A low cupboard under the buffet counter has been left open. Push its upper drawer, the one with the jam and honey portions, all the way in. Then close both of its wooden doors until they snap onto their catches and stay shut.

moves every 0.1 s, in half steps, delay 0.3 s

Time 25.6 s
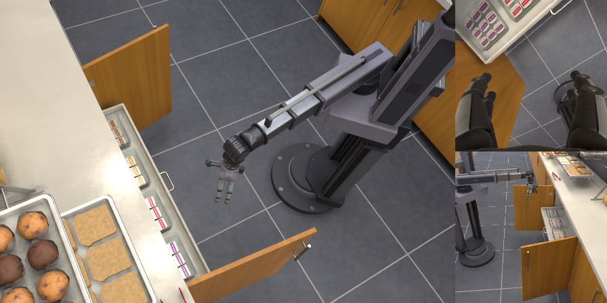C560 R533847410493600494510507599126t518426647i518574647m482574647r482426647e557786429

hold
R495500502498494504500t500506500i500494500m500494500r500506500
R488498503497486507500t500512500i500489500m500489500r500511500
R479496508494482513500t500511500i500489500m500489500r500511500
R471494511490482517500t500509499i500490499m500490499r500510499
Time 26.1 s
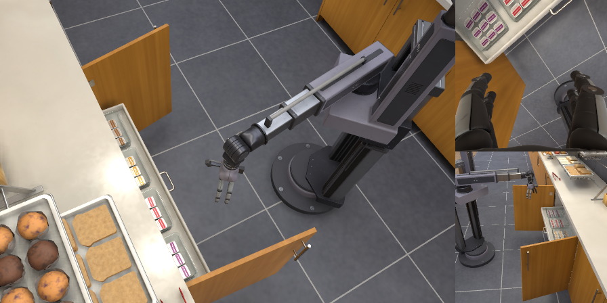C560 R533847410492600494509507599126t518426647i518573647m482573647r482427647e557786429

R463490514487482523500t500506500i500489500m500489500r500511500
R459486517488482525500t500505500i500489500m500489500r500511500
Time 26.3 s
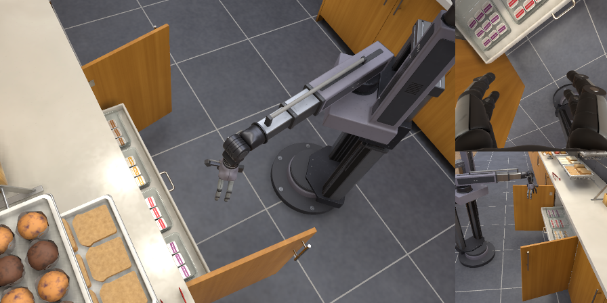C560 R531847410490599492503508600114t518435647i518565647m482565647r482435647e557786430

R457482518489482528500t500505500i500488500m500488500r500512500
R459480518489484528500t500507500i500489500m500489500r500511500
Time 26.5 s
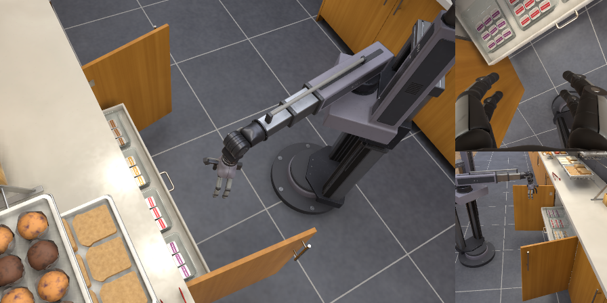C560 R528846412484598487496512599103t518440647i518559647m482559647r482441647e558786433

R460476521491484529500t500508500i500489500m500489500r500511500
R461474522491486529500t500508500i500488500m500488500r500512500
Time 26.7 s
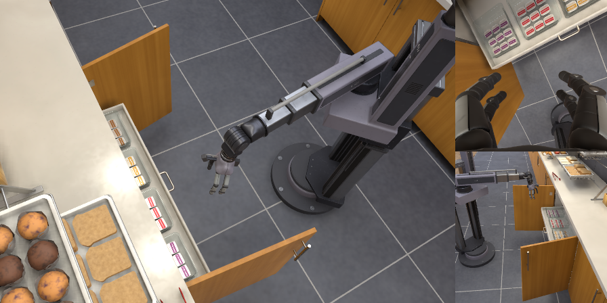C560 R523845413476595482489515598093t518443647i518552647m482552647r482448647e558786438

R463472523492486532500t500509500i500488500m500488500r500512500
R462468525494486532500t500509500i500488500m500488500r500512500
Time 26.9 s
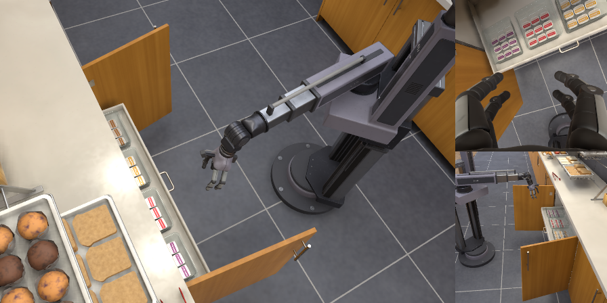C560 R519842415468592477481517597081t518448647i518545647m482545647r482455647e559786442

R464466525497486531500t500509500i500488500m500488500r500512500
R466462526497488531500t500511500i500488500m500488500r500512500
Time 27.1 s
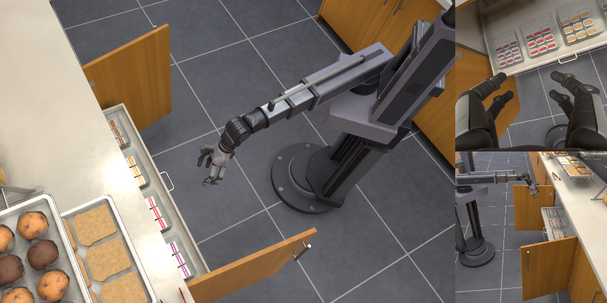C560 R514839417459587473474518595069t518453647i518538647m482538647r482462647e560786447

R470462528498488532500t500512500i500487500m500487500r500513500
R474464528501488531500t500512500i500494500m500494500r500506500
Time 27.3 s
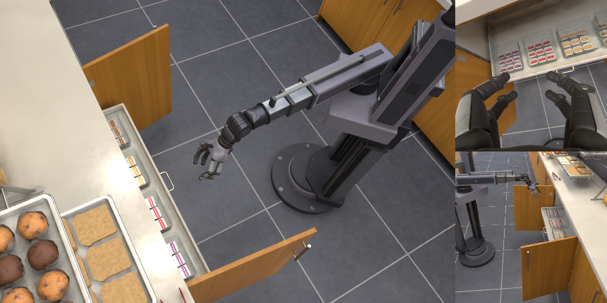C560 R510836420451581469467516593056t518459647i518531647m482531647r482469647e561786451

R478470523503488528500t500512500i500494500m500494500r500506500
R485476519507488523500t500512500
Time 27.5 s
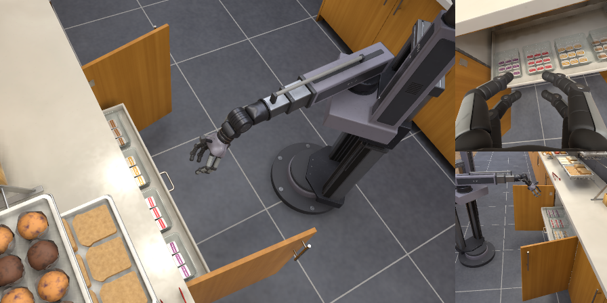C560 R507832422444575466462513591042t518466647i518524647m482524647r482476647e562786455

R491484511506492516500t500504498i500490497m500490497r500510497
R496492505503496508500t500514494i500476489m500476489r500524489
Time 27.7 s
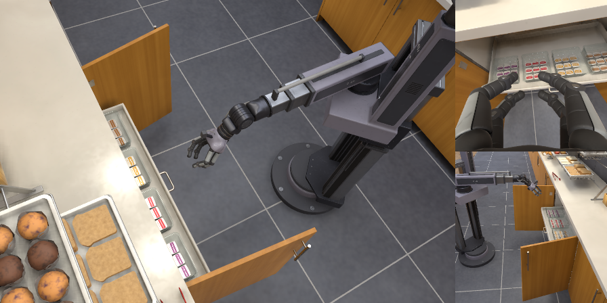C560 R504828425438569464456508590030t518473647i518519647m482519647r482481647e564786459

Rt500502499i500497499m500497499r500503499
Rt500510498i500491497m500491497r500509497
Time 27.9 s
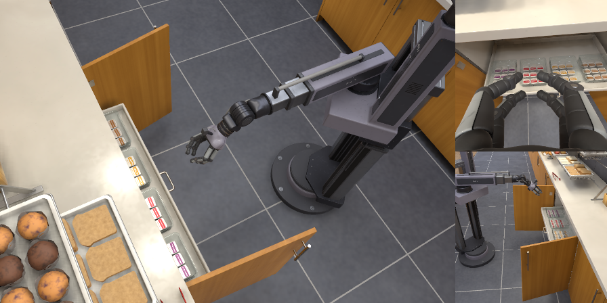C560 R502826427434565463452502588020t518481647i518517647m482517647r482483647e565786462

Rt500495504i500513506m500510504r500490504
R500502500t500497503i500510504
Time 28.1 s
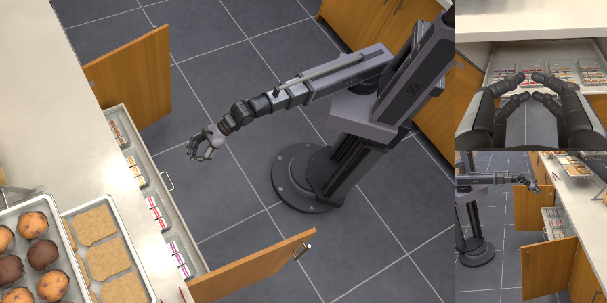C560 R502825427433564462451501587001t518487643i518504641m482506642r482494642e565786462

R500506500t500495502e503508499
R500514500m500504501r500496501e503514499
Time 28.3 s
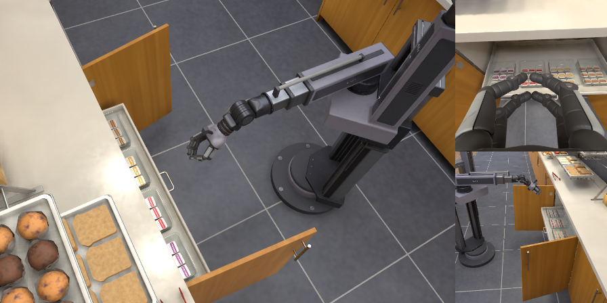C560 R502825427433564462451501587000t518489644i518505643m482507643r482493643e565786462

R500522500i500502500e503524499
R500528500e502528501
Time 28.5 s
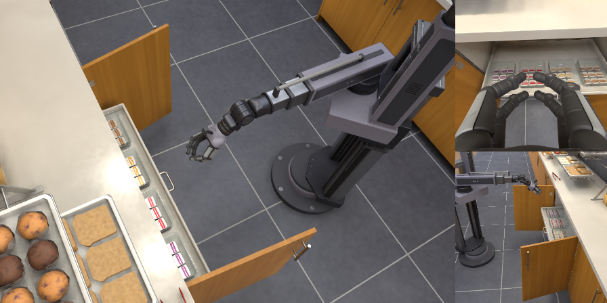C560 R502825427433564462451501587012t518485647i518513646m482514646r482486646e565786462

R500536500e502536501
R500542500e500542500
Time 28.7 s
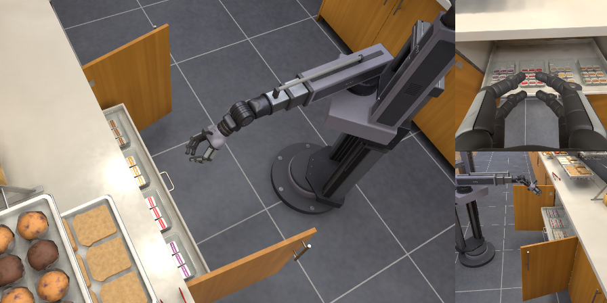C560 R502827427433564462451501587015t518484646i518515647m482516647r482484647e565787462

R500548500e501544498
R500552500e499546497
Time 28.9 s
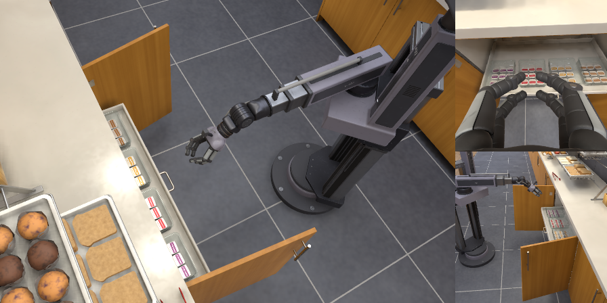C560 R502830427433564462451501587016t518484646i518516647m482516647r482484647e565790462

R500558500e495546496
R500560500e497546497
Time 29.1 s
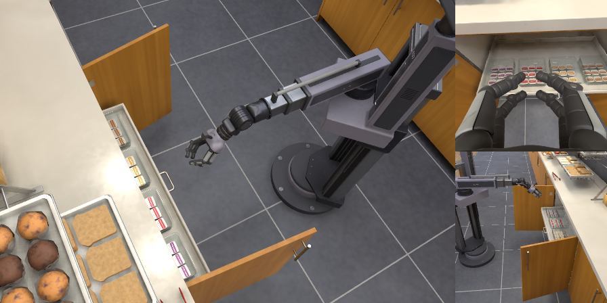C560 R502835427433564462451501587016t518484646i518516647m482516647r482484647e565794462

R500558500e497548497
R500552500e500548500
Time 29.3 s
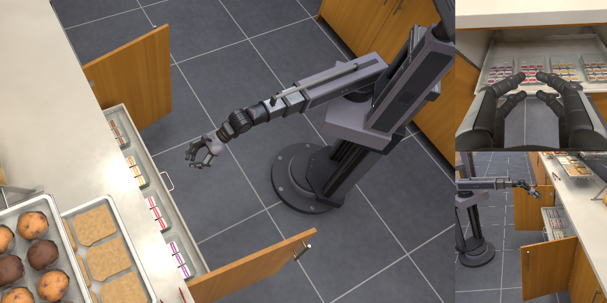C560 R502840427434565463452501587016t518484646i518516647m482516647r482484647e565799462

R500552500e500546500
R500552500e500548500
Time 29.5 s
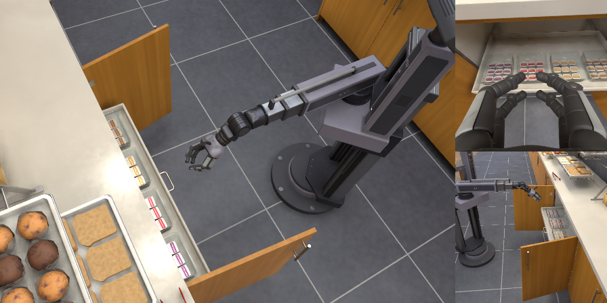C560 R502846427434566463452501587016t518484646i518516647m482516647r482484647e564804462

R500556500e499546497
R502554501e501546498
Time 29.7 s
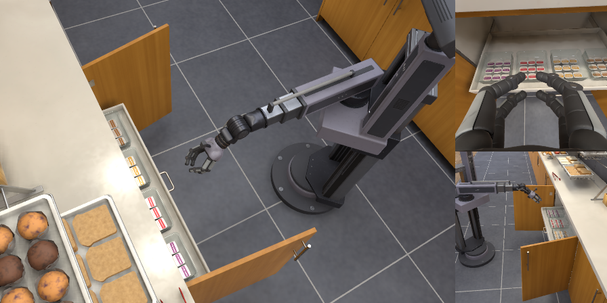C560 R502850427434566463451501587016t518484646i518516647m482516647r482484647e564809462

R500554500e501546498
R500554500e498546499
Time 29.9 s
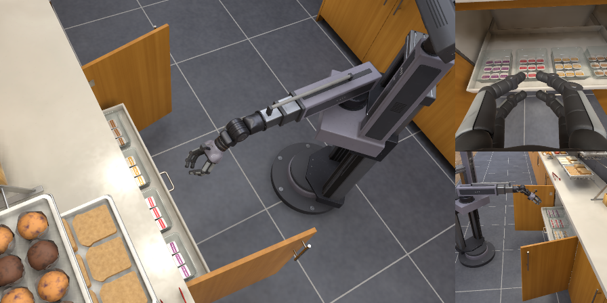C560 R502856427434566463451501587016t518484646i518516647m482516647r482484647e564814462

R500550500e500546500
R500552500e500546500
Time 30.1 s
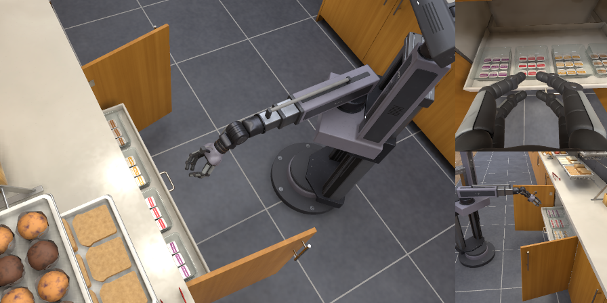C560 R502861427434566463452501587016t518484646i518516647m482516647r482484647e564819462

R500554500e500546500
R500556500e499548497
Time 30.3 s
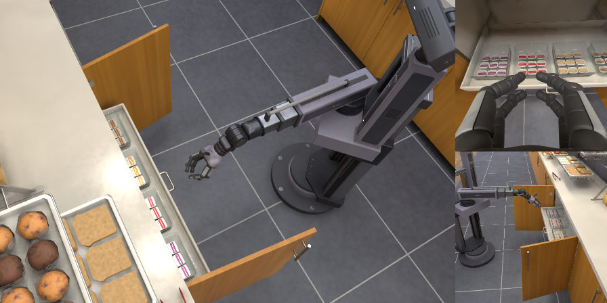C560 R502866427435566463451501587016t518484646i518516647m482516647r482484647e564824462

R500556500e499546497
R500552500e500548500
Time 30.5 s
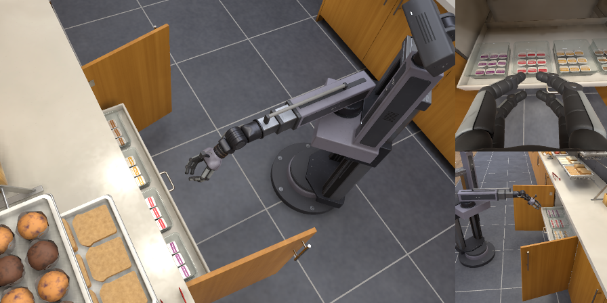C560 R502870427434566463451501587016t518484646i518516647m482516647r482484647e565829462

R500552500e500546500
R500552500e500546500
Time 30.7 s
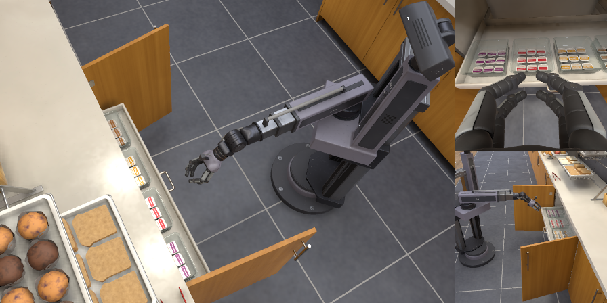C560 R502876427434566463452501587016t518484646i518516647m482516647r482484647e564834462

R500554500e499546497
R500554500e498548499
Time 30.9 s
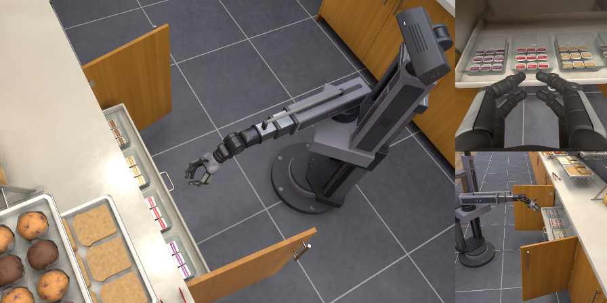C560 R502881427434566463451501587016t518484646i518516647m482516647r482484647e564839462

R500552500e500546500
R500552500e500546500
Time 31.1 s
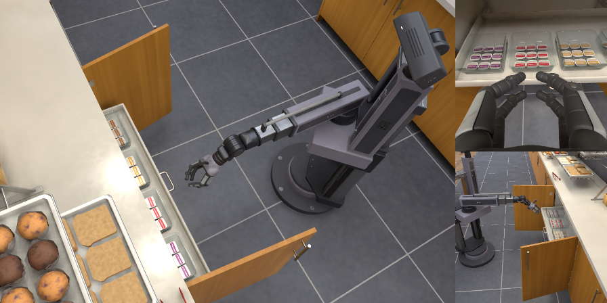C560 R502886427434566463451501587016t518484646i518516647m482516647r482484647e564844462

R500554500e498548499
R500552500e500546500
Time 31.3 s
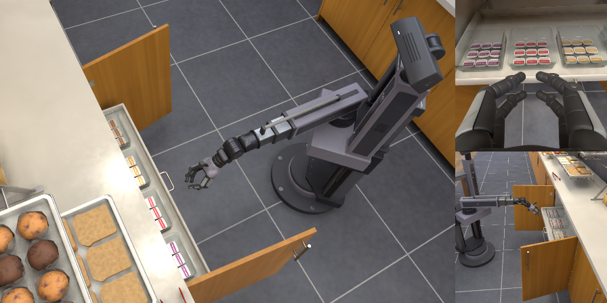C560 R502891427434566463451501587016t518484646i518516647m482516647r482484647e564849462

R500552500e500546500
R500552500e500546500
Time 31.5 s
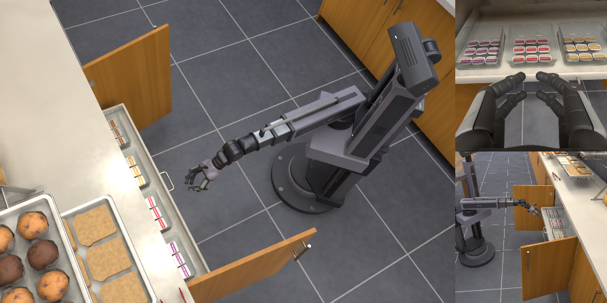C560 R502896427434566463451501587016t518484646i518516647m482516647r482484647e564854462

R500554500e499546497
R500554500e499546497
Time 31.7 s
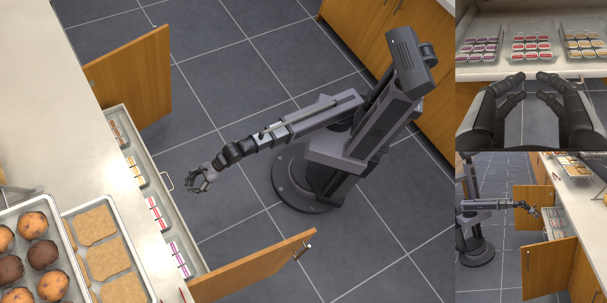C560 R502900427434565463451501587016t518484646i518516647m482516647r482484647e564859462

R500554500e500548500
R500550500e500546500
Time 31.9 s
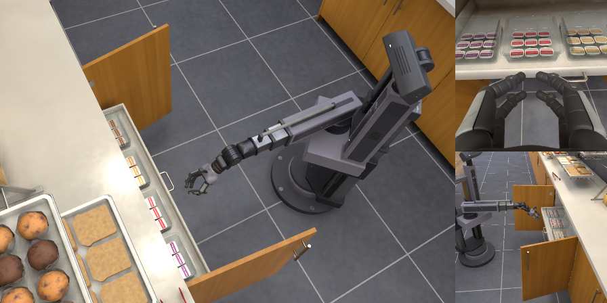C560 R502905427434565463451501587016t518484646i518516647m482516647r482484647e564864462

R500552500e500546500
R500548500e502546501
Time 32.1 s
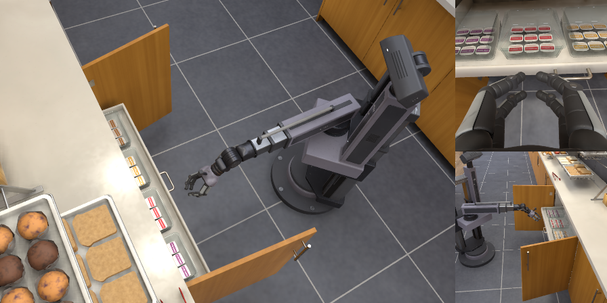C560 R502911427434566463452501587016t518484646i518516647m482516647r482484647e564869462

R500542500e504546502
R500534500e504540502
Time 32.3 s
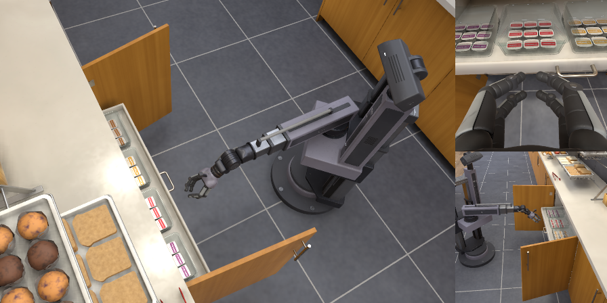C560 R502915427434565463451501587016t518484646i518516647m482516647r482484647e564874462

R500526500e502528501
R500518500e500518500
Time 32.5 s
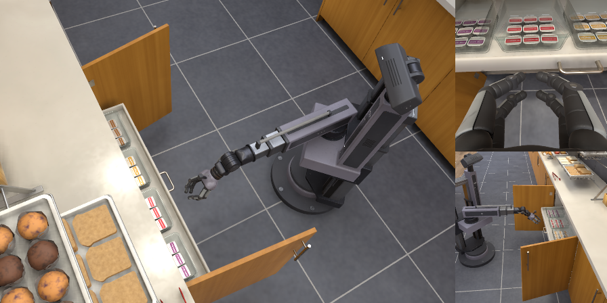C560 R502920427434565463451501587016t518484646i518516647m482516647r482484647e565879462

R500510500e500512500
R500504500
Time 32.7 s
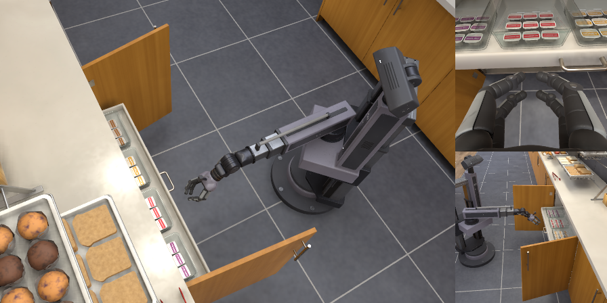C560 R502924427433564462451501587016t518484646i518516647m482516647r482484647e565883462

hold
hold
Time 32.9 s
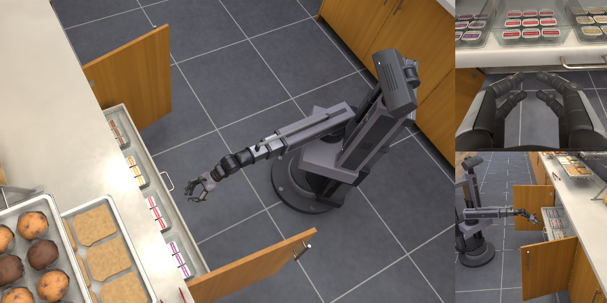C560 R502925427433564462451501587016t518484646i518516647m482516647r482484647e565885462

R500502500
R500512500e500514500
R500528500e500528500
R500538500e500538500
R500532500e500532500
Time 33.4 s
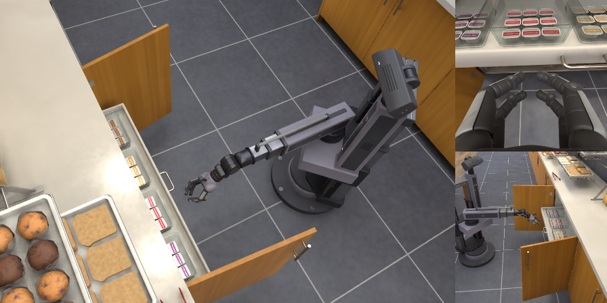C560 R502925427433564462451501587016t518484646i518516647m482516647r482484647e565886462

hold
hold
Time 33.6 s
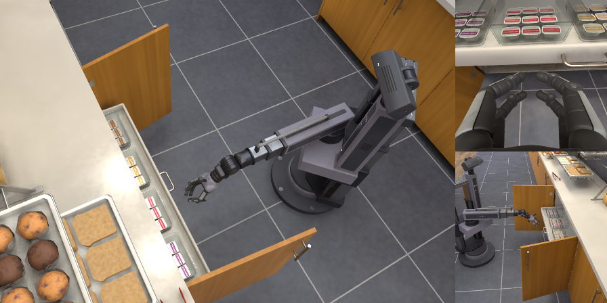C560 R502928427433564462451501587016t518484646i518516647m482516647r482484647e565888462

hold
hold
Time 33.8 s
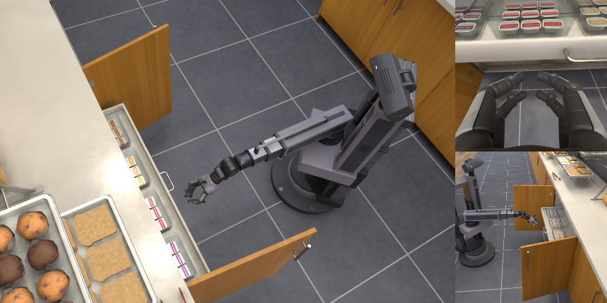C560 R502932427433564462451501587016t518484646i518516647m482516647r482484647e565892462

hold
R484500493
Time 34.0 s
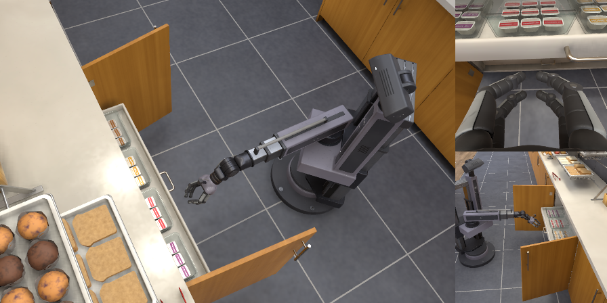C560 R502932427433564462451501587016t518484646i518516647m482516647r482484647e565892462

R467500485
R457500478
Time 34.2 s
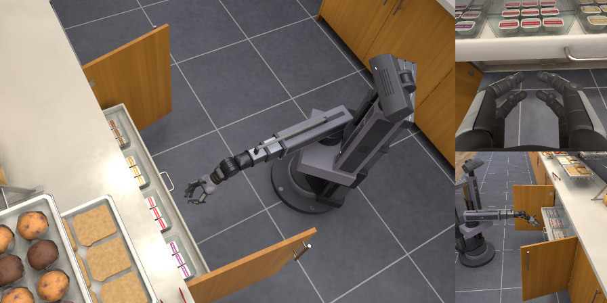C560 R502932427433564462451501587016t518484646i518516647m482516647r482484647e565892462

R456500476
R460500477
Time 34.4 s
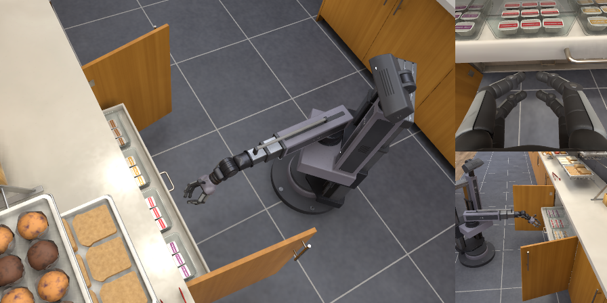C560 R500932426433564462451501587016t518484646i518516647m482516647r482484647e564892462

R467500481
R471500482
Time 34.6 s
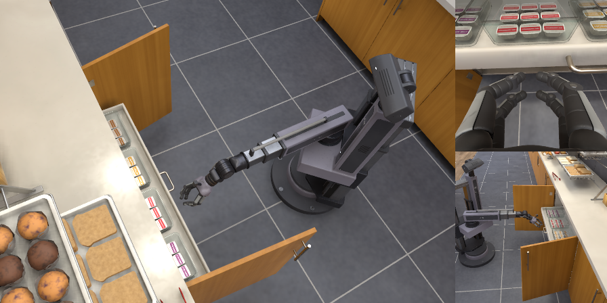C560 R496932424433564462451501587016t518484646i518516647m482516647r482484647e560892460

R467500481
R453500474
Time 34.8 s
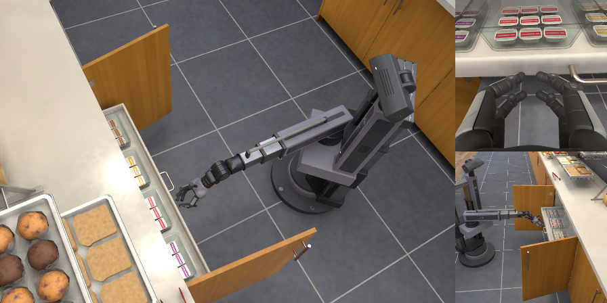C560 R492932422433564462451501587016t518484646i518516647m482516647r482484647e555892457

R441500466
R432500460
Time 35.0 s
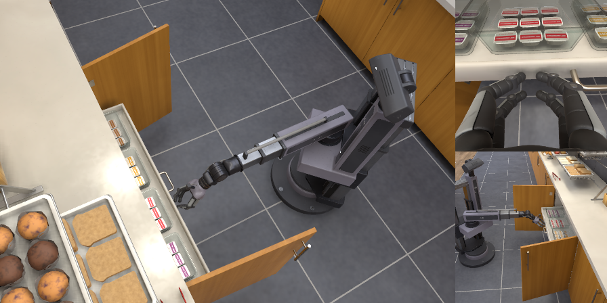C560 R489932420434565463451501587016t518484646i518516646m482516647r482484647e552892456

R425500457
R421500455t500500501
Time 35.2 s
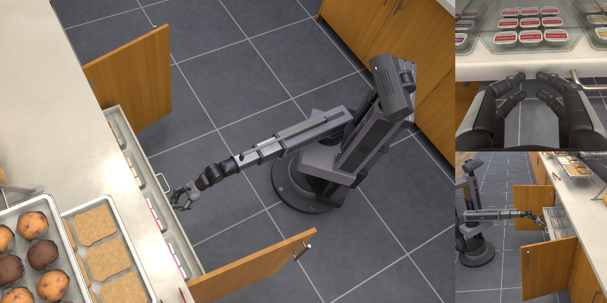C560 R484932418434565462451501587016t518484646i518516646m482516647r482484647e548892453

R423500456
R424500454i500501501
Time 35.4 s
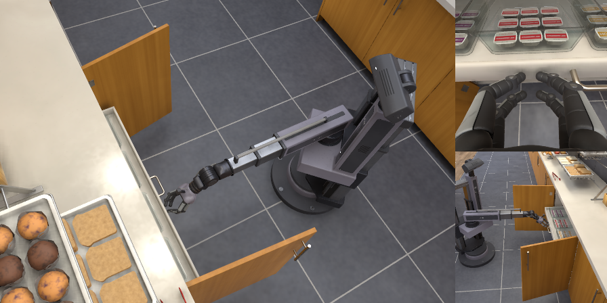C560 R477932414434565462451501587016t518484646i518516646m482516647r482484647e542892450

R422500454
R423500456t501500500
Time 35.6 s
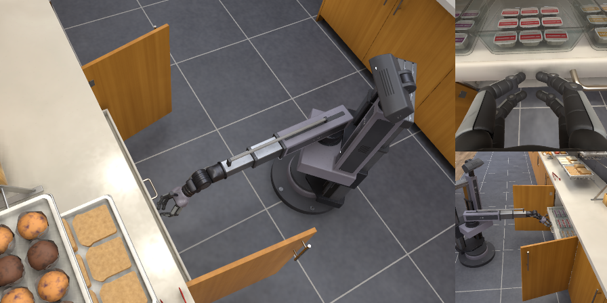C560 R470932409434565462451501587016t518484647i518516646m482516647r482484647e534892446

R425500457
R434500461t501499500
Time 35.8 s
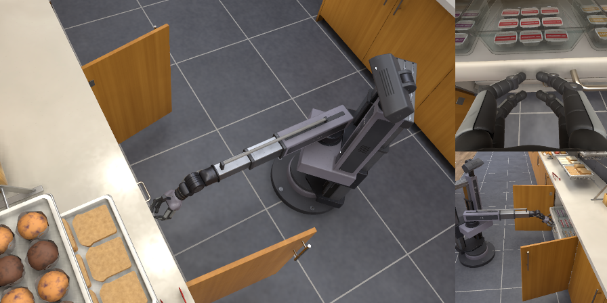C560 R462932405433564462451501587015t518485647i518516647m482516647r482484647e527892441

R440500464
R448500470
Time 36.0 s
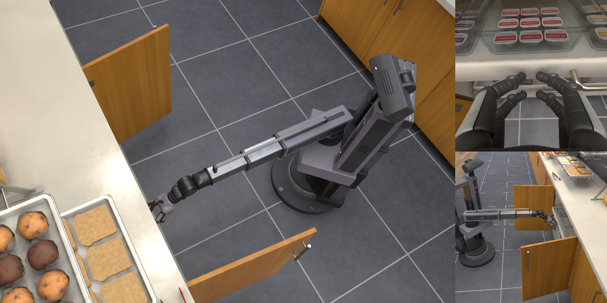C560 R455932401433564462451501587015t518485647i518516647m482516647r482484647e519892437

R458500476
R469500481
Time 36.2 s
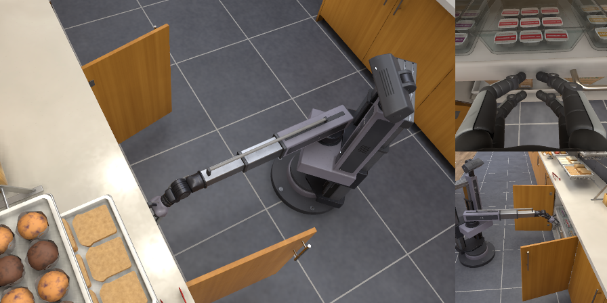C560 R448932397433565463451501587015t518485647i518516647m482516647r482484647e513892433

R476500485
R484500491
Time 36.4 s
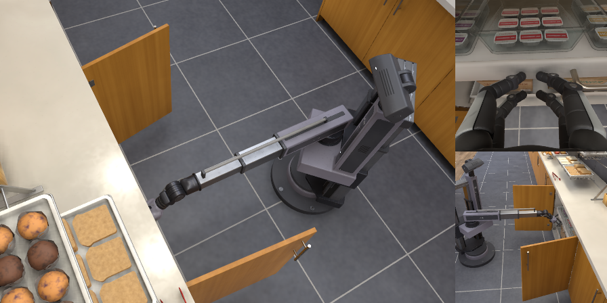C560 R443932394433565463451501587015t519485647i518516647m482516647r482484647e507892430

R491500496
R493500497t499500500
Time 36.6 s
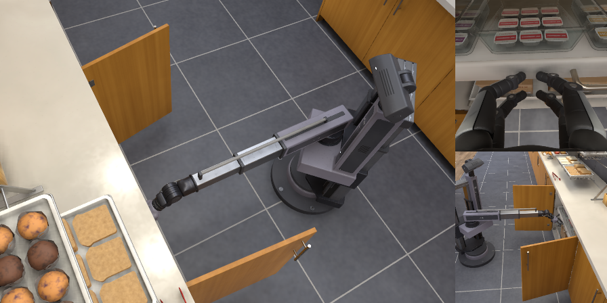C560 R440932393433565462451501587016t519484647i518516647m482516647r482484647e504892428

R494500495
R494500495
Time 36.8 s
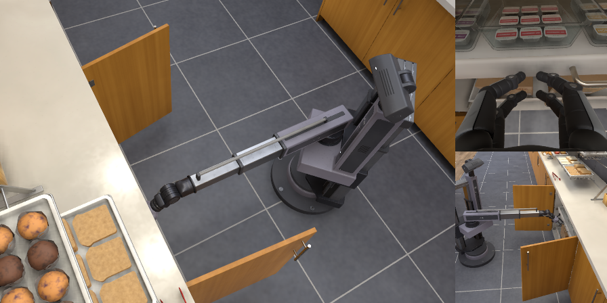C560 R439932392433565462451501587016t519484647i518516647m482516647r482484647e502892427

R495500498
R495500498i500499500
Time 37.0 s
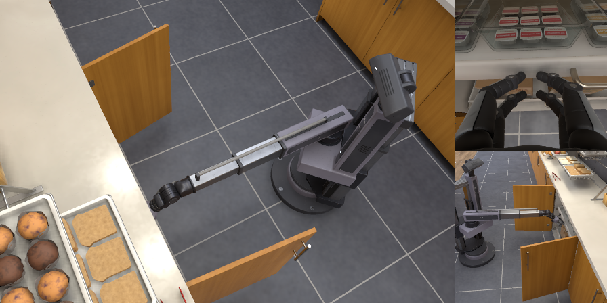C560 R438932391433565462451501587016t519484647i518516647m482516647r482484647e501892427

hold
hold
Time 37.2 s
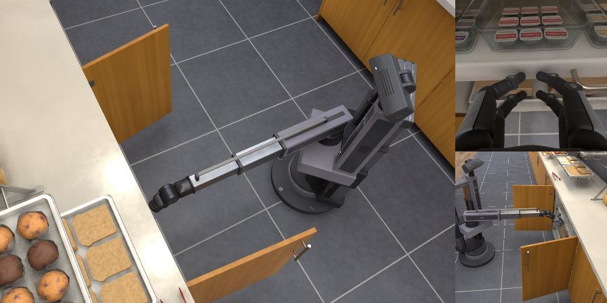C560 R438932391433565463452501588016t518484647i518516647m482516647r482484647e501892426

R519500498498498499500t501500500
R545502498497498497500
R576506502494496493500
R596508502493496490500
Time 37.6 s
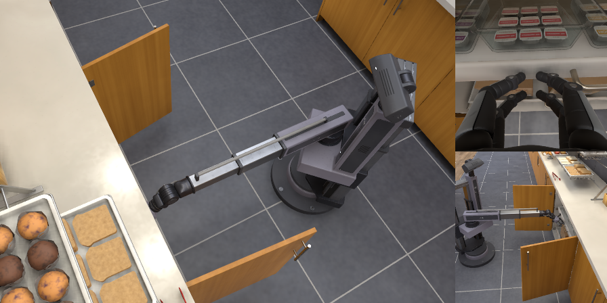C560 R438932391433565463452501588016t518484647i518516647m482516647r482484647e501892426

R611508502492496490500
R616508502492496488500
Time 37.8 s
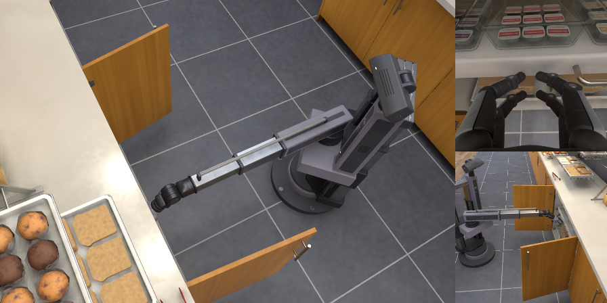C560 R442932391434565461451502587016t519484647i518516647m482516647r482484647e504892427

R615508504492494488500
R616508502492494488500i500501500
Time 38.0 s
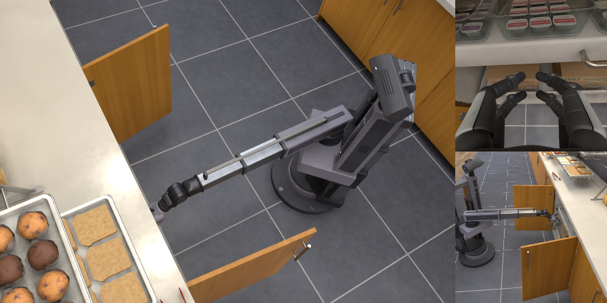C560 R451933391437566459450506586016t519484647i518515647m482516647r482484647e512892429

R616508502492492488500
R613508503493492486500
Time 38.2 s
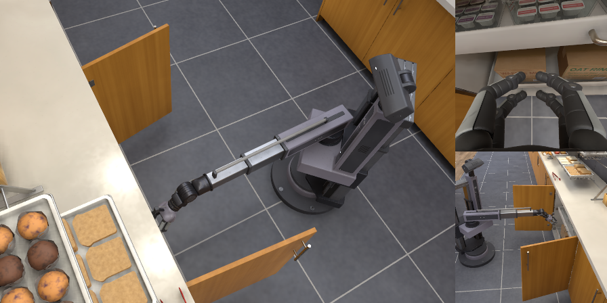C560 R463933391440567456449510585016t519484647i518515647m482516647r482484647e522892431

R617510505493492486500
R615508504493494486500
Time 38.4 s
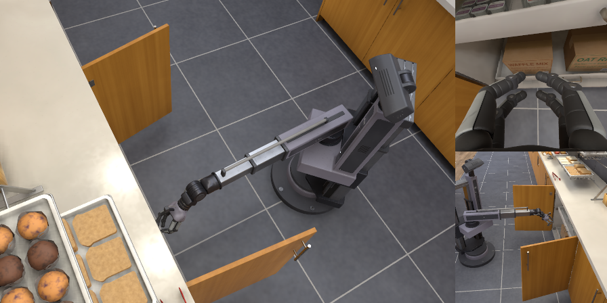C560 R476934391444568453448515584016t519484647i518515647m482516647r482484647e531892433

R614508506495492487500
R613506508496492485500
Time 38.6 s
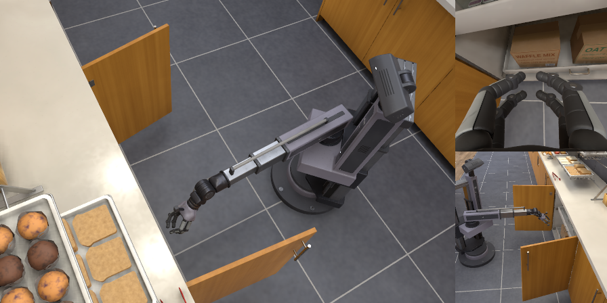C560 R487935391449570450446519582016t519484647i518516647m482516647r482484647e540892436

R615506508496492485500
R615506508496492485500
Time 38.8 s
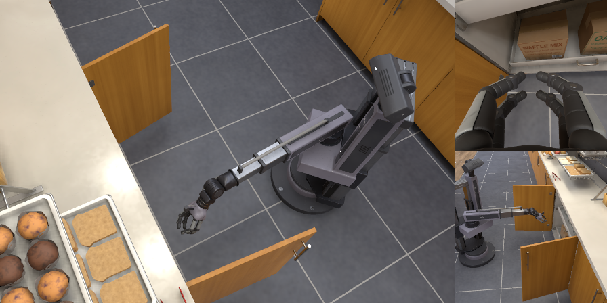C560 R499936392453571447446524580016t519484647i518516647m482516647r482484647e549893438

R613508508496490485500
R616508507496488485500
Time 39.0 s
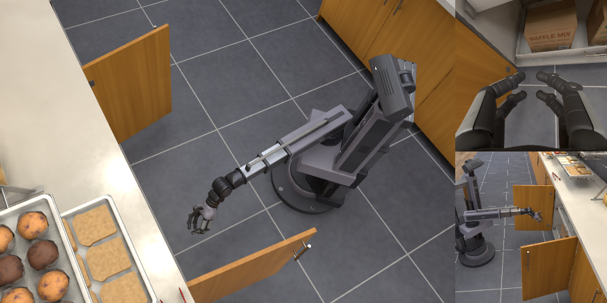C560 R511937392458572445445528578016t519484647i518516647m482516647r482484647e558892441

R611508507498488486500
R614508506500486485500
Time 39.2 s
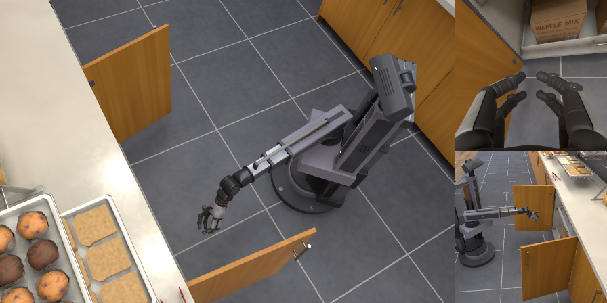C560 R523937393463573443444532577016t519484647i518516647m482516647r482484647e566892443

R613508503502486486500
R613508503502486486500
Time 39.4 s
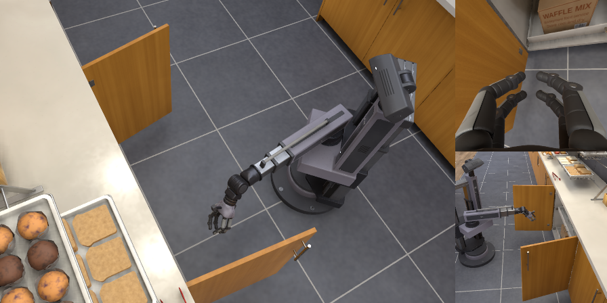C560 R535938393469574440443536574016t519484647i518516647m482516647r482484647e574892445

R612510500503484484500
R613510499505482485500
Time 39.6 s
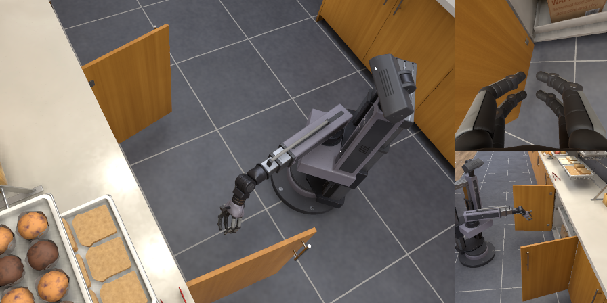C560 R548939394476575439442539571016t519484647i518516647m482516647r482484647e582892447

R614512497507480485500
R614512497509478484500
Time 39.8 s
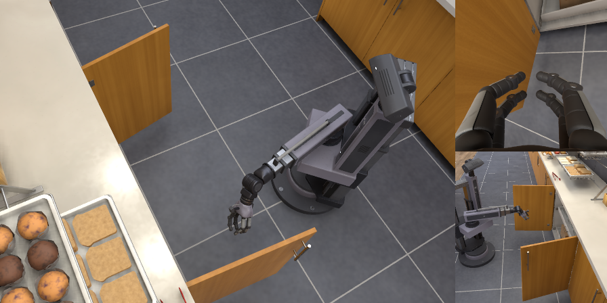C560 R559940394482577439440541569016t519484647i518516647m482516647r482484647e589892448

R612512496511476485500
R613512494511476485500
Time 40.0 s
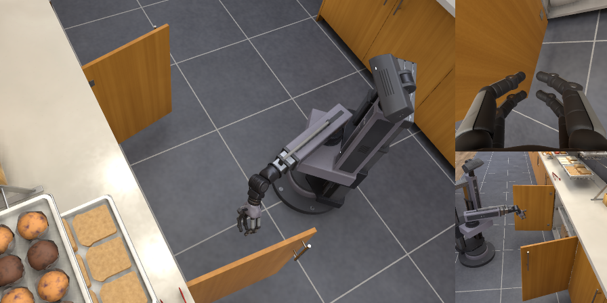C560 R571941394490579439438543566016t519484647i518516647m482516647r482484647e595892449

R616512496512474488500
R614512497512474488500
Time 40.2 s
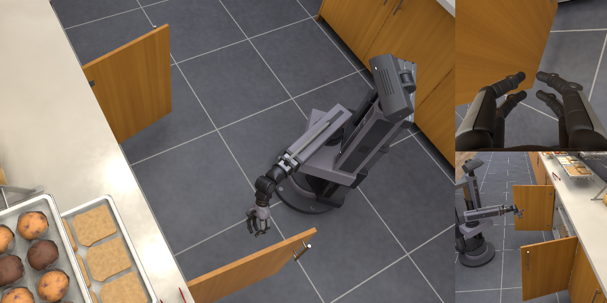C560 R583942394499581441436545562016t519484647i518516647m482516647r482484647e601892448

R615510498514472489500
R614510495515472491500
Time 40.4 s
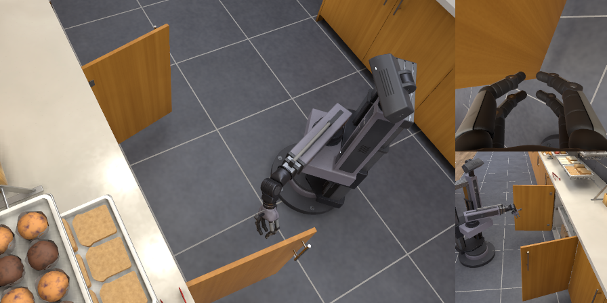C560 R595943393507583445433545559016t519484647i518516647m482516647r482484647e607892446

R612508491514472493500
R613508488511470496500
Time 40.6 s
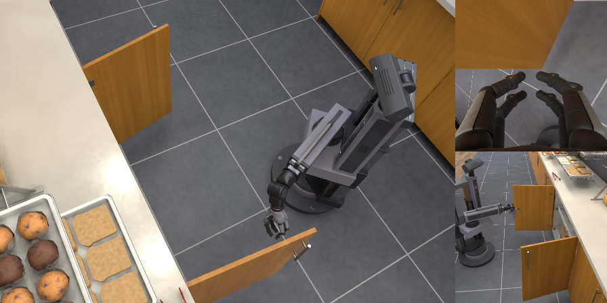C560 R607945393515585449429545554016t519484647i518516647m482516647r482484647e613892444

R609506477504472500500
R602504465499476506500
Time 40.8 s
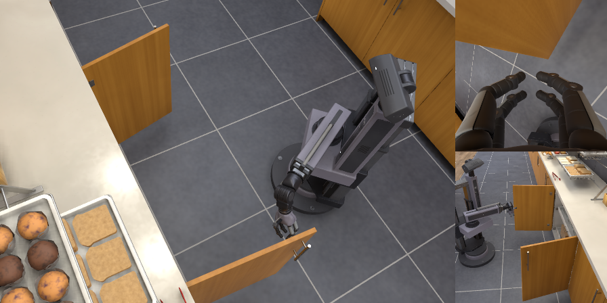C560 R619946393523587456426545550016t519484647i518516647m482516647r482484647e619892441

R588502446492480514500
R567498430487484518500
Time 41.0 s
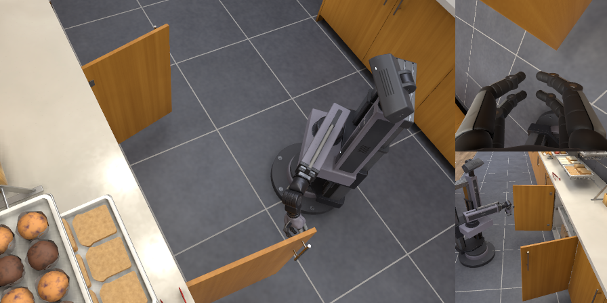C560 R631947392528588462421544543016t519484647i518516647m482516647r482484647e626892437

R542500412486486522500
R522504398490486526500
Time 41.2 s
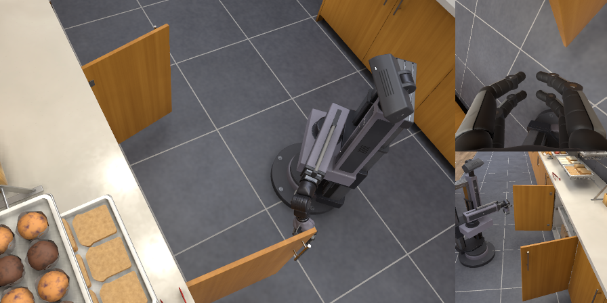C560 R642947388529589465417542536016t519484647i518516647m482516647r482484647e634893433

R498510398500488529500
R478516404509488528500
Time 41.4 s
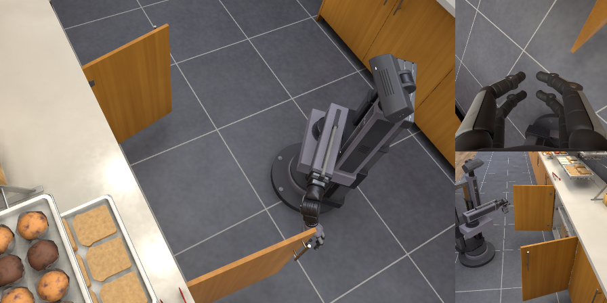C560 R649947381526589463412538530016t519484647i518516647m482516647r482484647e641892428

R463518417518490528500
R454518428522492528500
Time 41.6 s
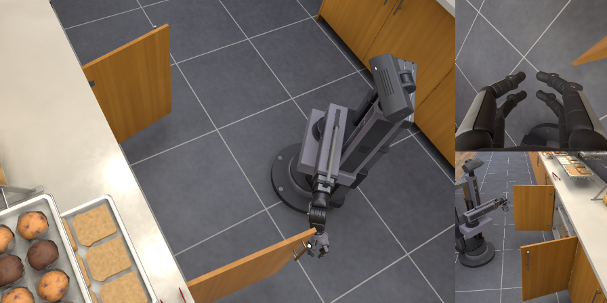C560 R652948371519590461408530524016t519484647i518516647m482516647r482484647e646892419

R449516439528496526500
R444512450529498524500
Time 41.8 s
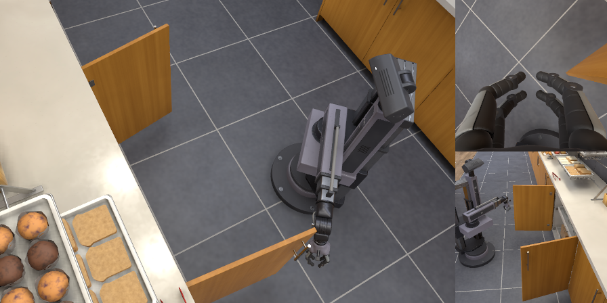C560 R650949361511593464404520521016t519484647i518516647m482516647r482484647e648892408

R444506459529500524500
R442502467529500524500
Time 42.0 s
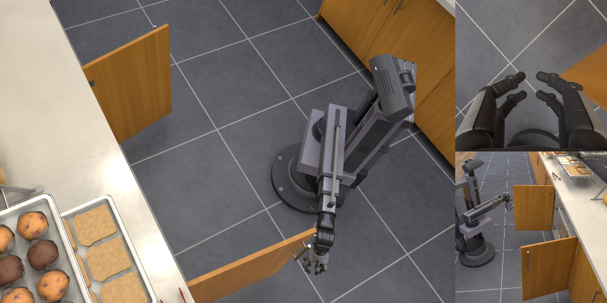C560 R645951354503596472402509519016t519484647i518516647m482516647r482484647e648892396

R443496472528502526500
R442490478530504527500
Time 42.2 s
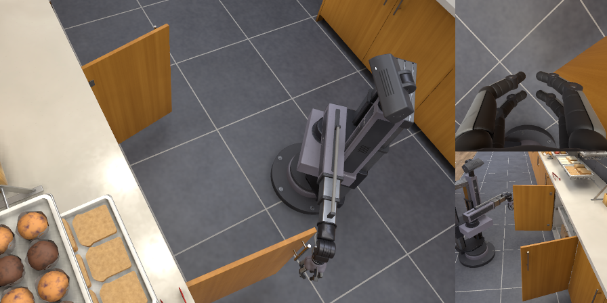C560 R639953348495598482402498518016t519484647i518516647m482516647r482484647e647892384

R443486485530506527500
R443482490527508523500
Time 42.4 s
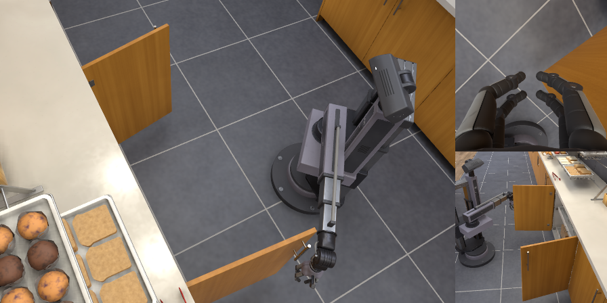C560 R633953345487599492402488518016t519484647i518516647m482516647r482484647e646892375

R443478494526508525500
R448474498524508524500
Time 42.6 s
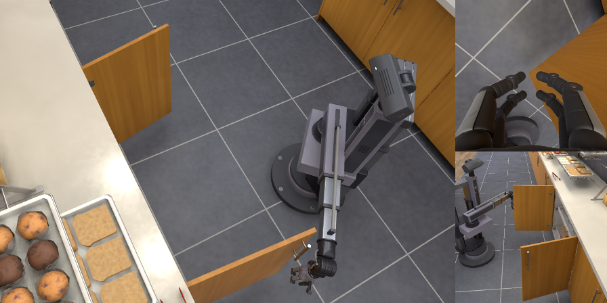C560 R626952343477597503404477517016t519484647i518516647m482516647r482484647e645892366

R459474503520508520500
R472478505515506516500
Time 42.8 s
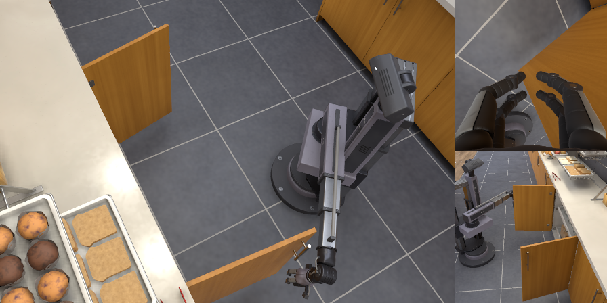C560 R620950342470594513407468517016t519484647i518516647m482516647r482484647e643892359

R483486503
hold
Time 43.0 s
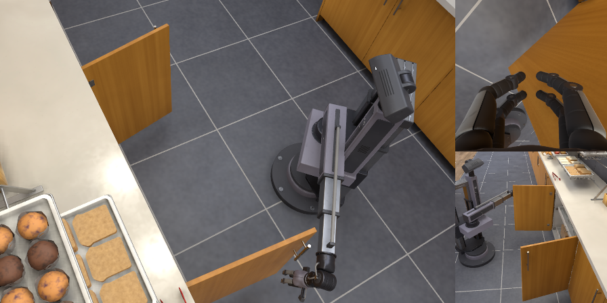C560 R615948342462590522410458516016t519484647i518516647m482516647r482484647e642893354

hold
hold
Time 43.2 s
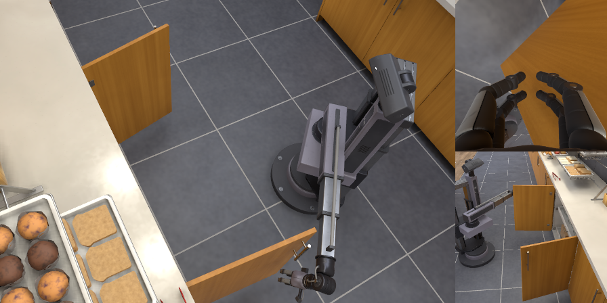C560 R611945343458586528413453516016t519484647i518516647m482516647r482484647e642892351

R497500512498498504500
R493498525494496508500
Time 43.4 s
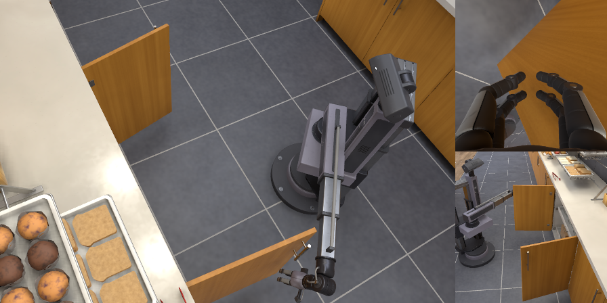C560 R610945343457586529414451515016t519484647i518516647m482516647r482484647e641892350

R491496533491496509500
R491496533492496507500
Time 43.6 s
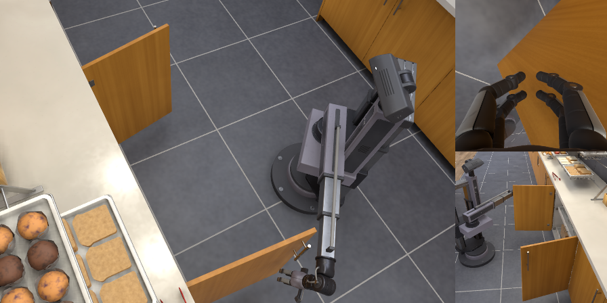C560 R610945343457586529414451515016t519484647i518516647m482516647r482484647e641892350

R490496531492496507500
R490496531492494507500
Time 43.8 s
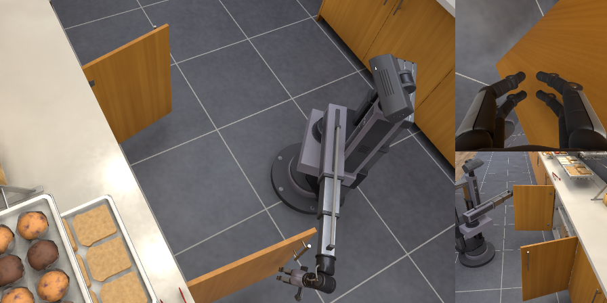C560 R610945346454585527415449515016t519484647i518516647m482516647r482484647e642892354

R488494536492494507500
R482494545491494509500
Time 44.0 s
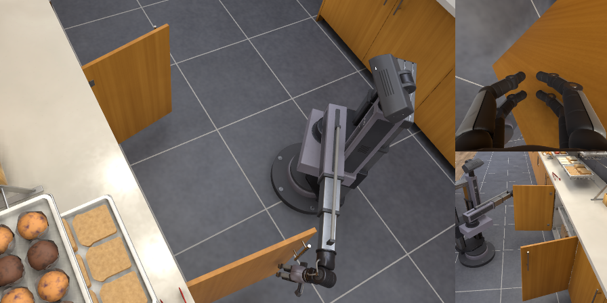C560 R609944349451584523416447515016t519484647i518516647m482516647r482484647e643892359

R475492555487494509500
R469490567484494510500
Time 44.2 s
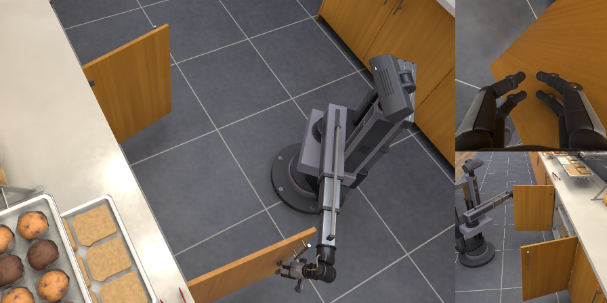C560 R608944352449583520417446515016t519484647i518516647m482516646r482484647e644892364

R462488579483494512500
R454488587482494511500
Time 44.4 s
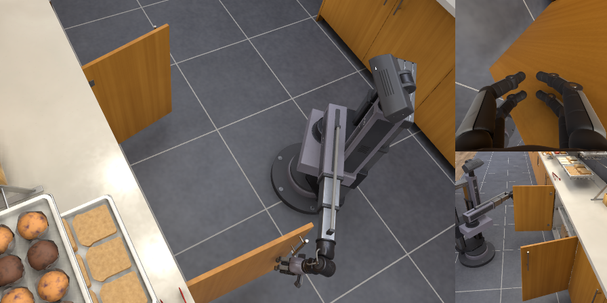C560 R606943356446582517419444515016t519484647i518516647m482516646r482484647e644892370

R445490591480496511500
R439490591481498509500
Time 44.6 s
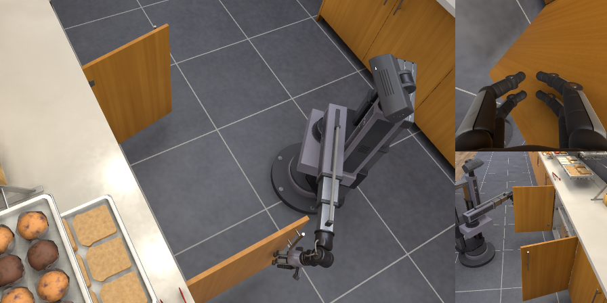C560 R603942363443581511421442517016t519484647i518516647m482515646r482484647e643892380

R433492590481502507500
R427494588480506504500
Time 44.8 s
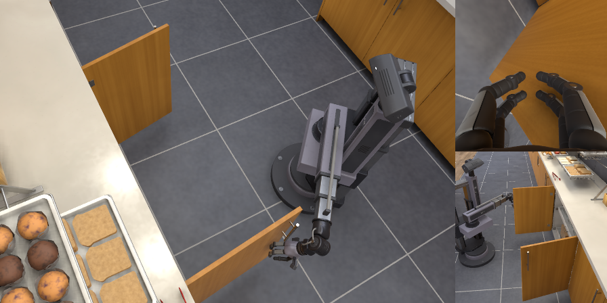C560 R598941371439579504423440519016t519484647i518516647m482515646r482484647e641892393

R420494584479508503500
R418494579481510502500
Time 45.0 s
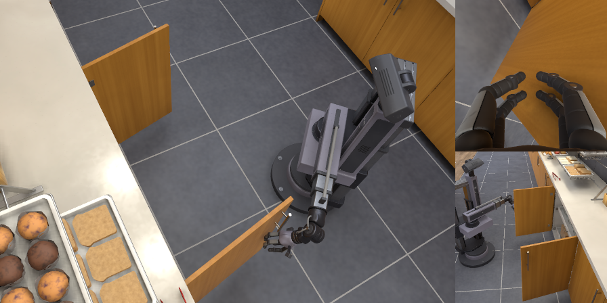C560 R592940381437578498424439522016t519484647i518516647m482516646r482484647e638892406

R413496575482512501500
R409498570480514500500
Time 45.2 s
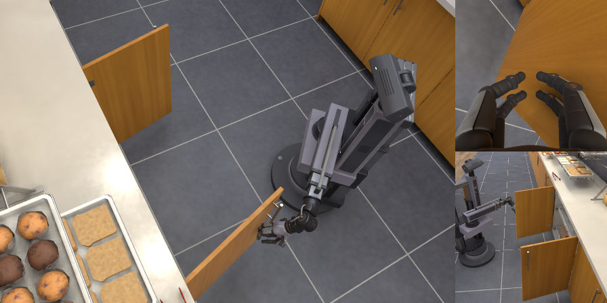C560 R584939390436576494425439528016t519484647i518516647m482516646r482484647e633892417

R407496565480516500500
R406496561480518500500
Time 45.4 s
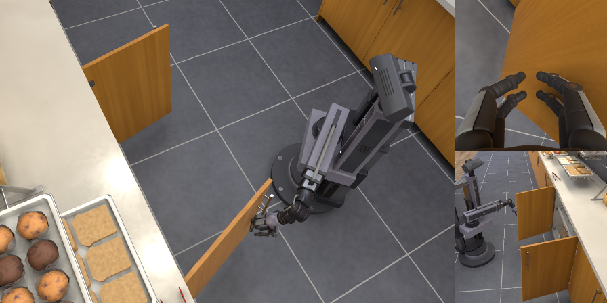C560 R576939398435575491427441535016t519484647i518516647m482516647r482484647e627892426

R400496556480518500500
R398496550480518500500
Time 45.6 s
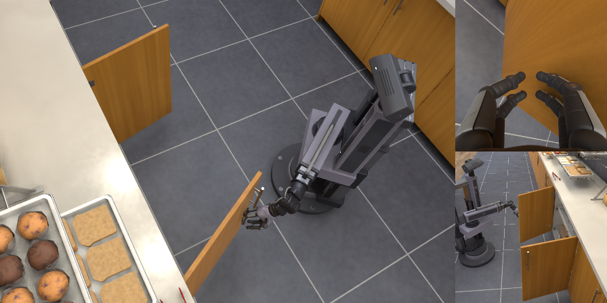C560 R566938406435575489428444542016t519484647i518516647m482515646r482484647e619892434

R393496546480518500500
R392496543480518500500
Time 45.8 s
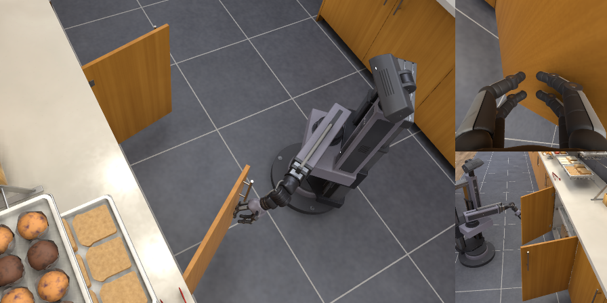C560 R557938412435575487431448551016t519484647i518516647m482516647r482484647e612892440

R392496534480516500500
R390496529480516500500
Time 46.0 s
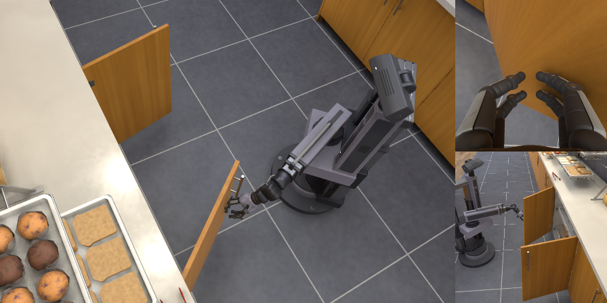C560 R546938417434574486434452558015t519484647i518515646m482516647r482484647e603892444

R388496524480516500500
R388494519480514500500
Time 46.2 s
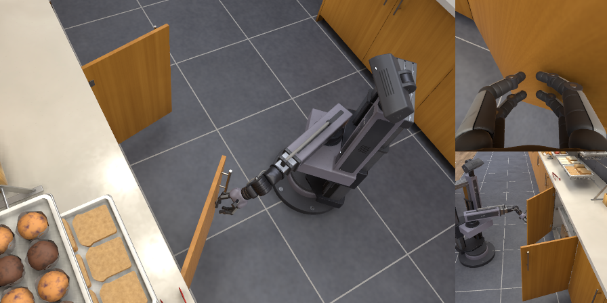C560 R535937422434573485438457565016t519484647i518516647m482516647r482484647e594892448

R387492512481512498500
R391494508483512499500
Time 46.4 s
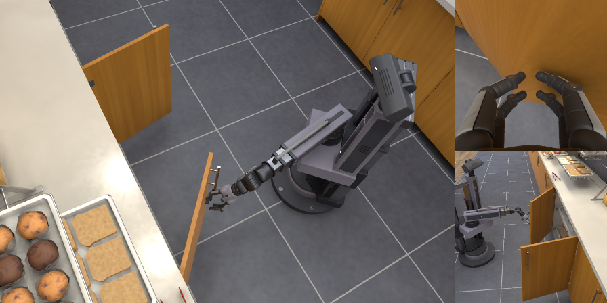C560 R524937425433572484442462572016t519484647i518516647m482516647r482484647e584892451

R396494501487510500500
R400494498487510500500
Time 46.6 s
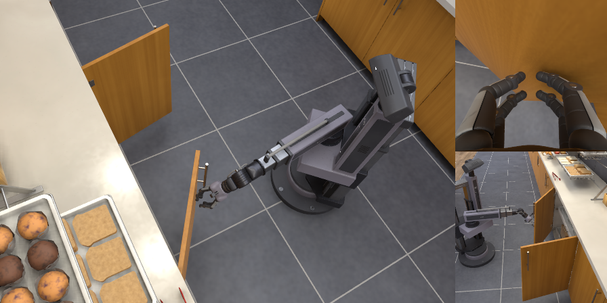C560 R512937427433572482445468577016t519484647i518516647m482516647r482484647e574892452

R408492493488508501500
R410494490488506501500
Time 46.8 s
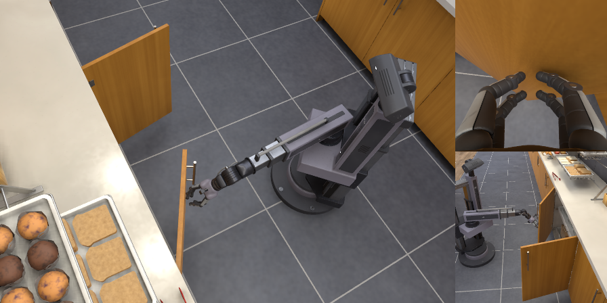C560 R501936428432571480448473581016t519484647i518516647m482516647r482484647e564892453

R416494486491504500500
R421496486493504501500
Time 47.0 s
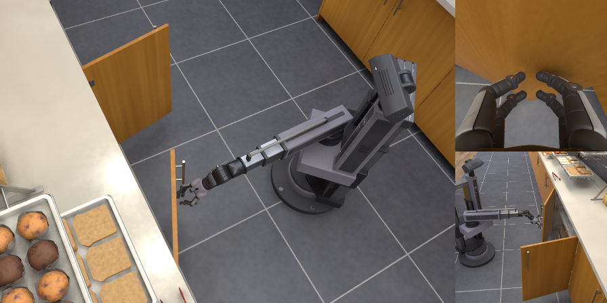C560 R490935428432570479451477584016t519484647i518516647m482516647r482484647e554892453

R428496485495504502500
R431496482495502502500
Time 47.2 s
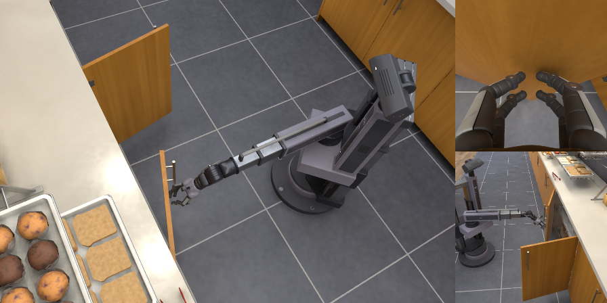C560 R481935427431569478453480586016t519484647i518516647m482516647r482484647e546892452

R438496481496502500500
R442498482496502500500
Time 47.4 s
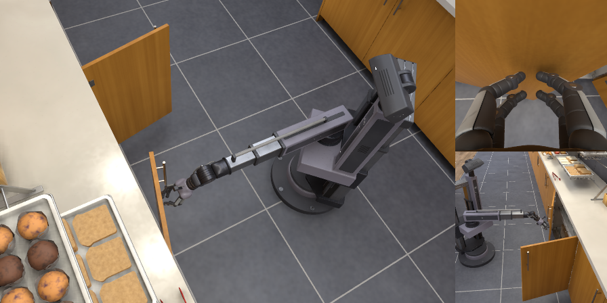C560 R473934425431568477454483587016t519484647i518516647m482516647r482484647e538892451

R448498483
R453498483
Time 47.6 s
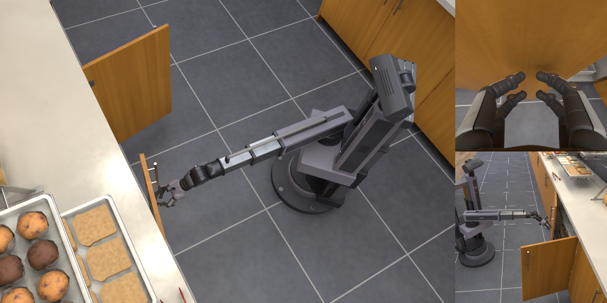C560 R466934424430567477455484588016t519484647i518516647m482516647r482484647e531892449

R459498484499500502500
R463498485
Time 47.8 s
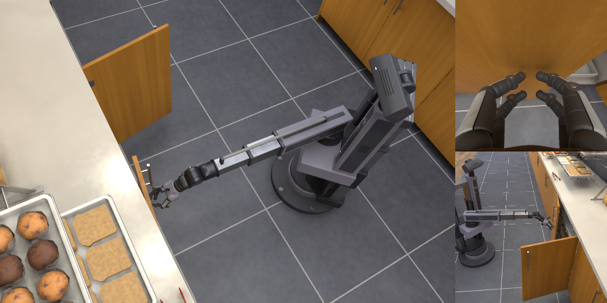C560 R460934422430567476456486589016t519484647i518516647m482516647r482484647e525892448

R466498487
R473498488
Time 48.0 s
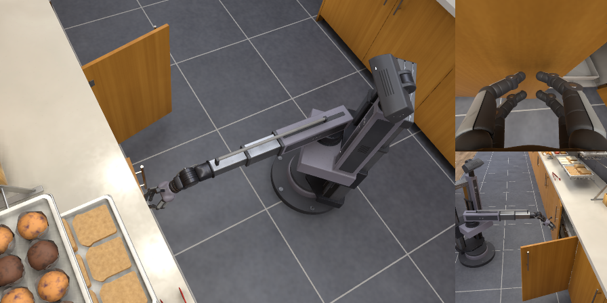C560 R455934420430567476456486589016t519484647i518516647m482516647r482484647e520892446

R476498489
R483498490
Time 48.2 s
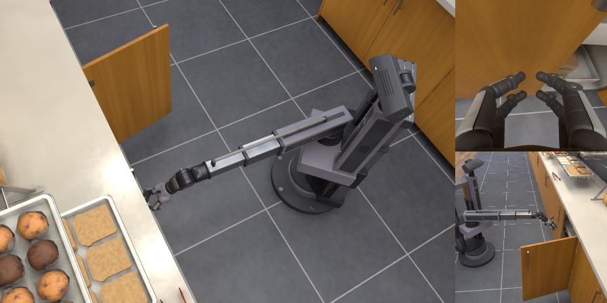C560 R451933418429567476456486589016t519484647i518516647m482516647r482484647e516892444

hold
hold
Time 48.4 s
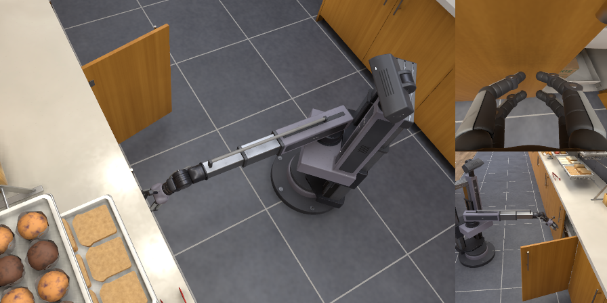C560 R448933417429566476456486589016t519484647i518516647m482516647r482484647e513892443

hold
R511498520498502499500
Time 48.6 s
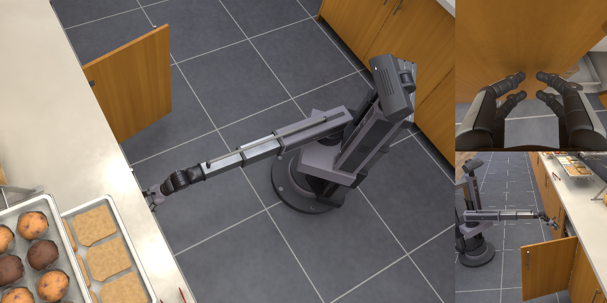C560 R446933416429566476456486589016t519484647i518516647m482516647r482484647e512892442

R524498544496504500500
R538498570492506499500
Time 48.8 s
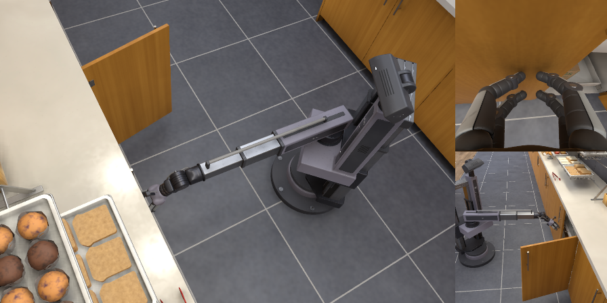C560 R445933416429566476456486589016t519484647i518516647m482516647r482484647e511892442

R546498587490508498500
R546498602488510497500
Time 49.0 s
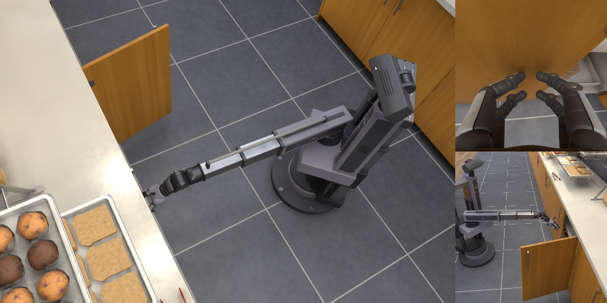C560 R446933417429566476457486589016t519484647i518516647m482516647r482484647e512892443

R542500609489512495500
R536502613487514494500
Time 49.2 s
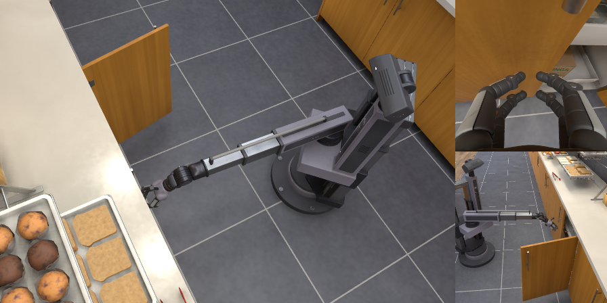C560 R450933424429566475458489590016t519484647i518516647m482516647r482484647e516892449

R533504612487516494500
R528504612486516492500
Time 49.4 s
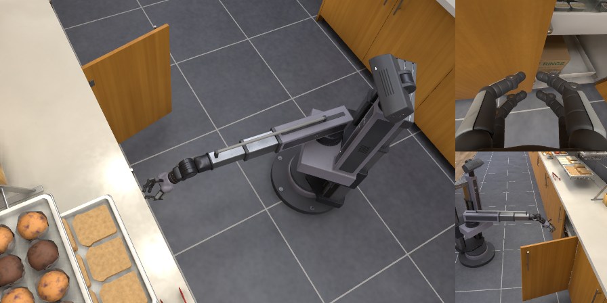C560 R454933434429565475461493592016t519484647i518516647m482516647r482484647e521892459

R526504613486516492500
R522504616486518492500
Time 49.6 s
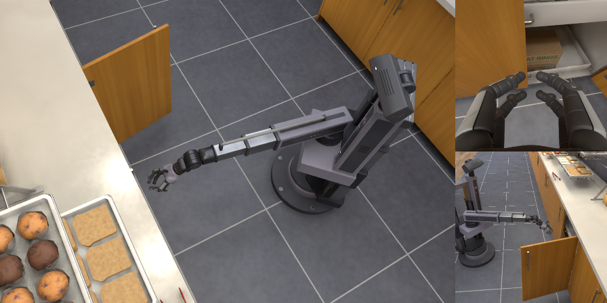C560 R458933445429566475466498594016t519484647i518516647m482516647r482484647e526892469

R522504616486518492500
R521504617484518491500
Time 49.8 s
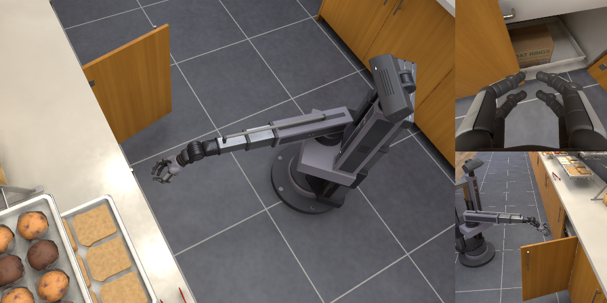C560 R462933457429566476471503596016t519484647i518516647m482516647r482484647e529892479

R521504613485518493500
R520504615485518493500
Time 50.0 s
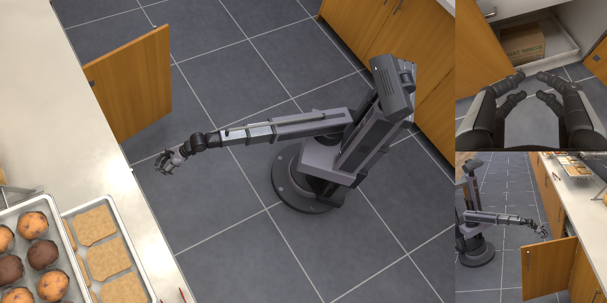C560 R464933469429567477477509597016t519484647i518516647m482516647r482484647e532892489

R518504614485518493500
R519504617484520493500
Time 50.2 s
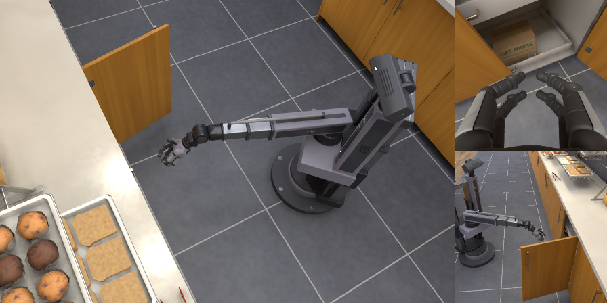C560 R466934481430568477483515597016t519484647i518516647m482516647r482484647e534892499

R519504617484520493500
R519504612485518493500
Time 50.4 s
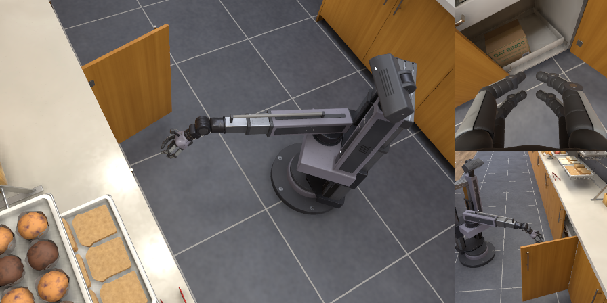C560 R469934492430568478490521597016t519484647i518516647m482516647r482484647e537892508

R520504615485518493500
R521502613485518493500
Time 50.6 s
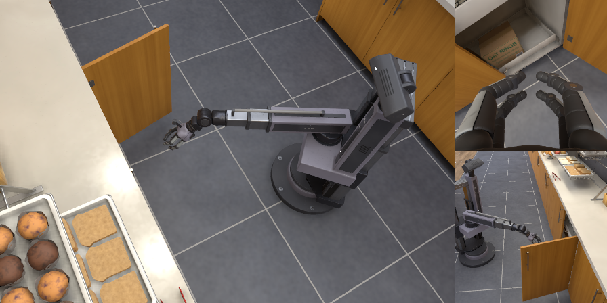C560 R471935505430569479497527596016t519484647i518516647m482516647r482484647e539892518

R521502617484518493500
R522502616485518493500
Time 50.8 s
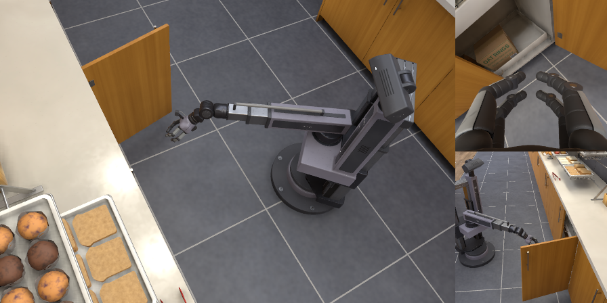C560 R473935516431569479504532595016t519484647i518516647m482516647r482484647e540892528

R521504613485518493500
R521502613485518493500
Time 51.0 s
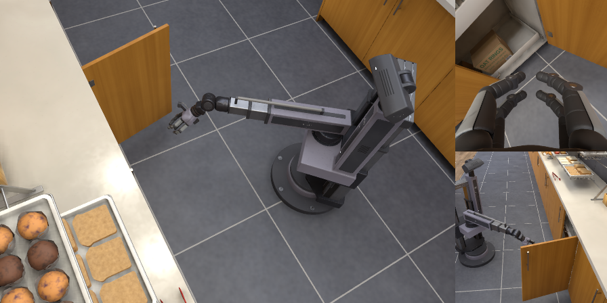C560 R475935528431569480511537592016t519484647i518516647m482516647r482484647e542892538

R521502617484518493500
R520502615485516493500
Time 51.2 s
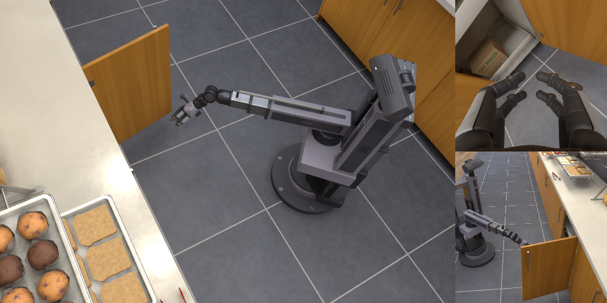C560 R478935540431570480517543589016t519484647i518516647m482516647r482484647e544892548

R518502614485514493500
R516500615485514495500
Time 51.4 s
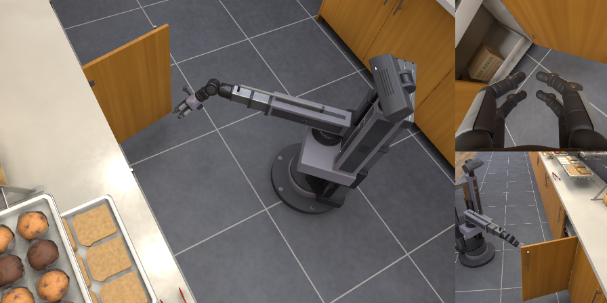C560 R480936552432570480524547585016t519484647i518516647m482516647r482484647e546892557

R511500615485514495500
R507500615485512495500
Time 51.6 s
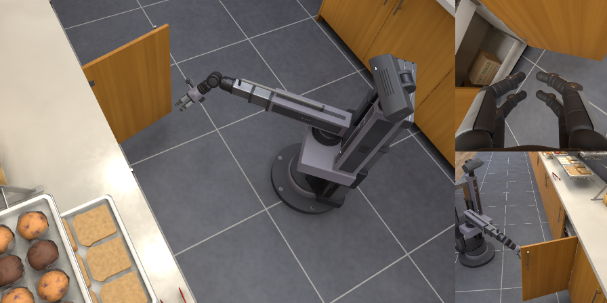C560 R482936564432570480529551581016t519484647i518516647m482516647r482484647e547892568

R502500617485510495500
R494500618483508494500
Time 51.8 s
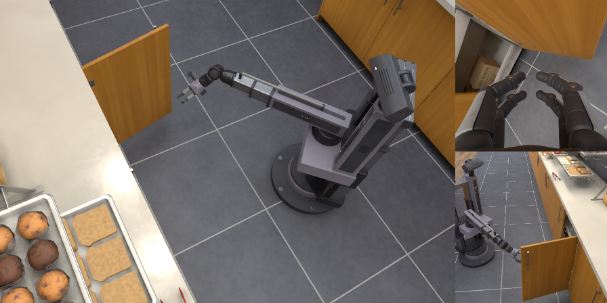C560 R484936576432570479534555576016t519484647i518516647m482516647r482484647e548892578

R487500615485508495500
R481498614485506495500
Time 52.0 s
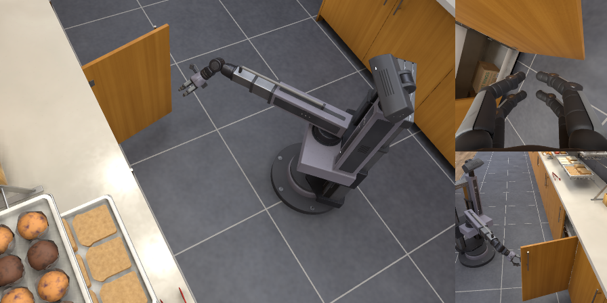C560 R485936588432570478538559571016t519484647i518516647m482516647r482484647e548892589

R475498612485502495500
R464498607483498494500
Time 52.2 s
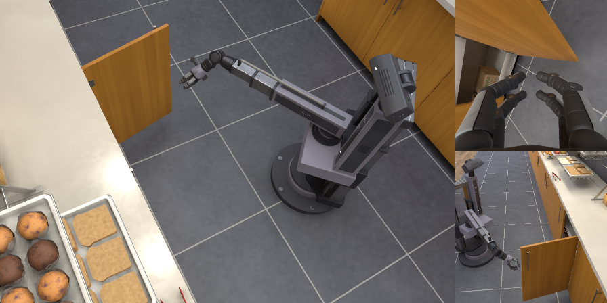C560 R485936600433570476541563566016t519484647i518516647m482516647r482484647e547892601

R456498596484496493500
R445498583485492493500
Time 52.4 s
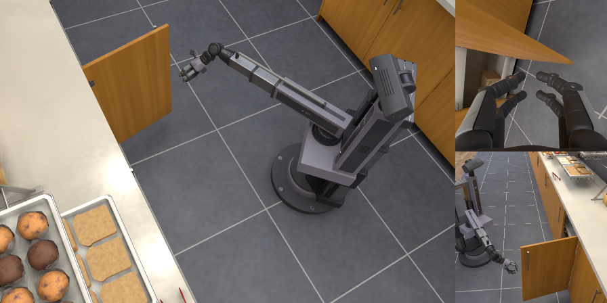C560 R483935612434570473544565562016t519484647i518516647m482516647r482484647e544892613

R435498569486488492500
R425498545484484491500
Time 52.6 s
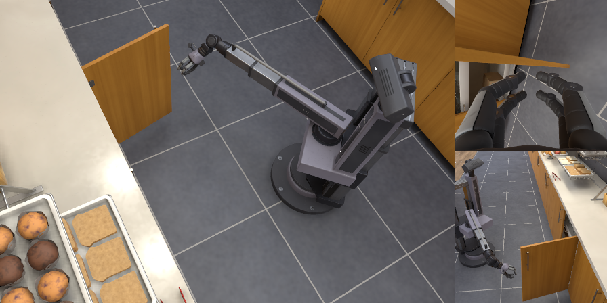C560 R480935623435569469545568558016t519484647i518516647m482516647r482484647e539892627

R418498526484482491500
R412498500487478490500
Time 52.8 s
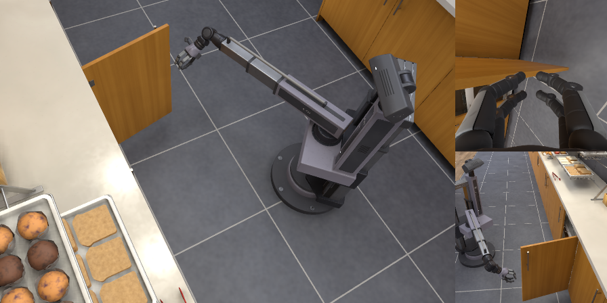C560 R475935632438569463545570555016t519484647i518516647m482516647r482484647e532892638

R411498477487474490500
R418496454488472488500
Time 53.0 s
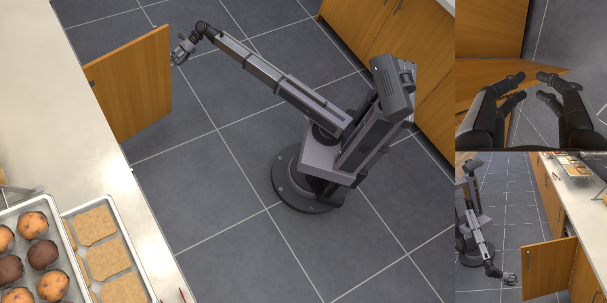C560 R467935637442569456545572553016t519484647i518516647m482516647r482484647e522892648

R426496440488472488500
R445496438491476491500
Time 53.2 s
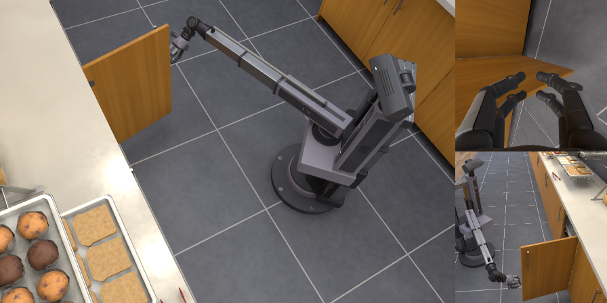C560 R458934637448568448543573553016t519484647i518516647m482516647r482484647e510892653

R464496448494482493500
R483498470
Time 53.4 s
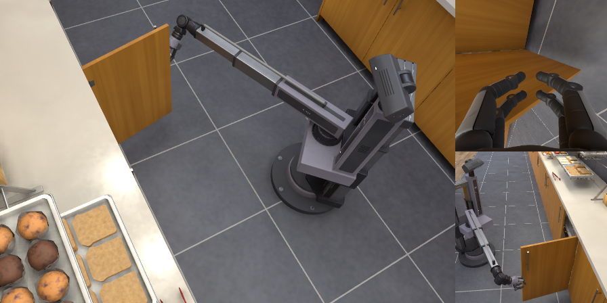C560 R450934633457568441541574554016t519484647i518516647m482516647r482484647e497892655

hold
R501498498
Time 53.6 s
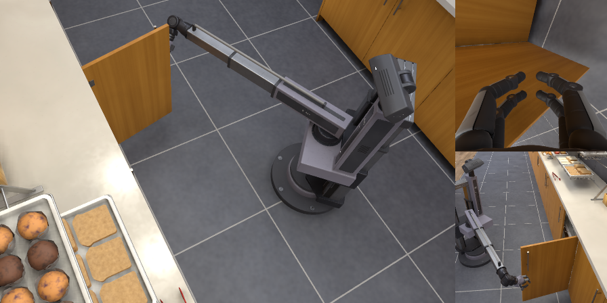C560 R444934626465567435539574555016t519484647i518516647m482516647r482484647e486892652

hold
R501500498
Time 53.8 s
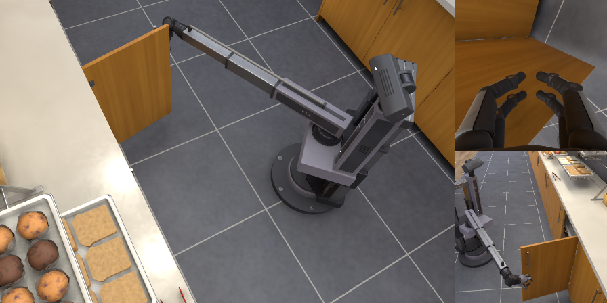C560 R442934623469567433538574556016t519484647i518516647m482516647r482484647e482892650

R510500492501502503500
R522500481503504503500
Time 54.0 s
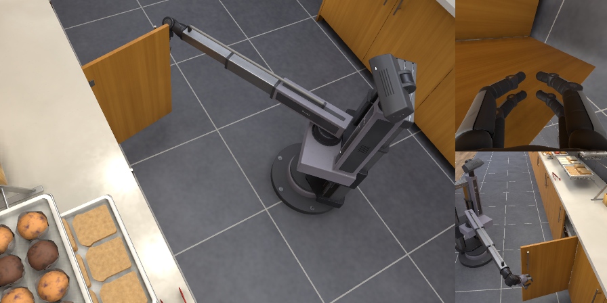C560 R442933622469567433538574556016t519484647i518516647m482516647r482484647e482892650

R528498478502506505500
R526500477502506505500
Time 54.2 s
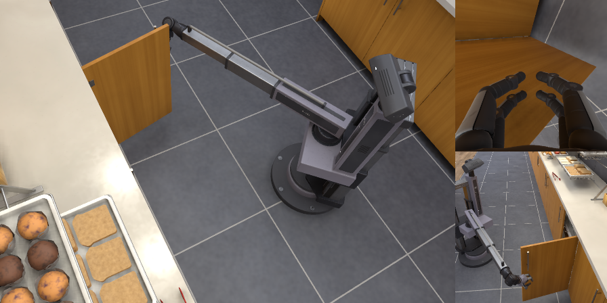C560 R442933622468567433538574556016t519484647i518516647m482516647r482484647e482892650

R524500476503506503500
R525500474503504503500
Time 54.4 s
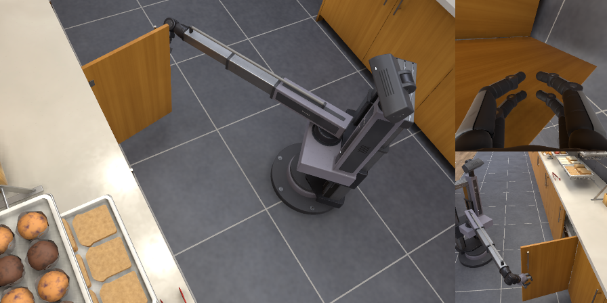C560 R444933621467567433537574556016t519484647i518516647m482516647r482484647e485892648

R529500469502504505500
R534500465504506506500
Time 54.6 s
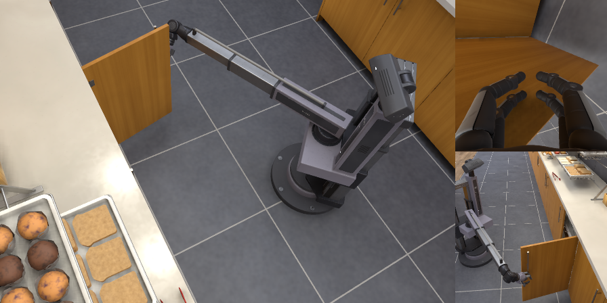C560 R446933618464567435537575555016t519484647i518516647m482516647r482484647e489892645

R541502453506508507500
R547502445507510508500
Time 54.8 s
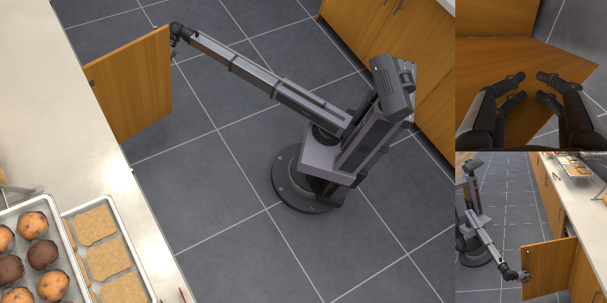C560 R449933616462567436537574555016t519484647i518516647m482516647r482484647e493892641

R554502430509510509500
R555504422511508509500
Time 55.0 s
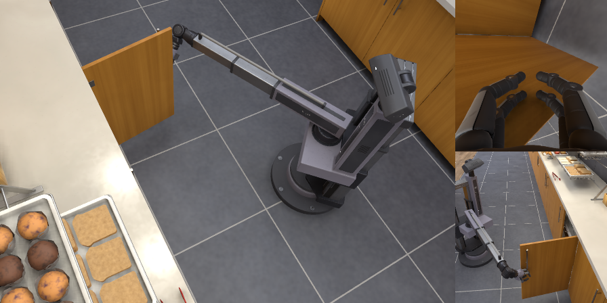C560 R452933612459567437537575556016t519484647i518516647m482516647r482484647e498892637

R554504415513506510500
R550504409513506510500
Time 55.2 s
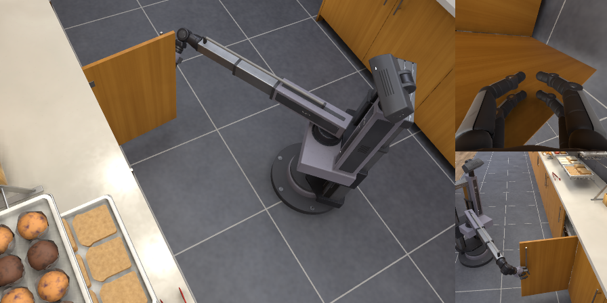C560 R457934607456567441537574556016t519484647i518516647m482516647r482484647e505892630

R548504403514504508500
R543506401516502509500
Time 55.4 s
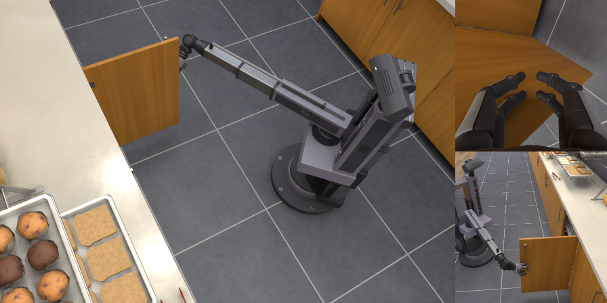C560 R462934599452568445536573558016t519484647i518516647m482516647r482484647e513892620

R539506399516500509500
R535506395516498507500
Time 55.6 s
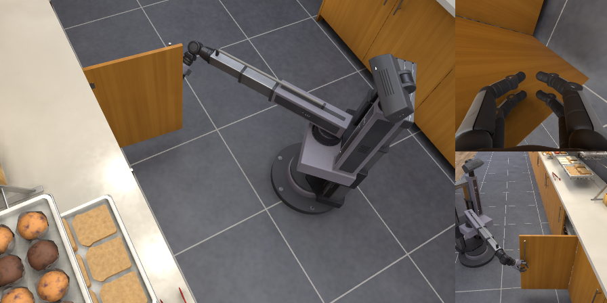C560 R467934590448568449535572560016t519484647i518516647m482516647r482484647e521892609

R528506390516496507500
R525504386516494507500
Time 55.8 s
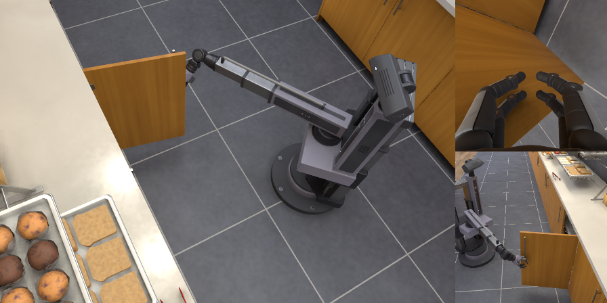C560 R472935579445569453533569564016t519484647i518516647m482516647r482484647e527892597

R520502384516492509500
R511502384516490509500
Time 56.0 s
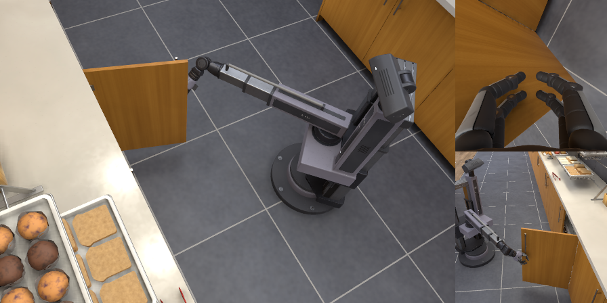C560 R475936569444570457531566568016t519484647i518516647m482516647r482484647e533892585

R504502385516488507500
R499502387516486507500
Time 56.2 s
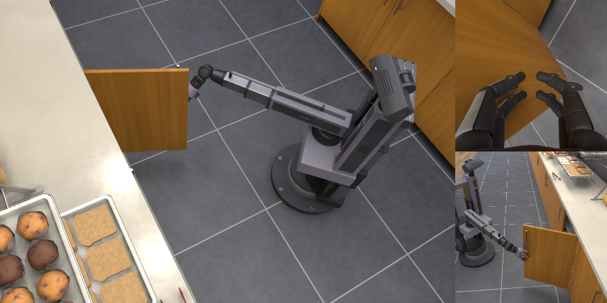C560 R478936557442571460528563573016t519484647i518516647m482516647r482484647e537892573

R493500385516486509500
R486498386514486508500
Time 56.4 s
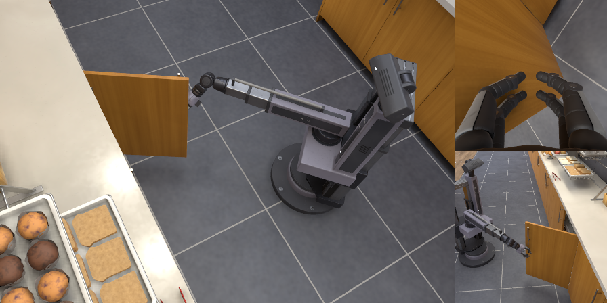C560 R479936545441572462523559577016t519484647i518516647m482516647r482484647e539892561

R479498387512486508500
R474498387512484508500
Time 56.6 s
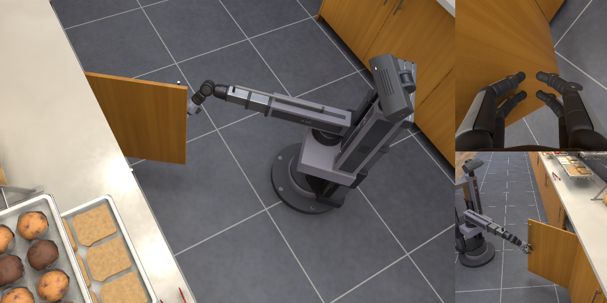C560 R479937534441572464518555581016t519484647i518516647m482516647r482485646e540892551

R469496389511484509500
R464496391511484509500
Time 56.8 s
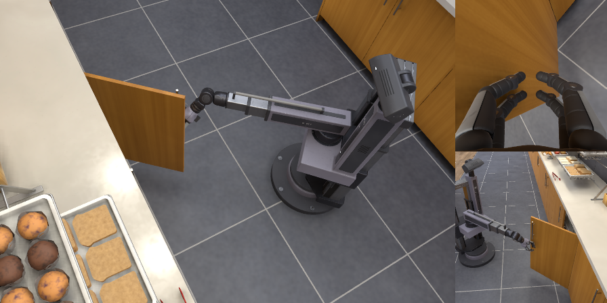C560 R478937522440572465512551585016t519484647i518516647m482516647r482484646e539892540

R457496397511486509500
R455496400511488509500
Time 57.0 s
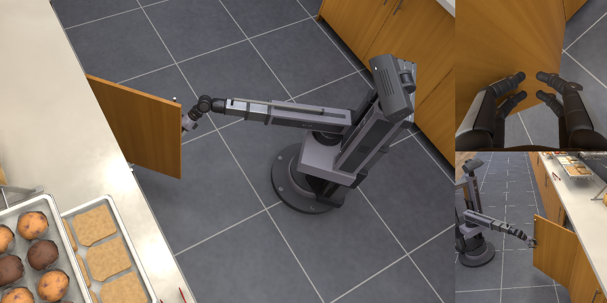C560 R475937510440572465506548588016t519484647i518516647m482516647r482484646e537892530

R451494405509488509500
R449494413507490508500t499499500
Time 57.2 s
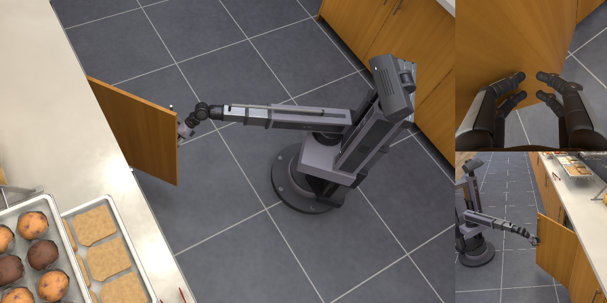C560 R471936499440572464499544590016t519484647i518516647m482516647r482485646e533892521

R448494421506490507500
R448494426504492506500
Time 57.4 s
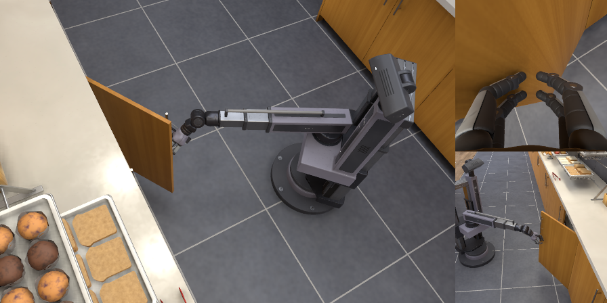C560 R467936489439571465494540591015t519485646i518516647m482516647r482484646e529892512

R448496435502492505500
R449496439502494505500
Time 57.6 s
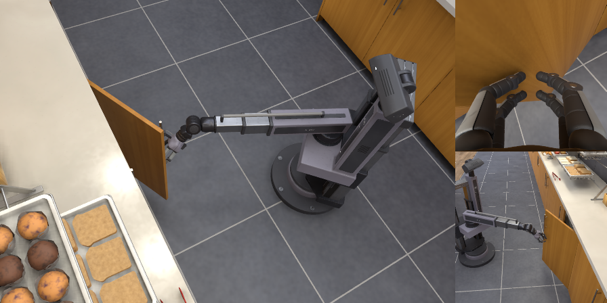C560 R461936480438570465489537592016t519484647i518516647m482516647r482484647e524892504

R451496445502494505500
R453496450502496505500
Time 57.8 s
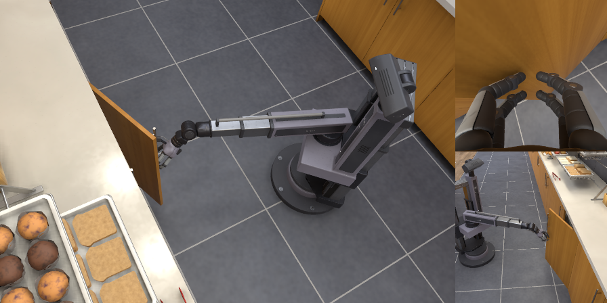C560 R456935472438569464486535592016t518484646i518516647m482516647r482484647e519892498

R455496455501496503500
R457496459501496503500
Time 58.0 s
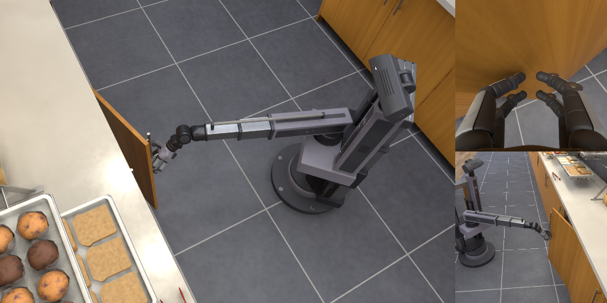C560 R450935465438569463483534592016t518484646i518516647m482516647r482484647e513892493

R459496464
R464496468499498502500
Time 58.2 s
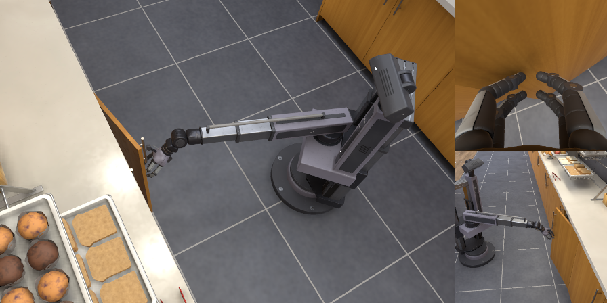C560 R445934460437568463481533592016t518484646i518516647m482516647r482484647e508892488

R466498473
R467500476499498502500
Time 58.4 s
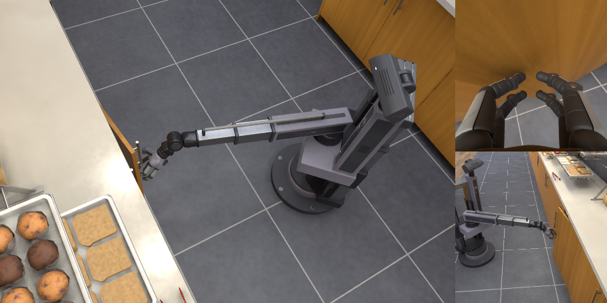C560 R441934455437568462479533592016t518484646i518516647m482516647r482484647e504892484

R472498479
R477498483
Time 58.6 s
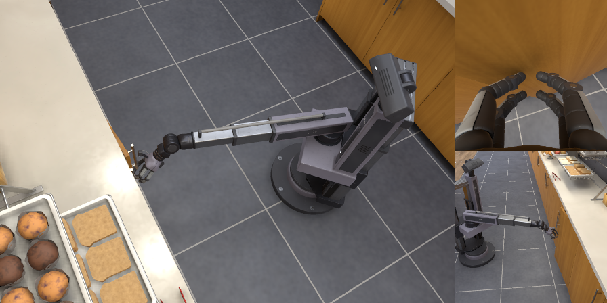C560 R437934452437568462479533592016t518484646i518516647m482516647r482484647e500892481

R480498486499500502500
R483500490
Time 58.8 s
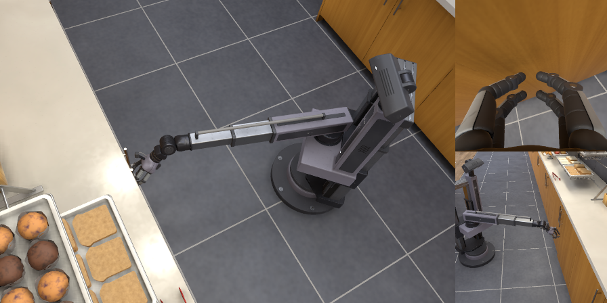C560 R433934450437567461478533592016t518484646i518516647m482516647r482484647e496892479

hold
hold
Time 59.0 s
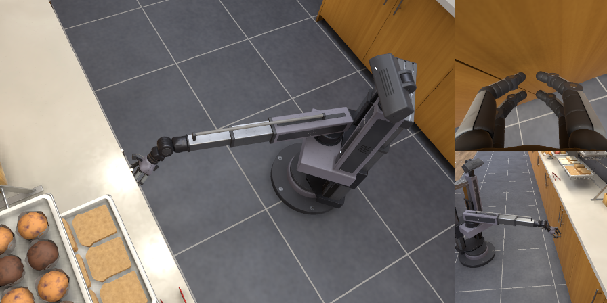C560 R431933448437567461478533592016t518484646i518516647m482516647r482484647e494892478

R500500500
hold
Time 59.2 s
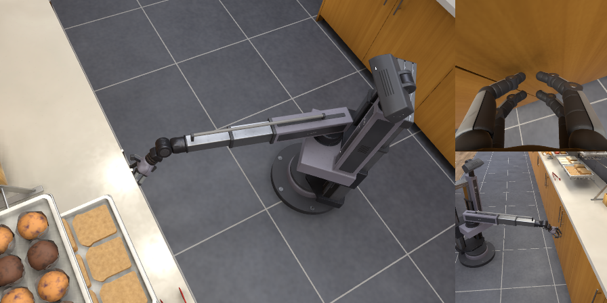C560 R429933446436566461477533592016t518484646i518516647m482516647r482484647e492893477

R502500501
R518500508502500501500
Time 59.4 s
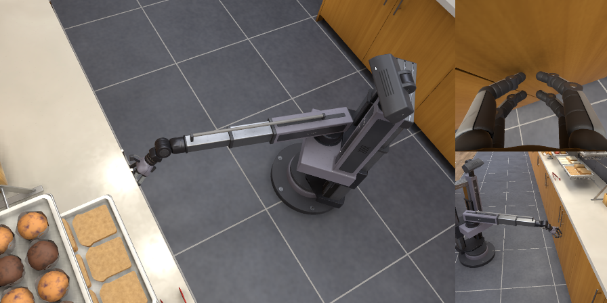C560 R429933446436566461477533592016t518484646i518516647m482516647r482484647e492892477

R539500520505500502500t500497500i500503500m500503500r500497500
R563502531509500504500t500491500i500509500m500509500r500491500
R579502538511500505500t500486500i500514500m500514500r500486500
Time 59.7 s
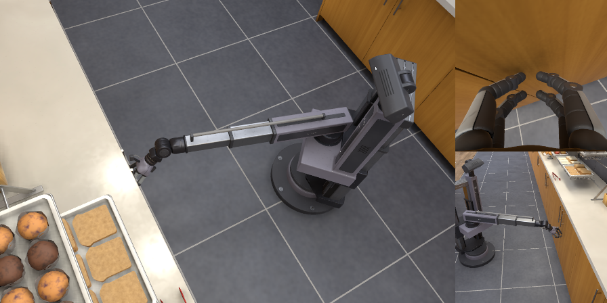C560 R429933446436566461477533592016t518484646i518516647m482516647r482484647e492892477

R590502543513500506500t500484500i500517500m500517500r500483500
R596502546513500506500t500483500i500518500m500518500r500482500
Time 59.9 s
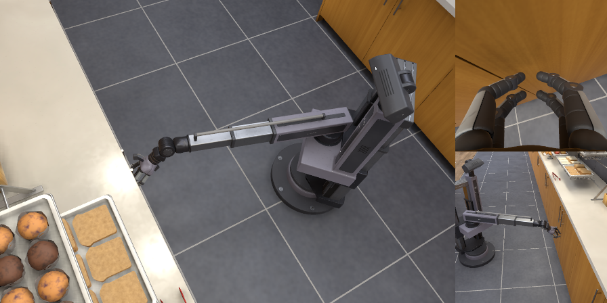C560 R434933449436567462477530592019t518482646i518518647m482517647r482483647e496892478

R594502545514502504500t500483500i500518500m500519500r500481500
R587500542514502504500t500482500i500519500m500519500r500481500
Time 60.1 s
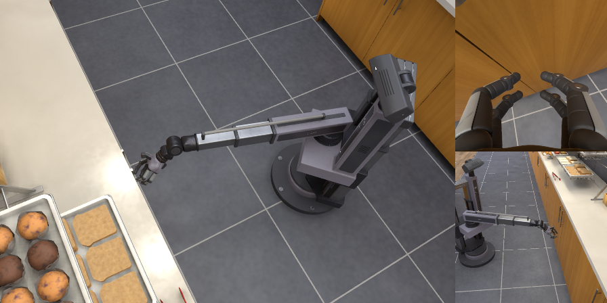C560 R442934453434567465476526594037t518473646i518526647m482526647r482474647e505892480

R570500534511500505500t500482500i500519500m500519500r500481500
R550500525507500503500t500482500i500519500m500518500r500482500
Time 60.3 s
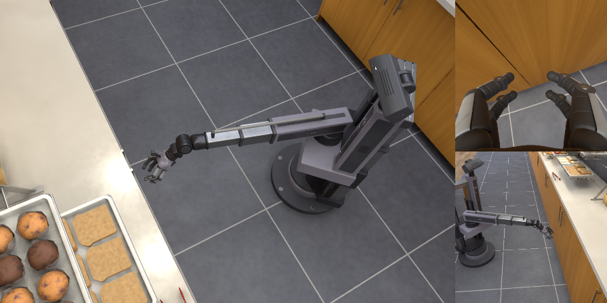C560 R453934458433567468476521595059t518462647i518537647m482537647r482463647e515892483

R527502512t501482500i500518499m500518499r500482499
R509500504t501486500i500517499m500517499r500483499
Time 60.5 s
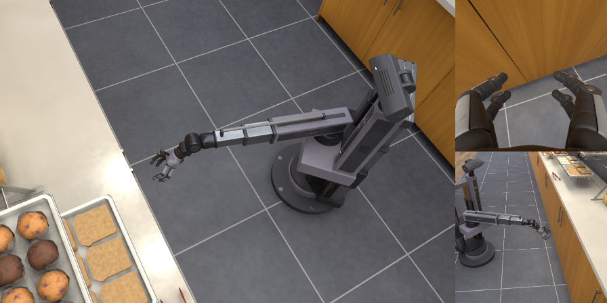C560 R461934462432567472476516596082t518451647i518548647m482548647r482452647e525892485

Ri500511499
Rt500494500
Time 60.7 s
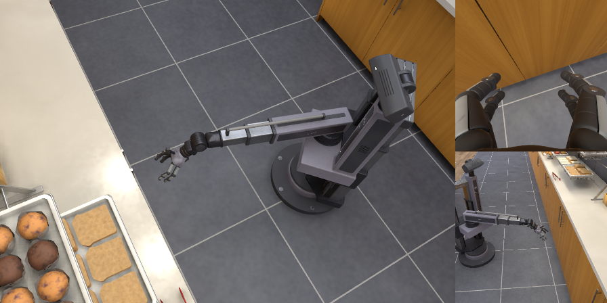C560 R466934464431567473476514596105t518439647i518560648m482560647r482440647e532893487

R500500500t500498500
hold
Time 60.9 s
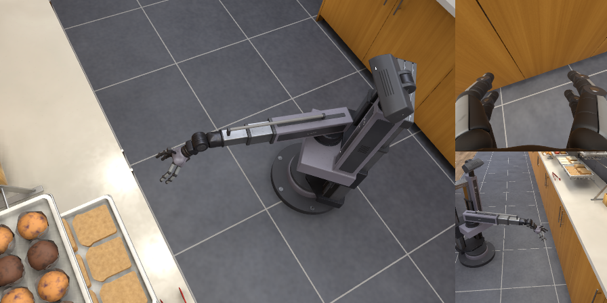C560 R466934465431567473476514596126t519429647i518572647m482571646r482429646e533893487

hold
hold
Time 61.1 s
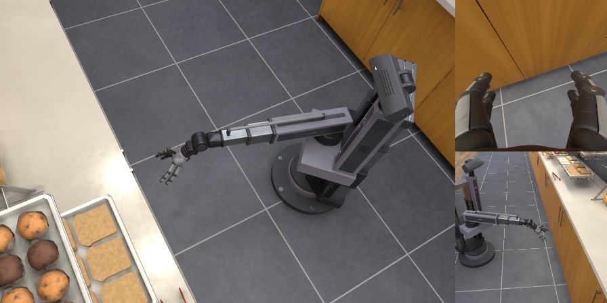C560 R466934465431567473476514596126t519426647i518574646m482574646r482426646e533893487

hold
hold
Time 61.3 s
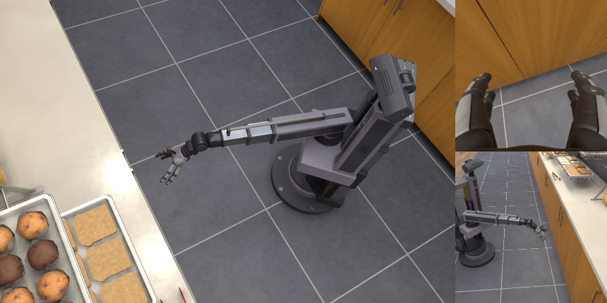C560 R466934465431567473476514596126t519426647i518574646m482574646r482426646e533893487

hold
hold
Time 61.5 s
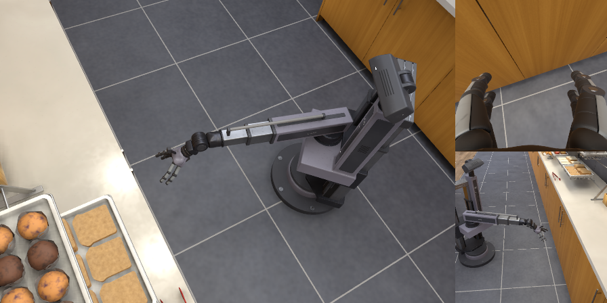C560 R466934465431567473476514596126t519426647i518574646m482574646r482426646e533893487

hold
hold
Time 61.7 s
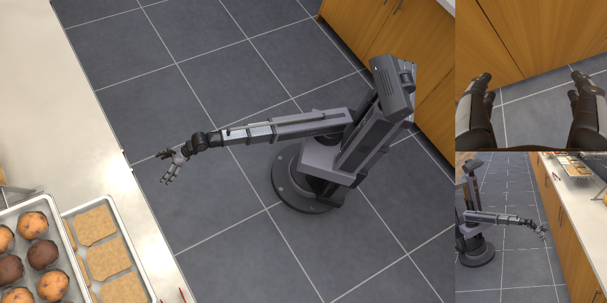C560 R466934465431567473476514596126t519426647i518574646m482574646r482426646e533893487

hold
hold
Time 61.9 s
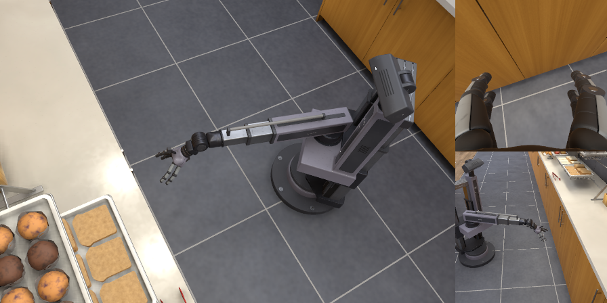C560 R466934465431567473476514596126t519426647i518574646m482574646r482426646e533893487

done
